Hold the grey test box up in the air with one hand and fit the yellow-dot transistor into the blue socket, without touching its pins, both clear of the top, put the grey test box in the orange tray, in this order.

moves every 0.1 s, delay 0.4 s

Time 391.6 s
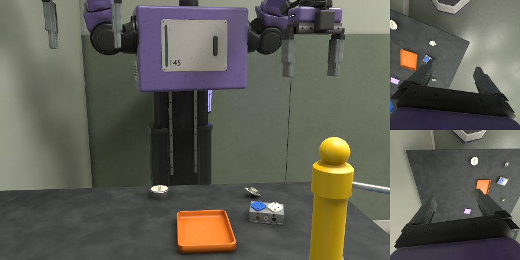C512 R450493405500600500597500524094e427417483 L557507433500600500597500524094e568419510

hold
R503502500498497499500 L497506499500501502500
R507505499495492497500 L493515497499502505500
R514509498489483494500 L486530493498504510500
R521513497484475490500 L479545490498505514500
R527516497480469489500 L474556488498506517500
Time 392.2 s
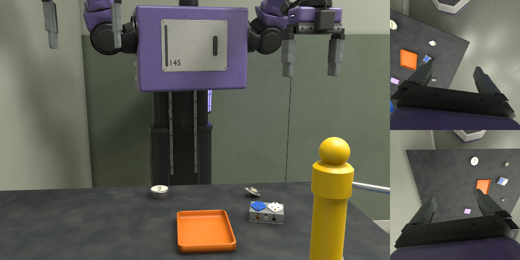C512 R451493405501600498596500527094e427416483 L556508433499600500597501524094e568420510

R531518498477466489483 L471561487497507519460
R532518498475464492500 L470561486496507520460
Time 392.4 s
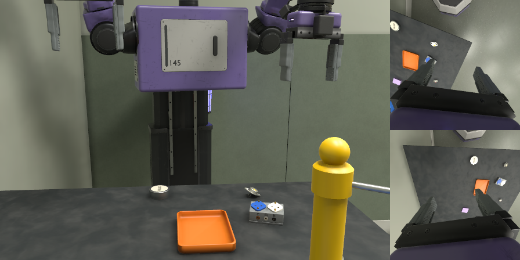C512 R453494404504600494594499534094e424416484 L554512432494600499597506522094e570421507

R532518498474464496500 L470561486496507520460
R531517498473465500500 L472559488496506518465
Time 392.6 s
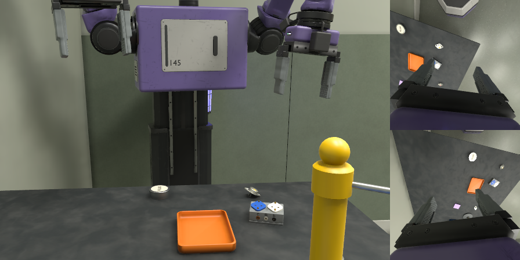C512 R459498404515597481583498556094e418417486 L548525429481598499597519517094e574427502

R530517499474467502500 L473556491497505515500
R525514500477472503500 L477547494498503510500
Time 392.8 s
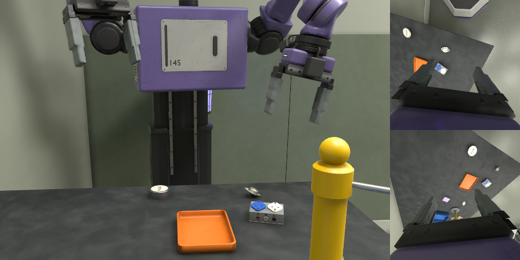C512 R463501403523593473572502570077e412418486 L544534427471596498595529513062e579434496

R518511500483479502500 L481535497
R510506501489488501500 L488521498
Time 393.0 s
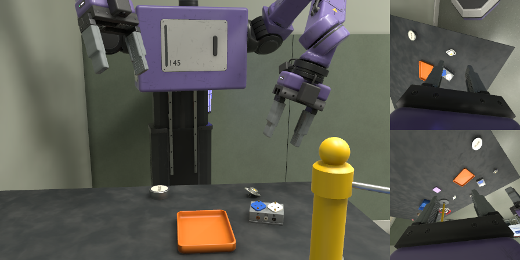C512 R469504403531588464554515583077e408420485 L538545425460592498591540508026e583444490

L494510500
R501500501498498500500 L498503500
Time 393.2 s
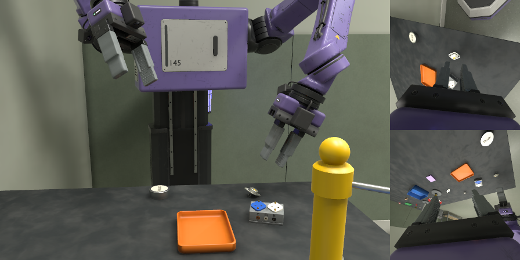C512 R474507403537582457537529588077e408421484 L534554424453588498588547506027e585453485

hold
hold
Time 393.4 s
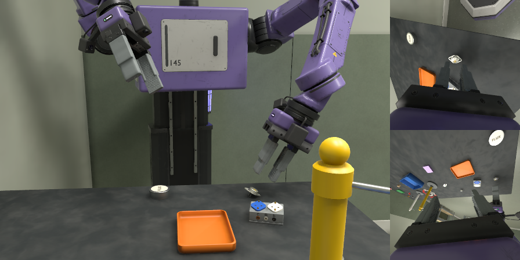C512 R477509403541579454527538588077e408421483 L531560423452588498588548505027e584457483

L500501500
L497507499
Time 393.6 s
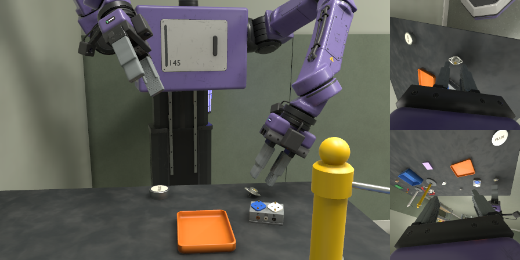C512 R477509403541578453527538588077e408421483 L531560423452588498588548505027e584457483

L493513499499500500500
L492516500
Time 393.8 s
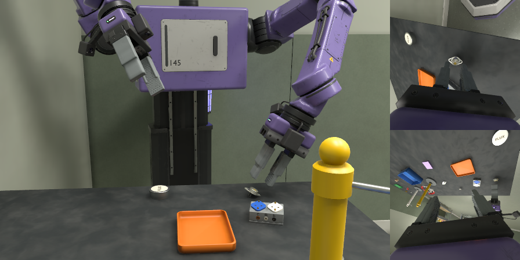C512 R477509403542578454526538588077e408421483 L531560423452588498588548505027e584457483

L493514500
L496509500
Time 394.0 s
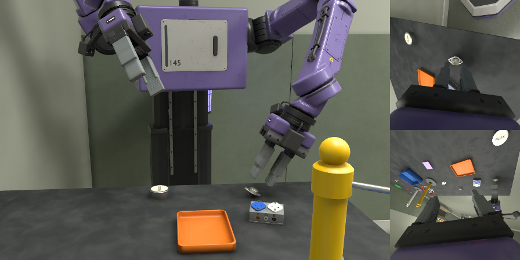C512 R477509403542578454526538588077e408421483 L530562423452588498588548505027e583458483

hold
hold
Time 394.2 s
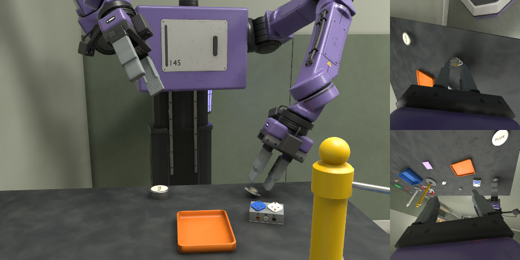C512 R477509403541578454527538588077e408421483 L529564423452588497588548505027e582460481

L500500500500500500473
hold
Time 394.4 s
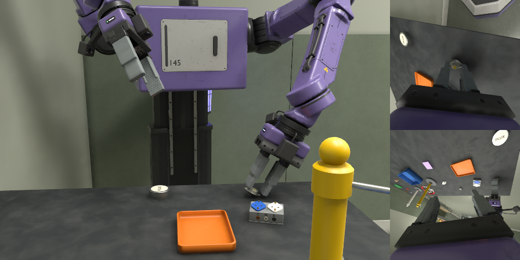C512 R477509403542578454527538588077e408421483 L528566423452588497588548505027e582461481

hold
hold
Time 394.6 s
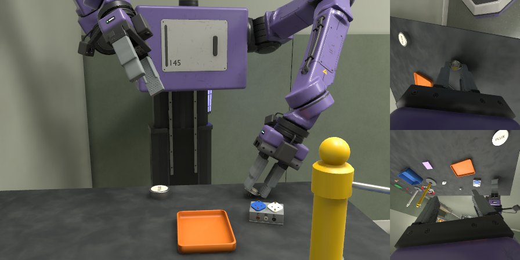C512 R477509403541578454527538588077e408421483 L528566423452588497588548505027e582461480

R500500500
hold
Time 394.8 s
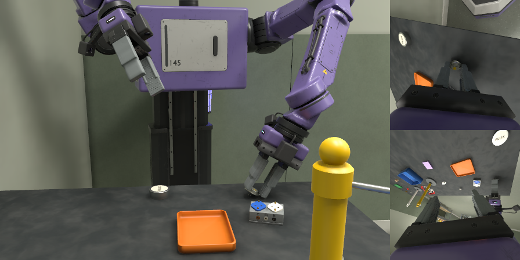C512 R477509403541578454527538588077e408421483 L528566423452588497588548505018e581461480

hold
L501489500501499499500
L502481500501497499500
Re495503498 L502482500
Re487509495 L501491501501499500500
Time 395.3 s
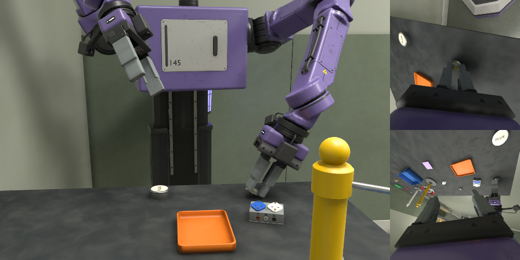C512 R477509403541578454526538588077e408421483 L528566423452588497588548505018e581461480

Re479515492 L500498500
Re475520490
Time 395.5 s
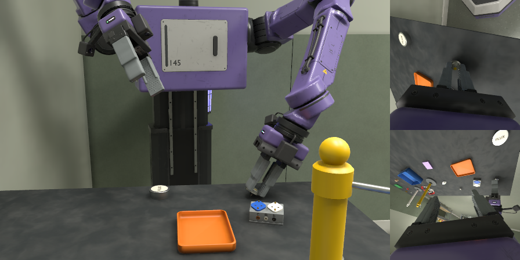C512 R477509403541578454526538588077e408421483 L528564423453588497588547506018e581459481

Re473523489
Re473527488
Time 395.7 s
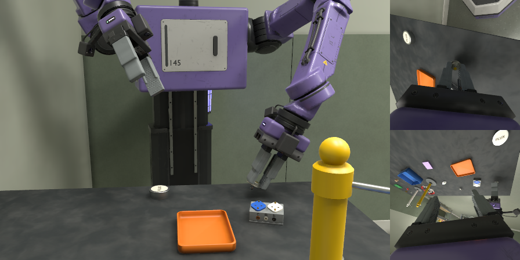C512 R477509403541578454526538588077e406423482 L528561423453588496588547507018e581457482

Re473530487
Re474533487
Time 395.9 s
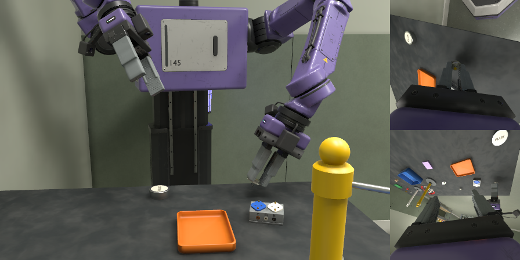C512 R477509403542578454526538589077e401426480 L528561423453588497588547508018e581457482

R500501500e476535487
Re479537488
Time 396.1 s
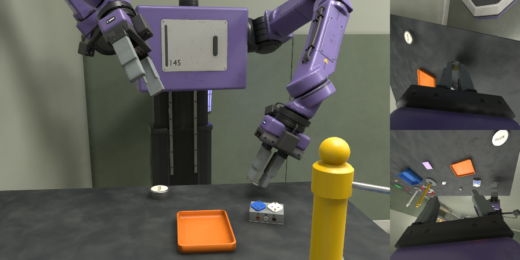C512 R477509403541578454526538589077e396431478 L528561423453588497588547508018e581457482

Re482537489
Re484536490
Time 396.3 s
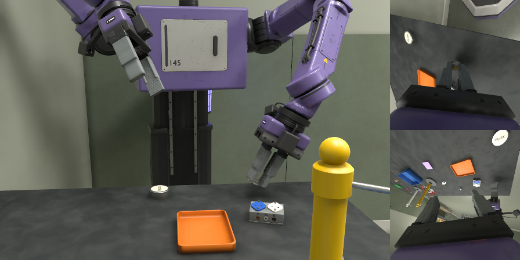C512 R477509403541578454526538588077e391437476 L528561423453588497588547508018e581457482

R500499500e488534490
Re490532491
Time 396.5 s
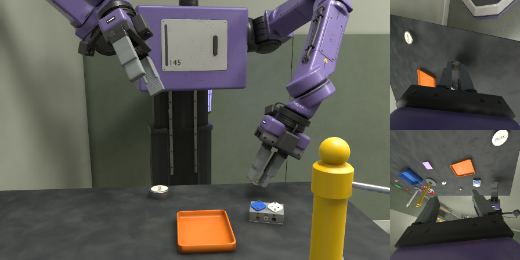C512 R477509403541578454526538588077e387444473 L528561423453588497588547508018e581457482

Re492532492
Re494530493
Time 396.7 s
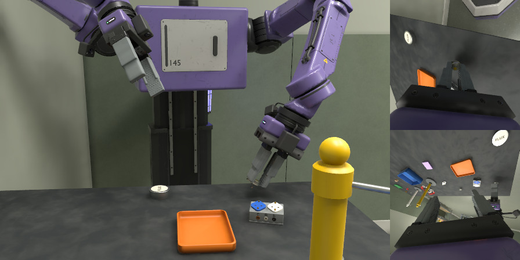C512 R477509403541578454527538588077e384450472 L528561423453588497588547508018e581457482

Re496528494
R499500500e498526494
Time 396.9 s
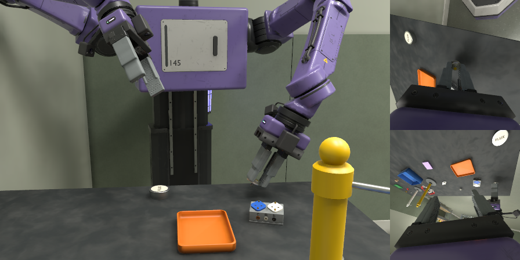C512 R477509403541578454526538588077e382456470 L528561423453588497588547508018e581457482

hold
hold
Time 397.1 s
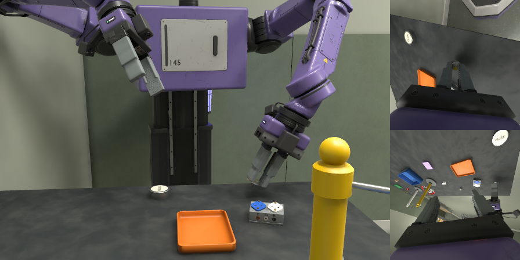C512 R477509403541578453526539588077e381462468 L529561423453588497588547508018e581457482

hold
hold
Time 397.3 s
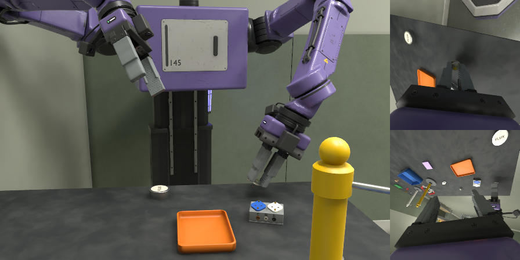C512 R477509403541578454527538588077e380463468 L529561423453588497588547508018e581457482

hold
R508504496 L501491500501499500500
R518510492 L502480500502497499500
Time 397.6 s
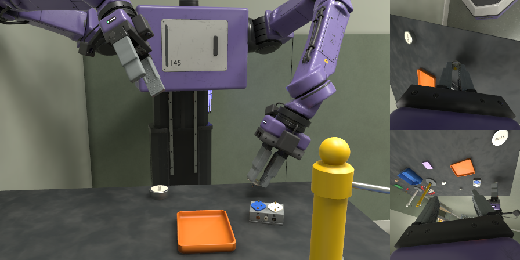C512 R477509403541578454527538588077e380463468 L529561423453588497588547508018e581457482

R533518487497498503500 L505465499503494498500
R543524484491495506500 L508456499504491498500
R546528488481489513500 L513450499507486497500
R542528494472484519500e544502471 L518451498510480496500
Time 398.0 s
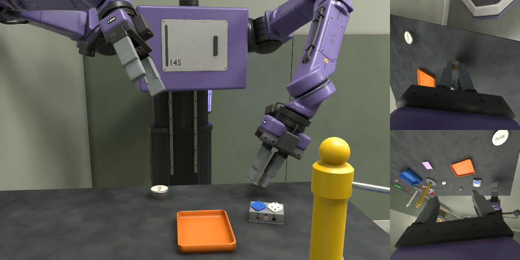C512 R479510402542578453527538588077e383462466 L529559423453588497588547509018e581455483

R536526501468481525500e539514473 L524461498513472493500
R532524504468481527500e537523475 L529475497515465492500
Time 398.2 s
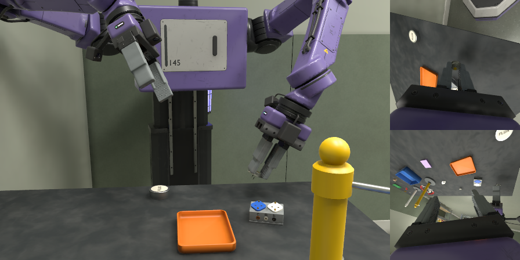C512 R487515398540578451523543587077e390460460 L530550423455589497588545515018e581449485

R530523505470482531500e541522477 L532486496515461491500
R529524505473483534500e552513480 L533491496515460491500
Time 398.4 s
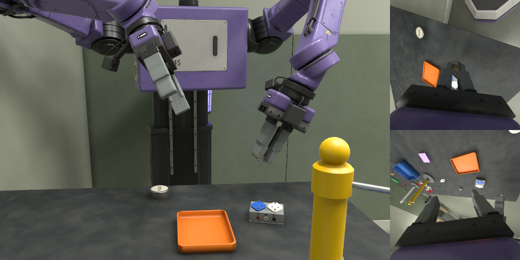C512 R494519397537575446514554583077e398459455 L532543423457590496587543524018e579442489

R529523506476485538500e565497485 L534493496513460491500
R528524507479487540500e578485493 L534494497512459491500
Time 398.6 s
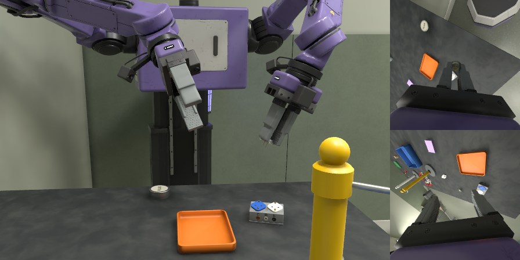C512 R500524397533569435493570571077e405463450 L537536422461592496582536544018e576437491

R527524507483490543500e585485501 L534494497510458490500
R526524507488492545500e587491509 L534493497509458490500
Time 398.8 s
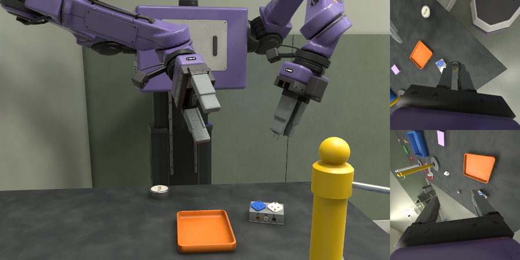C512 R505528398528562427471578555077e414467446 L543534421467594497570527566018e572434492

R526524507492494546500 L534492496508458490500
R525525508496496546500 L533493496507458490500
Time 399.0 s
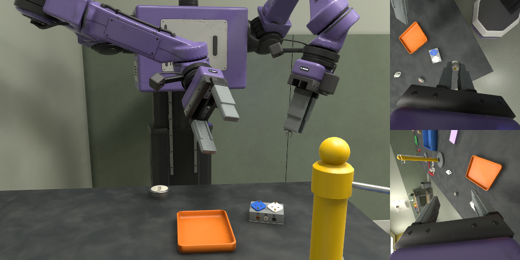C512 R512534399518555419442573537077e428464444 L551532420475597497546514588018e567433492

R525529508498498542500 L532494497505460490500
R525533508499499536500e560537524 L530494497504463491500
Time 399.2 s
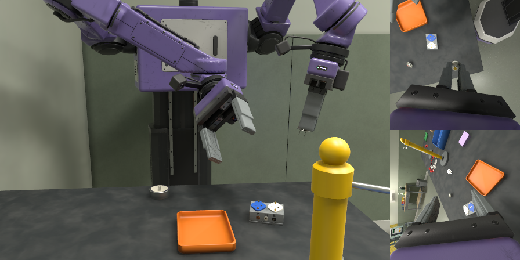C512 R516537400511552415427562529077e444462445 L555532420481598497527508596018e563432492

R521531507499500523500e538543516 L523495498502470493500
R514526506e516537507 L516497499502479495500
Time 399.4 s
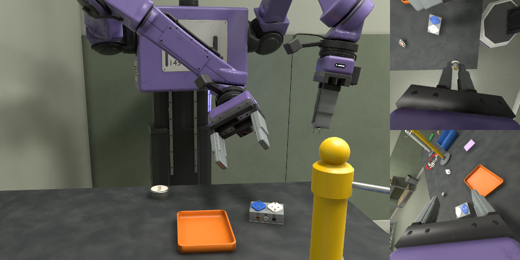C512 R521542401498550413411538524077e459464449 L562530419487599498501502600018e559432491

R506516503 L508498499501489497500
hold
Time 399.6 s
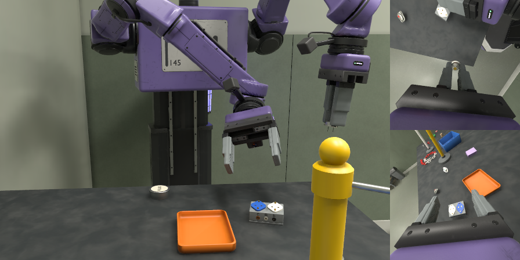C512 R525548402486547413404514522077e471470453 L568529419494600499475500597018e555432491

hold
L500500501
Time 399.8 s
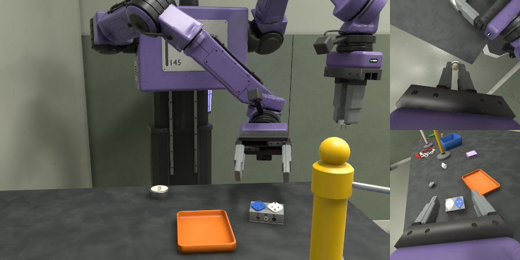C512 R529553404480544412403501523077e476478455 L572528418498600499457500590018e554433490

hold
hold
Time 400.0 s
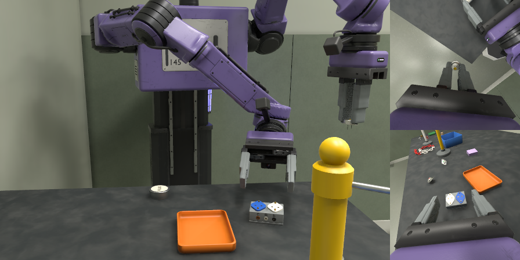C512 R530556404480544412403500523077e476480455 L573528418500600500452500588018e553433490

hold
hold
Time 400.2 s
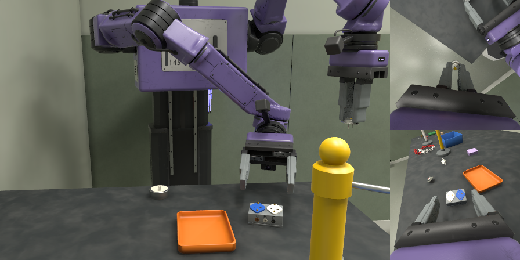C512 R530556404480544412403500523077e476480455 L573528418500600500452500588018e553433490

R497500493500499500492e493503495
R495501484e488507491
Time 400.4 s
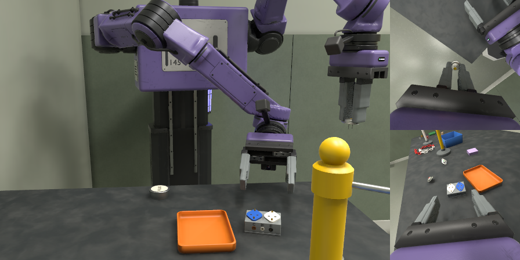C512 R530556404480544412403500522077e476480455 L574528418500600500452500588018e553433490

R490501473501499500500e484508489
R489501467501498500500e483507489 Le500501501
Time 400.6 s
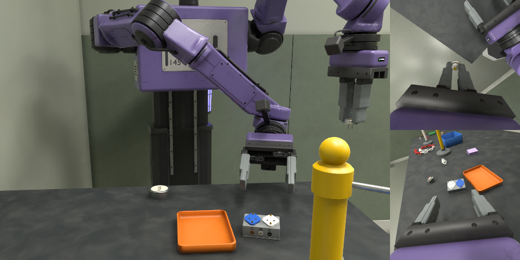C512 R530556404480544412403500522077e476480455 L573528418500600500452500588018e553433490

R489500470
R492500478
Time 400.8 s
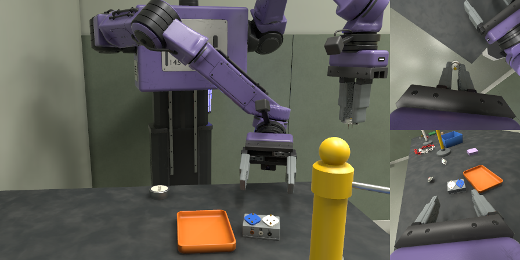C512 R530556403480544412402500522069e474481454 L574528418500600500452500588018e553433490

R495500488
hold
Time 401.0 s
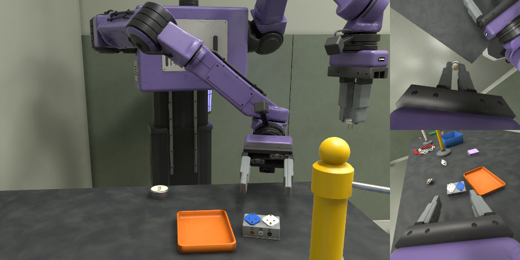C512 R528556397481544412402500521069e471482452 L573528418500600500452500588018e553434490

hold
R500499500
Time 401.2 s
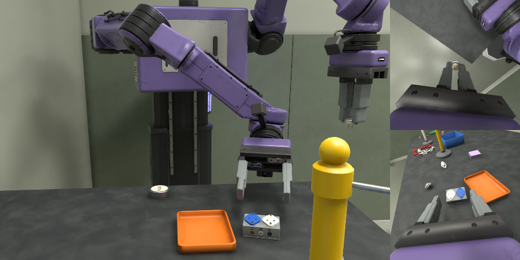C512 R526557392482545412402500520069e468483451 L573528418500600500452500588018e553434490

hold
hold
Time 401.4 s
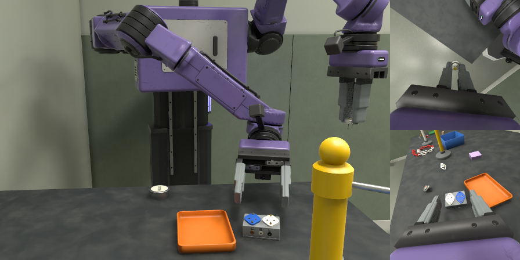C512 R525557390482545412402500520069e468483450 L573528418500600500452500588018e553434490

hold
R501507498499500500500
R501514495
R500518494
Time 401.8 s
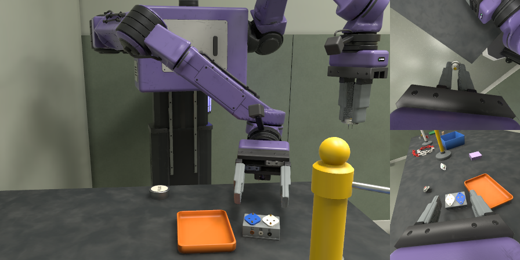C512 R525557390482545412402500520069e468483450 L573528418500600500452500588018e553434490

R500517494
R500515495
R499512496
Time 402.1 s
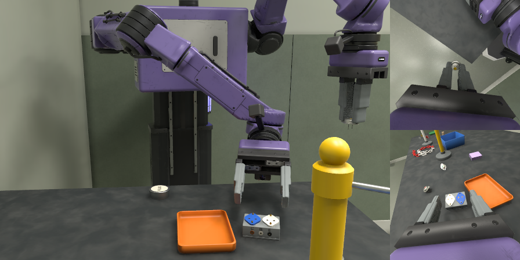C512 R525558389482544412402500520069e469486451 L573528418500600500452500588018e553434490

R499507498
hold
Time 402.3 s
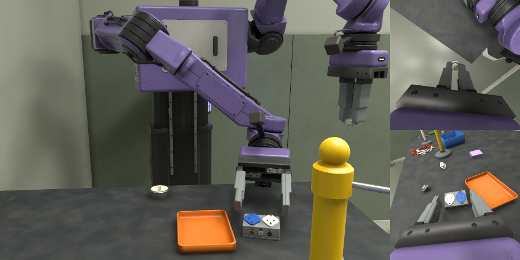C512 R525562388482544412402500520069e469489451 L573528418500600500452500588018e553434490

R500501500
R500500500500500500460
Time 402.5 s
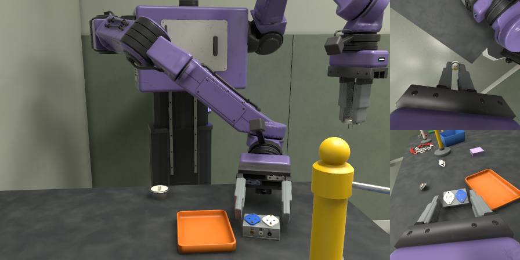C512 R525565387482544412402500520069e470491452 L573528418500600500452500588018e553434490

R500500500500500500460
R500500500500500500460
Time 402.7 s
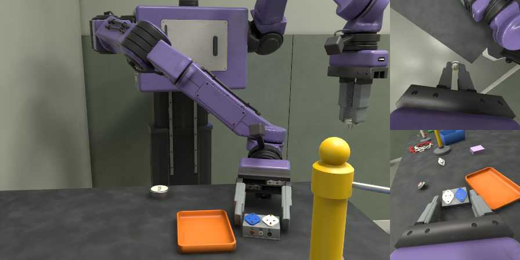C512 R525565387482544412402500520069e470491452 L573528418500600500452500588018e553434490

R500500500500500500490
R500500500500500500490
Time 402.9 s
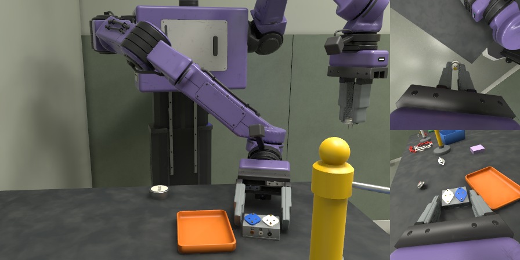C512 R525566387482544412402500520059e470492452 L573528418500600500452500588018e553434490

R500500500500500500490
hold
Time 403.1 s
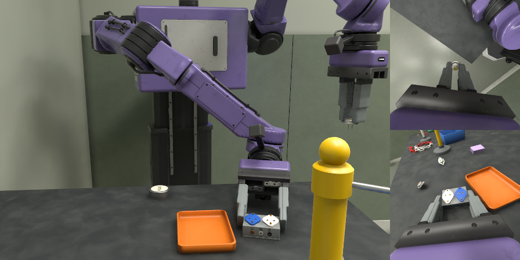C512 R525566387482544412402500520060e470492452 L573528418500600500452500588018e553434490

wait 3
R500488500 L494500498500499500500
R501476501500498500500 L487501495500497500500
R504465507500487500500 L476502491500495500500e494504496
R509463516500474500500 L467502488500494499500e494505495
R512467524499462500500 L459502485500493500500e495507494
R515475529500456500500 L454503483500492500500e490511492
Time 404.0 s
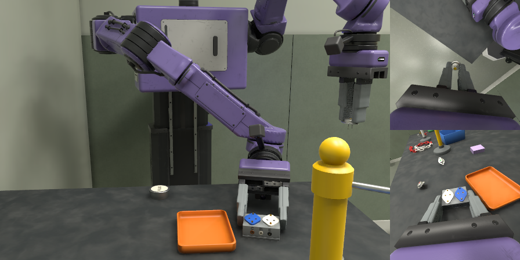C512 R525562387483544412402500519060e469488451 L572528417500600500450500587018e552434489

R516481533500453500500 L451503482500491500500e490513491
R516484533500454500500 L451504482500491500500e486516490
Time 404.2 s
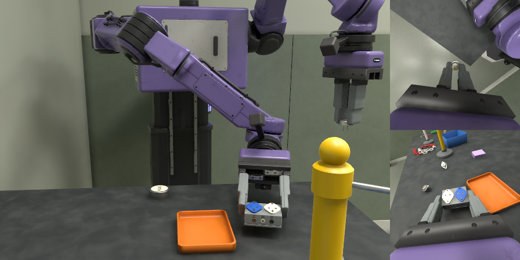C512 R526557388491544411401500510060e463480448 L568528416500600500448500585018e551435488

R512488529500462500500 L452504482499491500500e485517490
R508491521500473500500 L455506483499492500500e487519489
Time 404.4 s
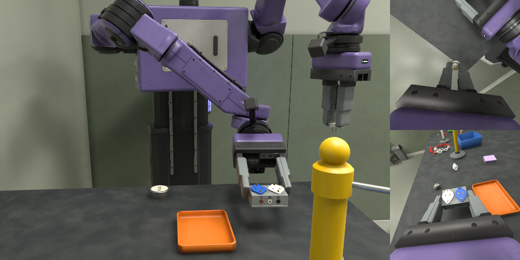C512 R529551393513543411401500485060e454473445 L560529413500600501444500583018e550437487

R504495512500485500500 L465510487500494500500e491519490
L477514491500496501500
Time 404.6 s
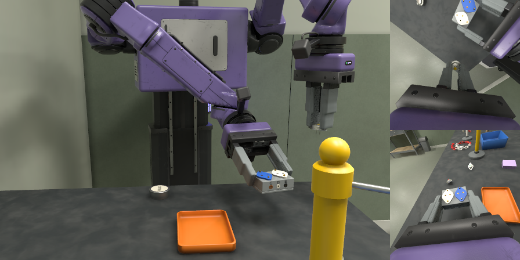C512 R532547399539543419410499457060e444469444 L551529410500600501439500579018e547440485

L488516496
L496514498499499501500
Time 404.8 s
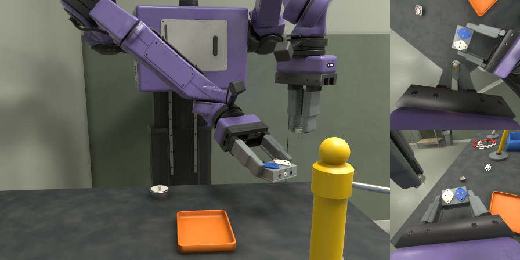C512 R534545404556544430422499437060e437467443 L542530406501600501435500576018e544443483

L499509500
R500500501
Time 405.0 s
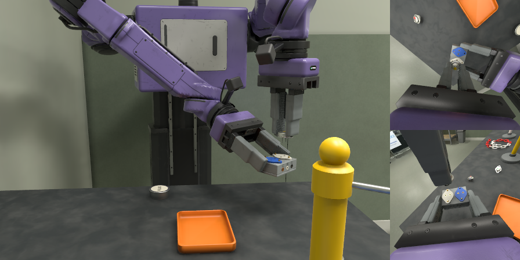C512 R534544406562543435428499431060e435467443 L535532404501600501432500573018e543447481

L500501500
hold
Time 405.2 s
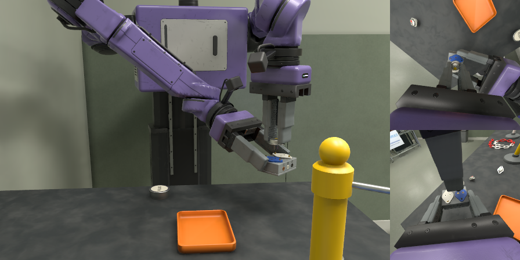C512 R535544406562544435428499431060e435467443 L534536403500600501431499572018e543449480

hold
hold
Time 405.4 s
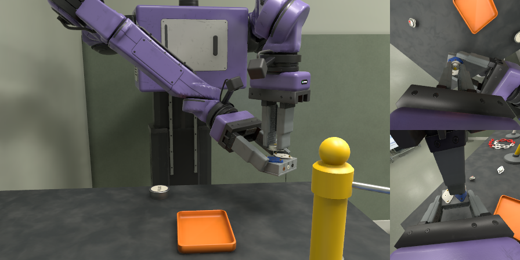C512 R535544406562544435428499431060e435467443 L533537403500600500431500572018e543449480

hold
L499500501
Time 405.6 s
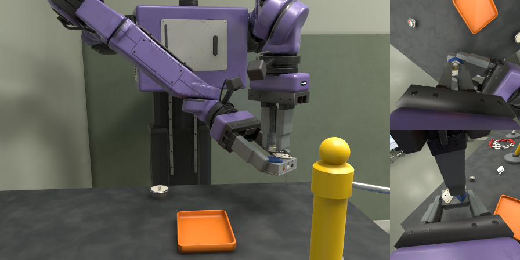C512 R535544406562544435428499431060e435467443 L534537403500600500431500572018e543449480

L499501502499501500500
L499502501
L500502501
L500502500
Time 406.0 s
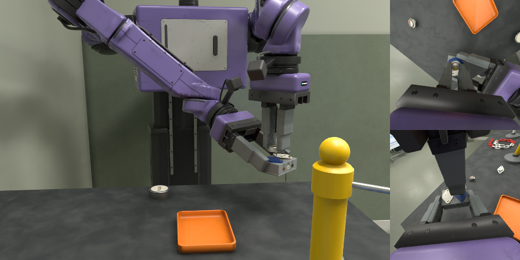C512 R535544406562544435428499431060e435467443 L533537403500600500431500572018e543449480

L500503500
L500503500
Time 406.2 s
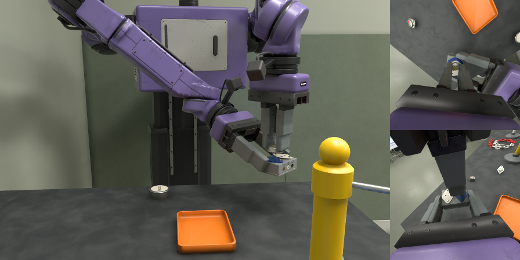C512 R535544406562544435428499431060e435467443 L533537404500600499432500573018e542449480

L500503500
L500503501
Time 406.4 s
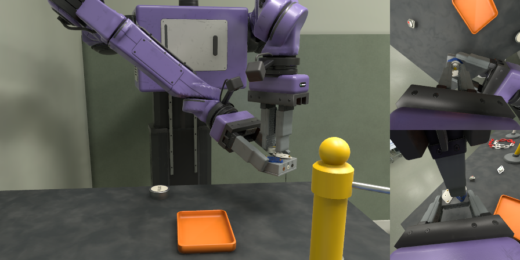C512 R535544406562544435428499431060e435467443 L533538403500600499432500573018e542449480

R500499500 L500503500
hold
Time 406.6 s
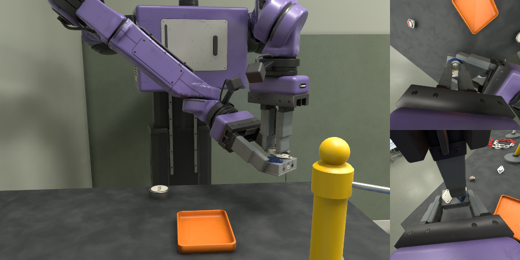C512 R535544406562544435428499431060e435467443 L533539403500600499432500573018e542449480

L500502500
hold
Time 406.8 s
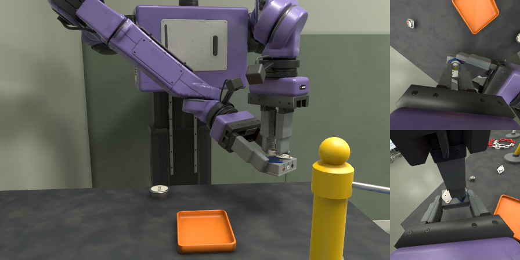C512 R535545406562544435428499431060e435467443 L533539403500600499432500573018e542449480

hold
hold
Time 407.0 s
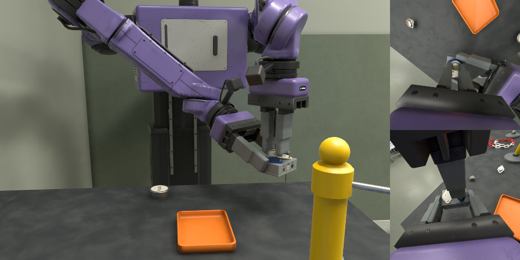C512 R535545406562544435428499431060e435467443 L533539403500600499432500573018e542449480

L500502501
L500504501
L500506500
L500507500
L500506500
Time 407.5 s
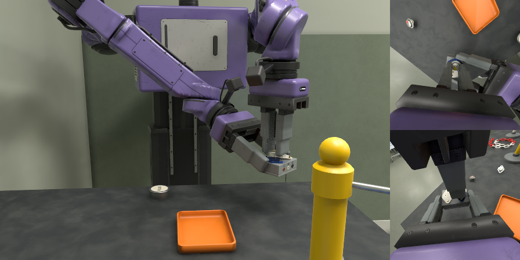C512 R535545406562544435428499431060e435467443 L533539403500600499432500573018e542449480

L500507501
L500507501
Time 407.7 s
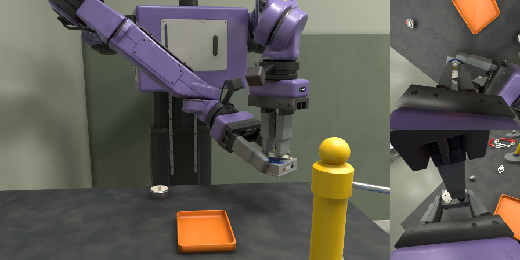C512 R535545406562544435428500431060e435467443 L533540403500600499432500573018e542450480

R500497501499499499500 L500507501
L500507501501500500500
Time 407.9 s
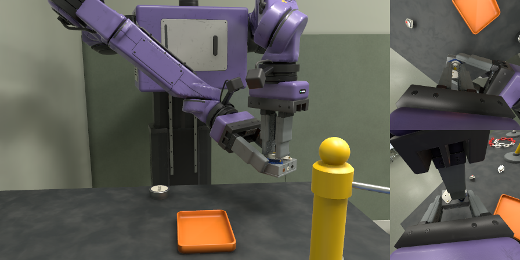C512 R535545406562544435428500431060e435467443 L533541403500600499432500573018e542450479

L500507501
L500507501
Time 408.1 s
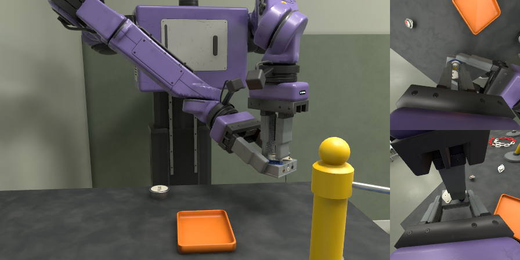C512 R535545406562545435428500431060e435468443 L533541403500600499432500573018e542450479

hold
hold
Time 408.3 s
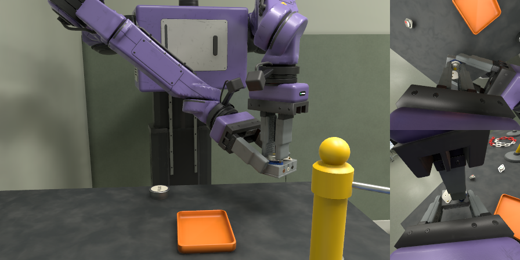C512 R535545406563545436428500430060e435468443 L533541403500600499432500573018e542451479

L500503501
L500501501
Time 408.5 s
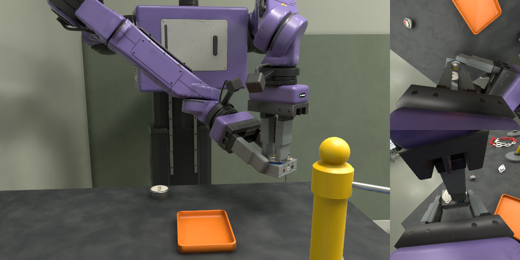C512 R535545406563544436428500430060e435468443 L533542403500600500432500573018e542451479

L500499501
L500498501
L500498501
L500498500500500500500
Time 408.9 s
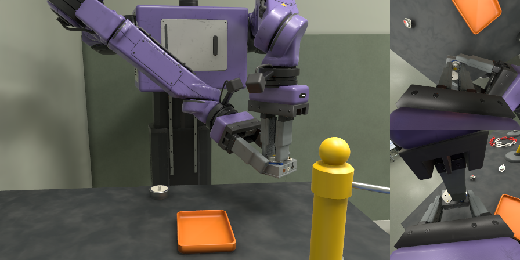C512 R535545406563544436428500430060e435468443 L533542403500600500432500573018e542451479

L500498500
L500498500
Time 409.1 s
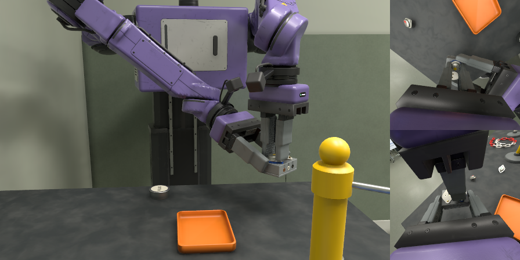C512 R535544406563544436428500430060e435468443 L533541403500600500432500573018e542451479

hold
hold
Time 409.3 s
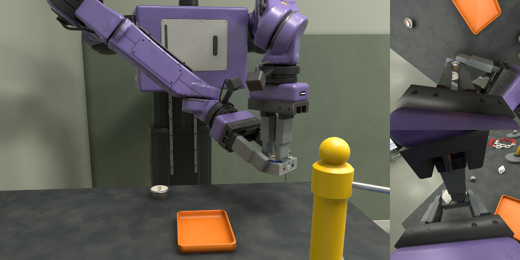C512 R535544406563543436428500430060e435467443 L533541403500600500432500573018e542450479

L500499500500500500510
L500499500500500500507
L500498500
L500496501
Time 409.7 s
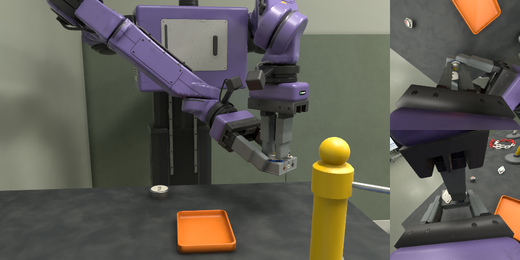C512 R535544406563543435429500430060e435467443 L533541403500600500432500573018e542450479

L500494501
L500494501
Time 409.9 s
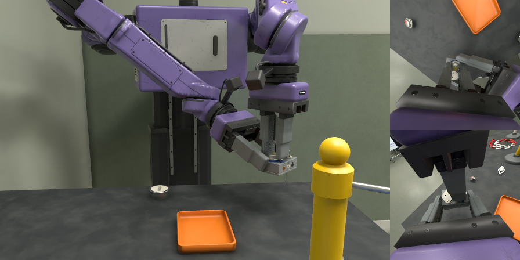C512 R535544406563543435428500430060e435468443 L533541403500600500432500573027e542450479

L500496500
L500498500
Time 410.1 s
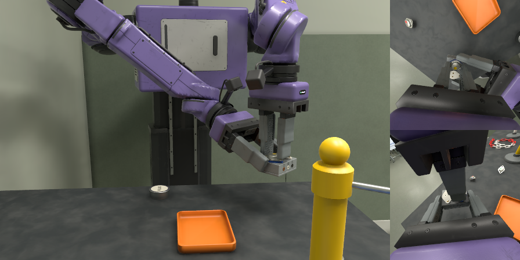C512 R535544406563544436428500430060e435468443 L533540403500600500432500573025e542450480

hold
hold
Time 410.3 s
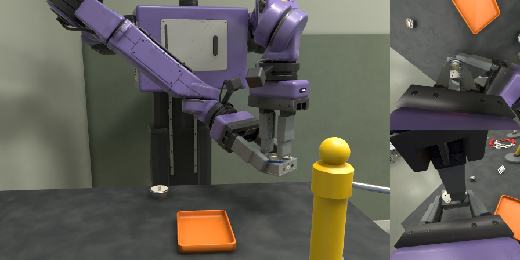C512 R535544406563544436428500430060e435468443 L533539403500600499432500573025e542449480

L500500501500500500475
hold
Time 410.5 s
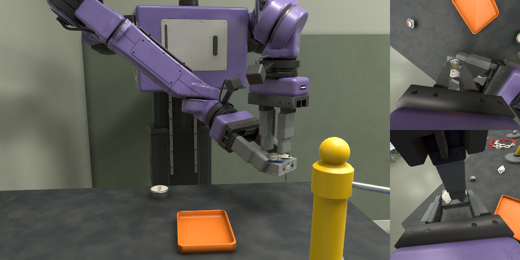C512 R535544406563543436428500430060e435468443 L533538403500600499432500573025e542449480

hold
hold
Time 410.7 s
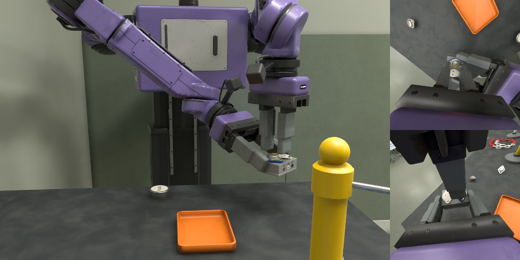C512 R535544406563544436428500430060e435468443 L533538403500600500432500573025e542449480

L500501500
L500503500
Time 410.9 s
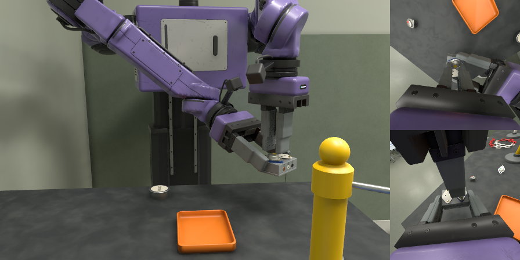C512 R535544406563543436428500430060e435468443 L533538404500600500432500573000e542449480

L500504500
L500504500
L500504500
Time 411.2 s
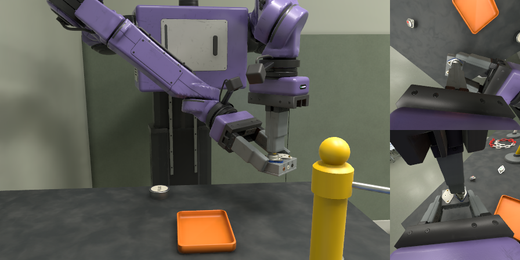C512 R535544406563544436428500430060e435468443 L533538404500600500432500573000e542449480

L500504500
L500505500
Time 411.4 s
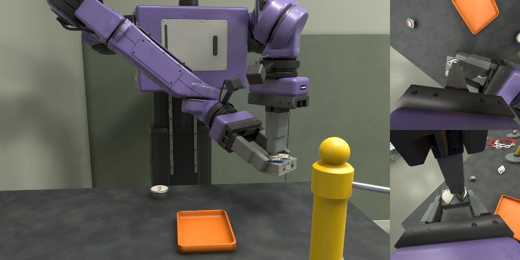C512 R535544406563544436428500430060e435468443 L533539404500600500432500573000e542450480

L500505500500500501500
L500505500
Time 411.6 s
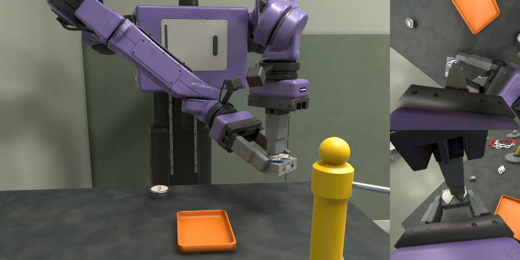C512 R535545406563544436428500430060e435468443 L533540403500600500432500573000e542450480

L500505500
L500505500
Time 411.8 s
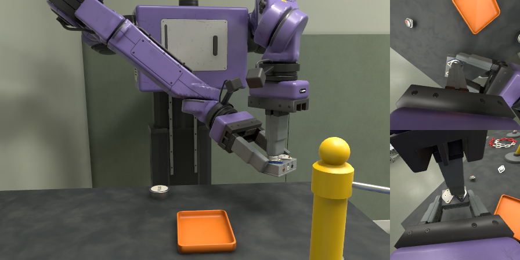C512 R535545406563544436428500430060e435468443 L533540403500600500432500573000e542450479

L500505500
hold
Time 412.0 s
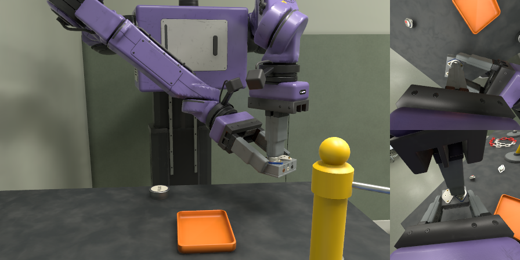C512 R535545406563544436428500430060e435468443 L533541403499600500432499573000e543450479

hold
L500503501
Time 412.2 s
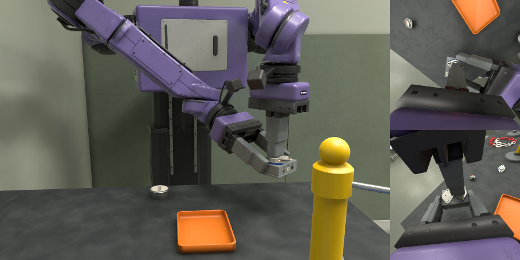C512 R535545406562545436428500430060e435468443 L533541403499600500432499573000e543450479

L500500501
L500498501500500499500
L499497500499500499525
L499497500
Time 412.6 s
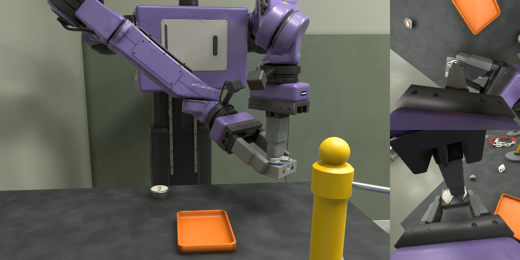C512 R535545406562545436428500430060e435468443 L533541403499600500432499573000e543451479

hold
hold
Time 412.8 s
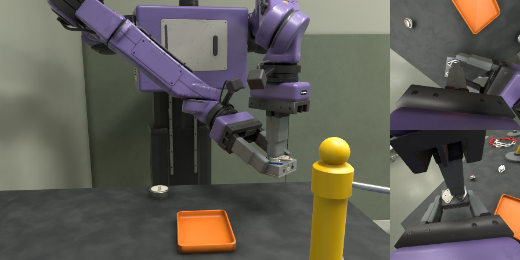C512 R535545406563544436428500430060e435468443 L533540404499600500432500573000e543450479

hold
R500500500
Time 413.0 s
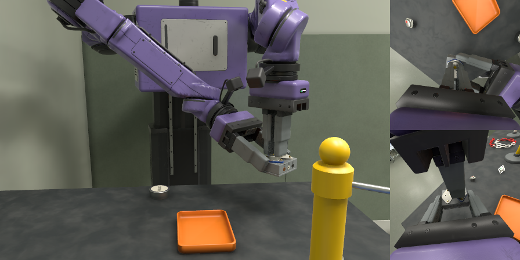C512 R535544406563543436429500430060e435468443 L533540403500600499432500573025e542450480

hold
hold
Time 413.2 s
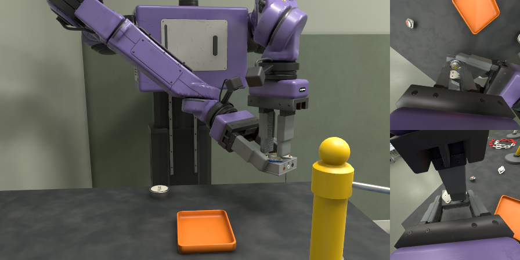C512 R535544406563543436429500430060e435468443 L533540403500600499432501573025e542449480

L500501500
L500503500
L501503500
L501502500
L500501500
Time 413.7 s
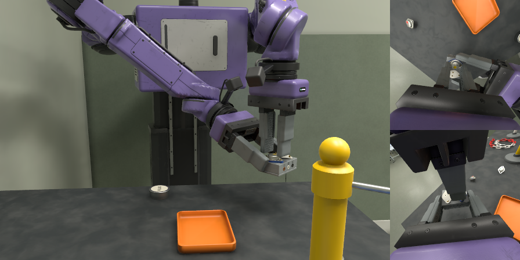C512 R535544406563543436428500430060e435468443 L533540403500600499432501573025e542449480

hold
L500500500500500500475
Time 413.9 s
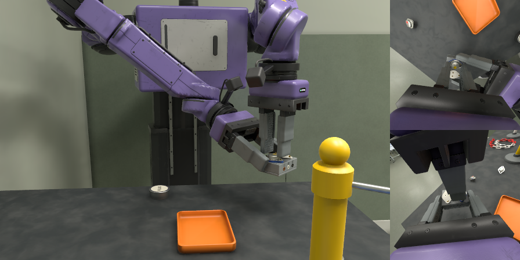C512 R535544406563543436428500430060e435468443 L533540403500600499432501573025e542450480

hold
hold
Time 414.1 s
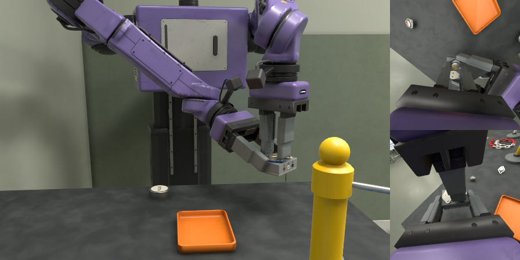C512 R535544406563544436428500430060e435468443 L533541403500600499432501573025e542450479

hold
hold
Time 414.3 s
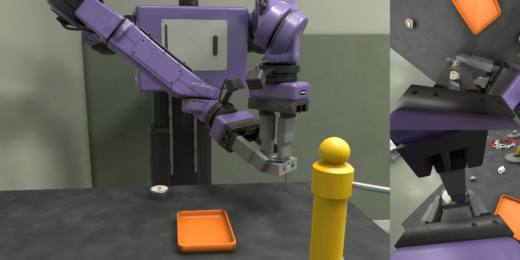C512 R535544406563544436428500430060e435468443 L533541403500600499432500573025e542450479

hold
hold
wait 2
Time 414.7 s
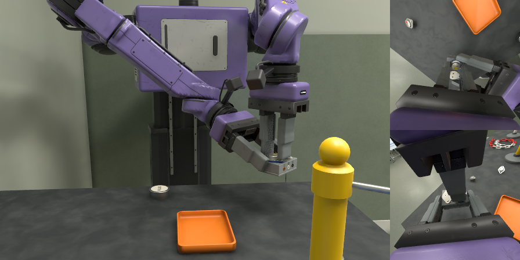C512 R535544406563544436429500430060e435468443 L533541403500600499432501573018e542450479

L500499500
L500498501
L500497500
hold
L500498500
hold
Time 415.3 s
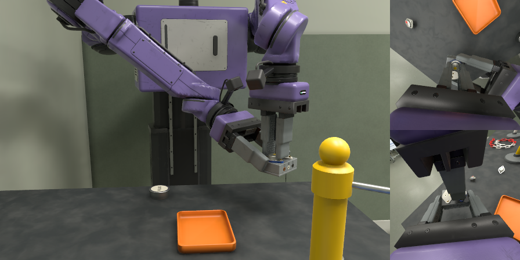C512 R535544406563544436429500430060e435467443 L533541403500600499432501573018e542450480

hold
L500499500500500500518
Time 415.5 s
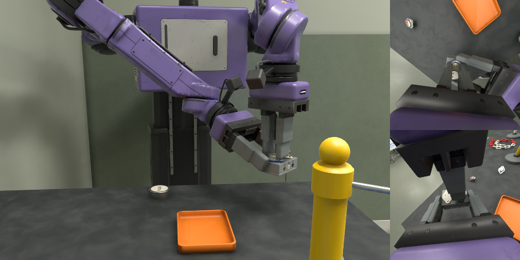C512 R535544406563543435429500430060e435467443 L533540403500600499432501573018e542450480

L500498500
L500490501
L501481501
L505469500
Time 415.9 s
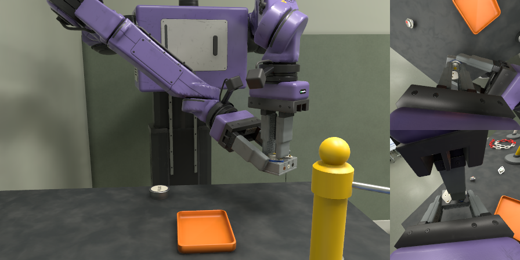C512 R535544406563543435429500430060e435467443 L533540403500600499432501573026e542450480

L512462499
L525461497
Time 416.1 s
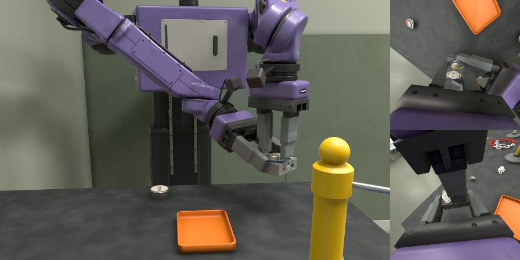C512 R535544406563544436428500430060e435468443 L533540403500600499432501573036e542449480

L535466497
L534475497
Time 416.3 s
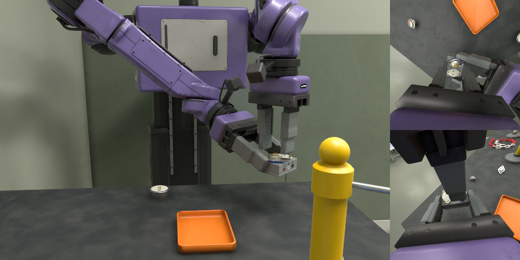C512 R535544406563544436428500430060e435468443 L534534403500600499432501573036e543447481

L526483498
L514491499
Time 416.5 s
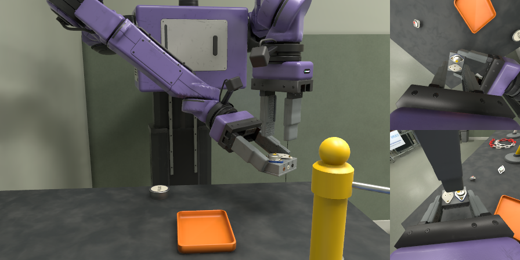C512 R535544406563543436428500430060e435468443 L536528403500600499432501573036e545444483

L505496500
hold
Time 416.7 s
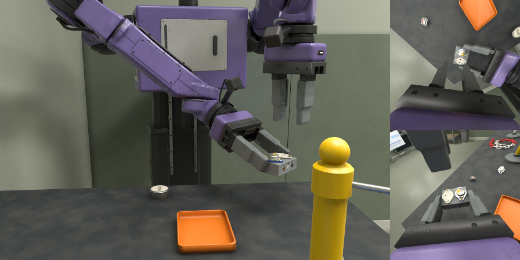C512 R535544406563544436429500430060e435468443 L545521402500600499432501573036e548442483

hold
hold
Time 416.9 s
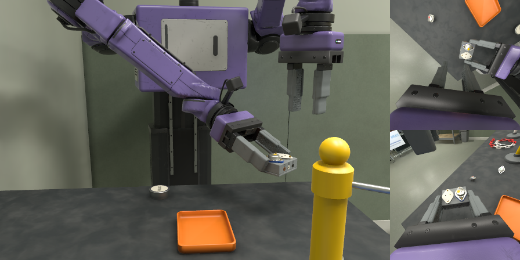C512 R535544406563544436428500430060e435468443 L548519402500600499432500573036e550442483

R494501496500497500500
R487502490500492500500 L500500500
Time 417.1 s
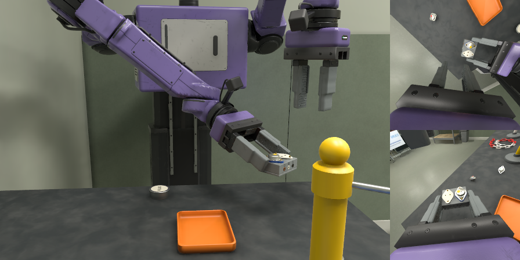C512 R535544406563543436428500430060e435468443 L548519402500600499432501573036e550442483

R476503482500485500500
R467504477500480499500
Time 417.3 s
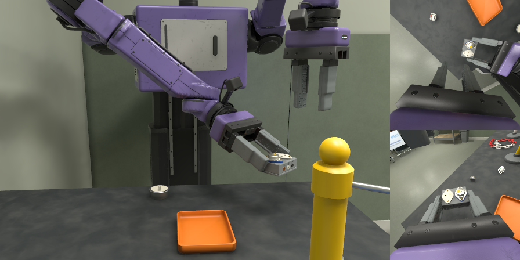C512 R535544406563544436428500430060e435468443 L548519402500600499432501573036e550442483

R460505473500475499500
R457507472500473499500
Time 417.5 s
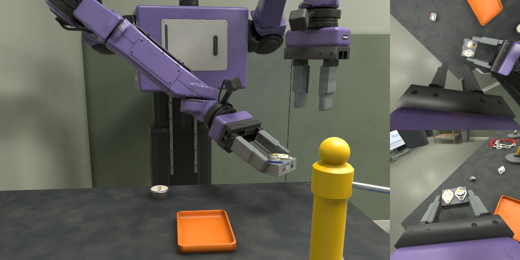C512 R532545404567544440433500426060e431468443 L548519402500600499432501573036e550442483

R452509470500473501500e444571523
R449511469499475501500e464563522
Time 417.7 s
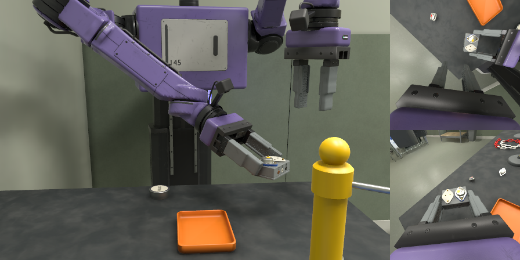C512 R528545400572543446440500420060e422471443 L548519402500600499432501573036e550442483

R453515472499477500500e487549515
R463519478499480499500e504535507
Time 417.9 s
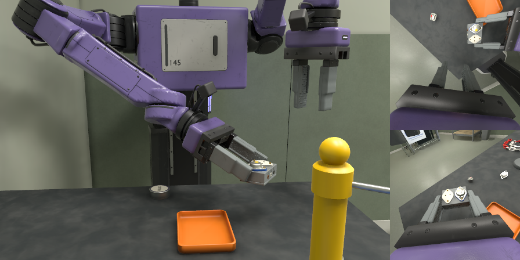C512 R521546396581543460455501410060e409481446 L548519402500600499432501573036e550442483

R477524487500487499500
R490525495
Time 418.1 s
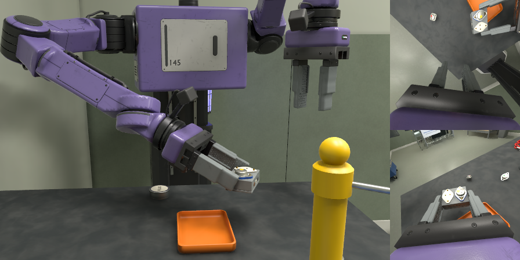C512 R512548390586544474471500404060e401493450 L548519402500600499432501573036e550442483

R498518499
hold
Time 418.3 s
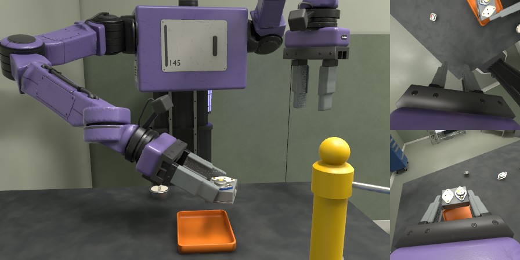C512 R504552385589544485484499401060e401500452 L548519402500600499432501573036e550442483

hold
R500500501
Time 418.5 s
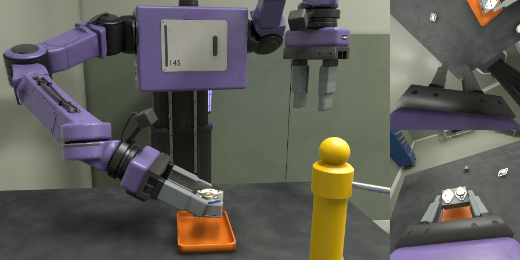C512 R501558384590543490489500401060e404504452 L548519402500600499432501573036e550442483

hold
R500501500
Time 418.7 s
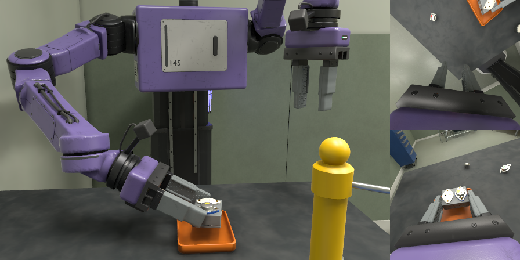C512 R501559384590543490489500401060e405505452 L548519402500600499432501573036e550442483

R500507500
R501514500499500500500
R501516500
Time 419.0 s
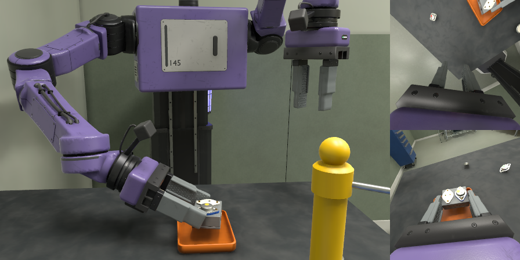C512 R501559384590543490489500401060e405505452 L548519402500600499432501573036e550442483

R500513500
R500508501
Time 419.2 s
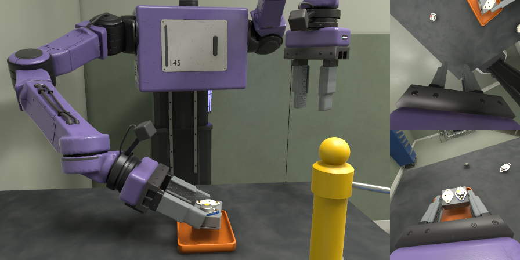C512 R501560384590543490489500401060e405505452 L548519402500600499432501573036e550442483

hold
R500500500
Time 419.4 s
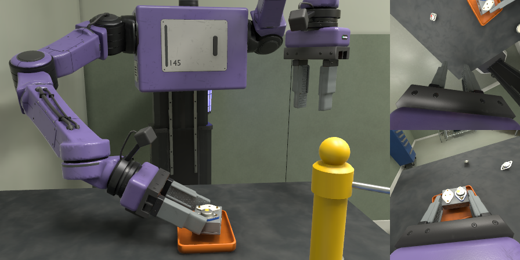C512 R502563384590543490489499401060e406507452 L548519402500600499432501573036e550442483

hold
hold
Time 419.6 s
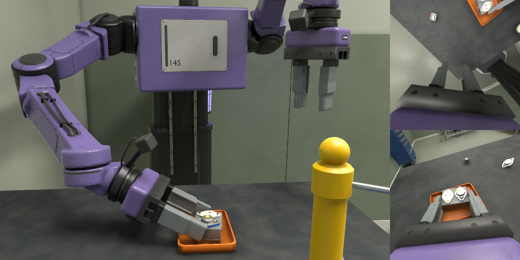C512 R501565384590543490489499401060e407508452 L548519402500600499432501573036e550442483

R500500500500500500510
R500500500500500500507
hold
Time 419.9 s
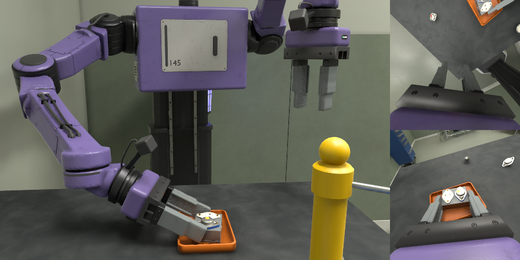C512 R501565384590543490489499401060e407508452 L548519402500600499432501573036e550442483

hold
R500496500
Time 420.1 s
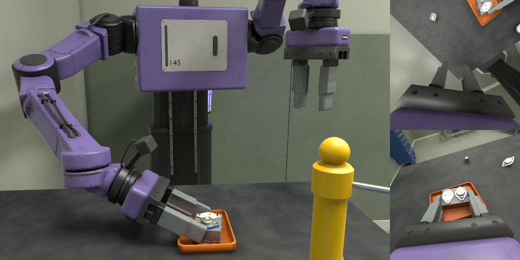C512 R501565384590543490489499401061e407508452 L548519402500600499432501573036e550442483

R499489501
R497479501
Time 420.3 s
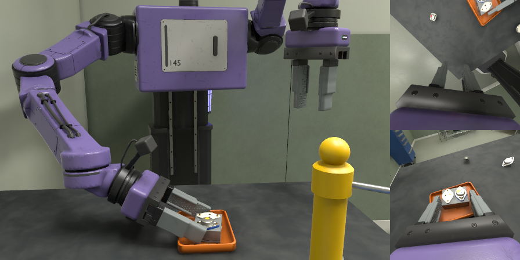C512 R501565384590543490489499401067e407508452 L548519402500600499432501573036e550442483

R495469501
R495461501500500500513e484481501
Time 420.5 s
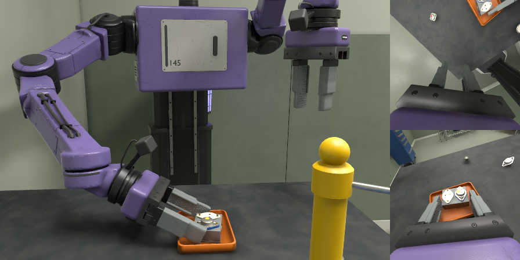C512 R501564384590543490489499401067e407508452 L548519402500600499432501573036e550442483

R493455501e483479502
R493456501
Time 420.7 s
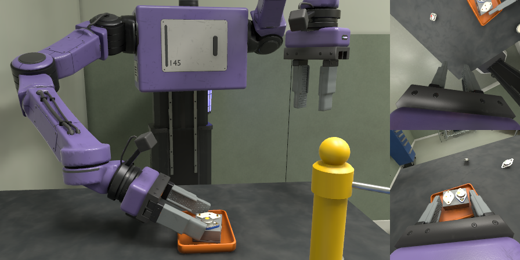C512 R501561384590543490489499401067e405506452 L548519402500600499432501573036e550442483

R495464501
R497477501
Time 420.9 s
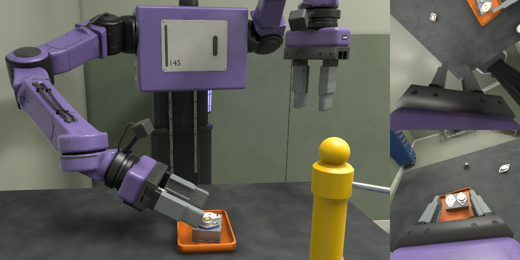C512 R500554384590543489489499401077e402502452 L548519402500600499432501573036e550442483

hold
hold
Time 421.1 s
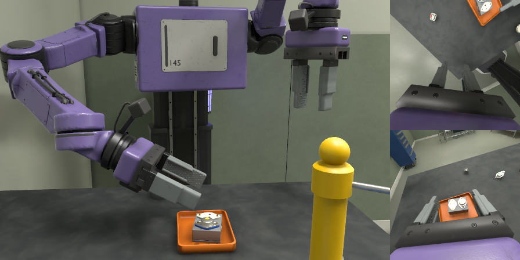C512 R498546384589543489489499401080e399498453 L548519402500600499432501573036e550442483

R500500500
hold
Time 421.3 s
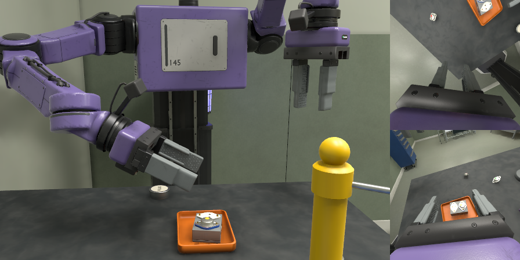C512 R498541384589543489489499401080e397495453 L548519402500600499432501573036e550442483

hold
hold
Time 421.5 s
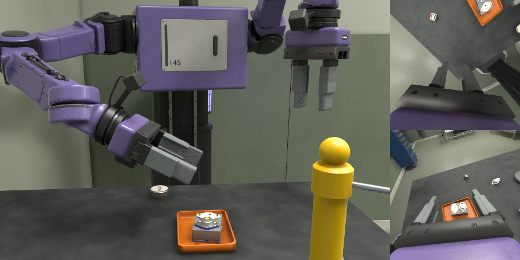C512 R498540384589543489489499401080e397495453 L548519402500600499432501573036e550442483

hold
hold
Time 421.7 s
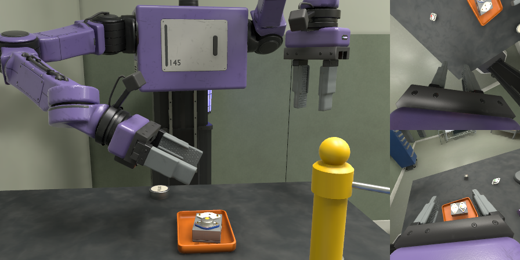C512 R498540384590543490489499401080e397495453 L548519402500600499432501573036e550442483

hold
hold
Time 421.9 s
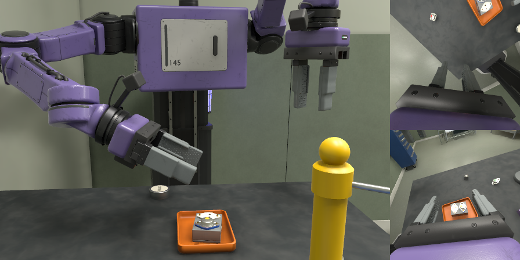C512 R498540384590543490489499401080e397495453 L548519402500600499432501573036e550442483

hold
hold
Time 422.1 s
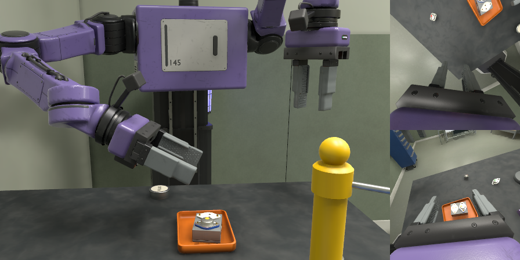C512 R498540384590543490489499401080e397495453 L548519402500600499432501573036e550442483

done
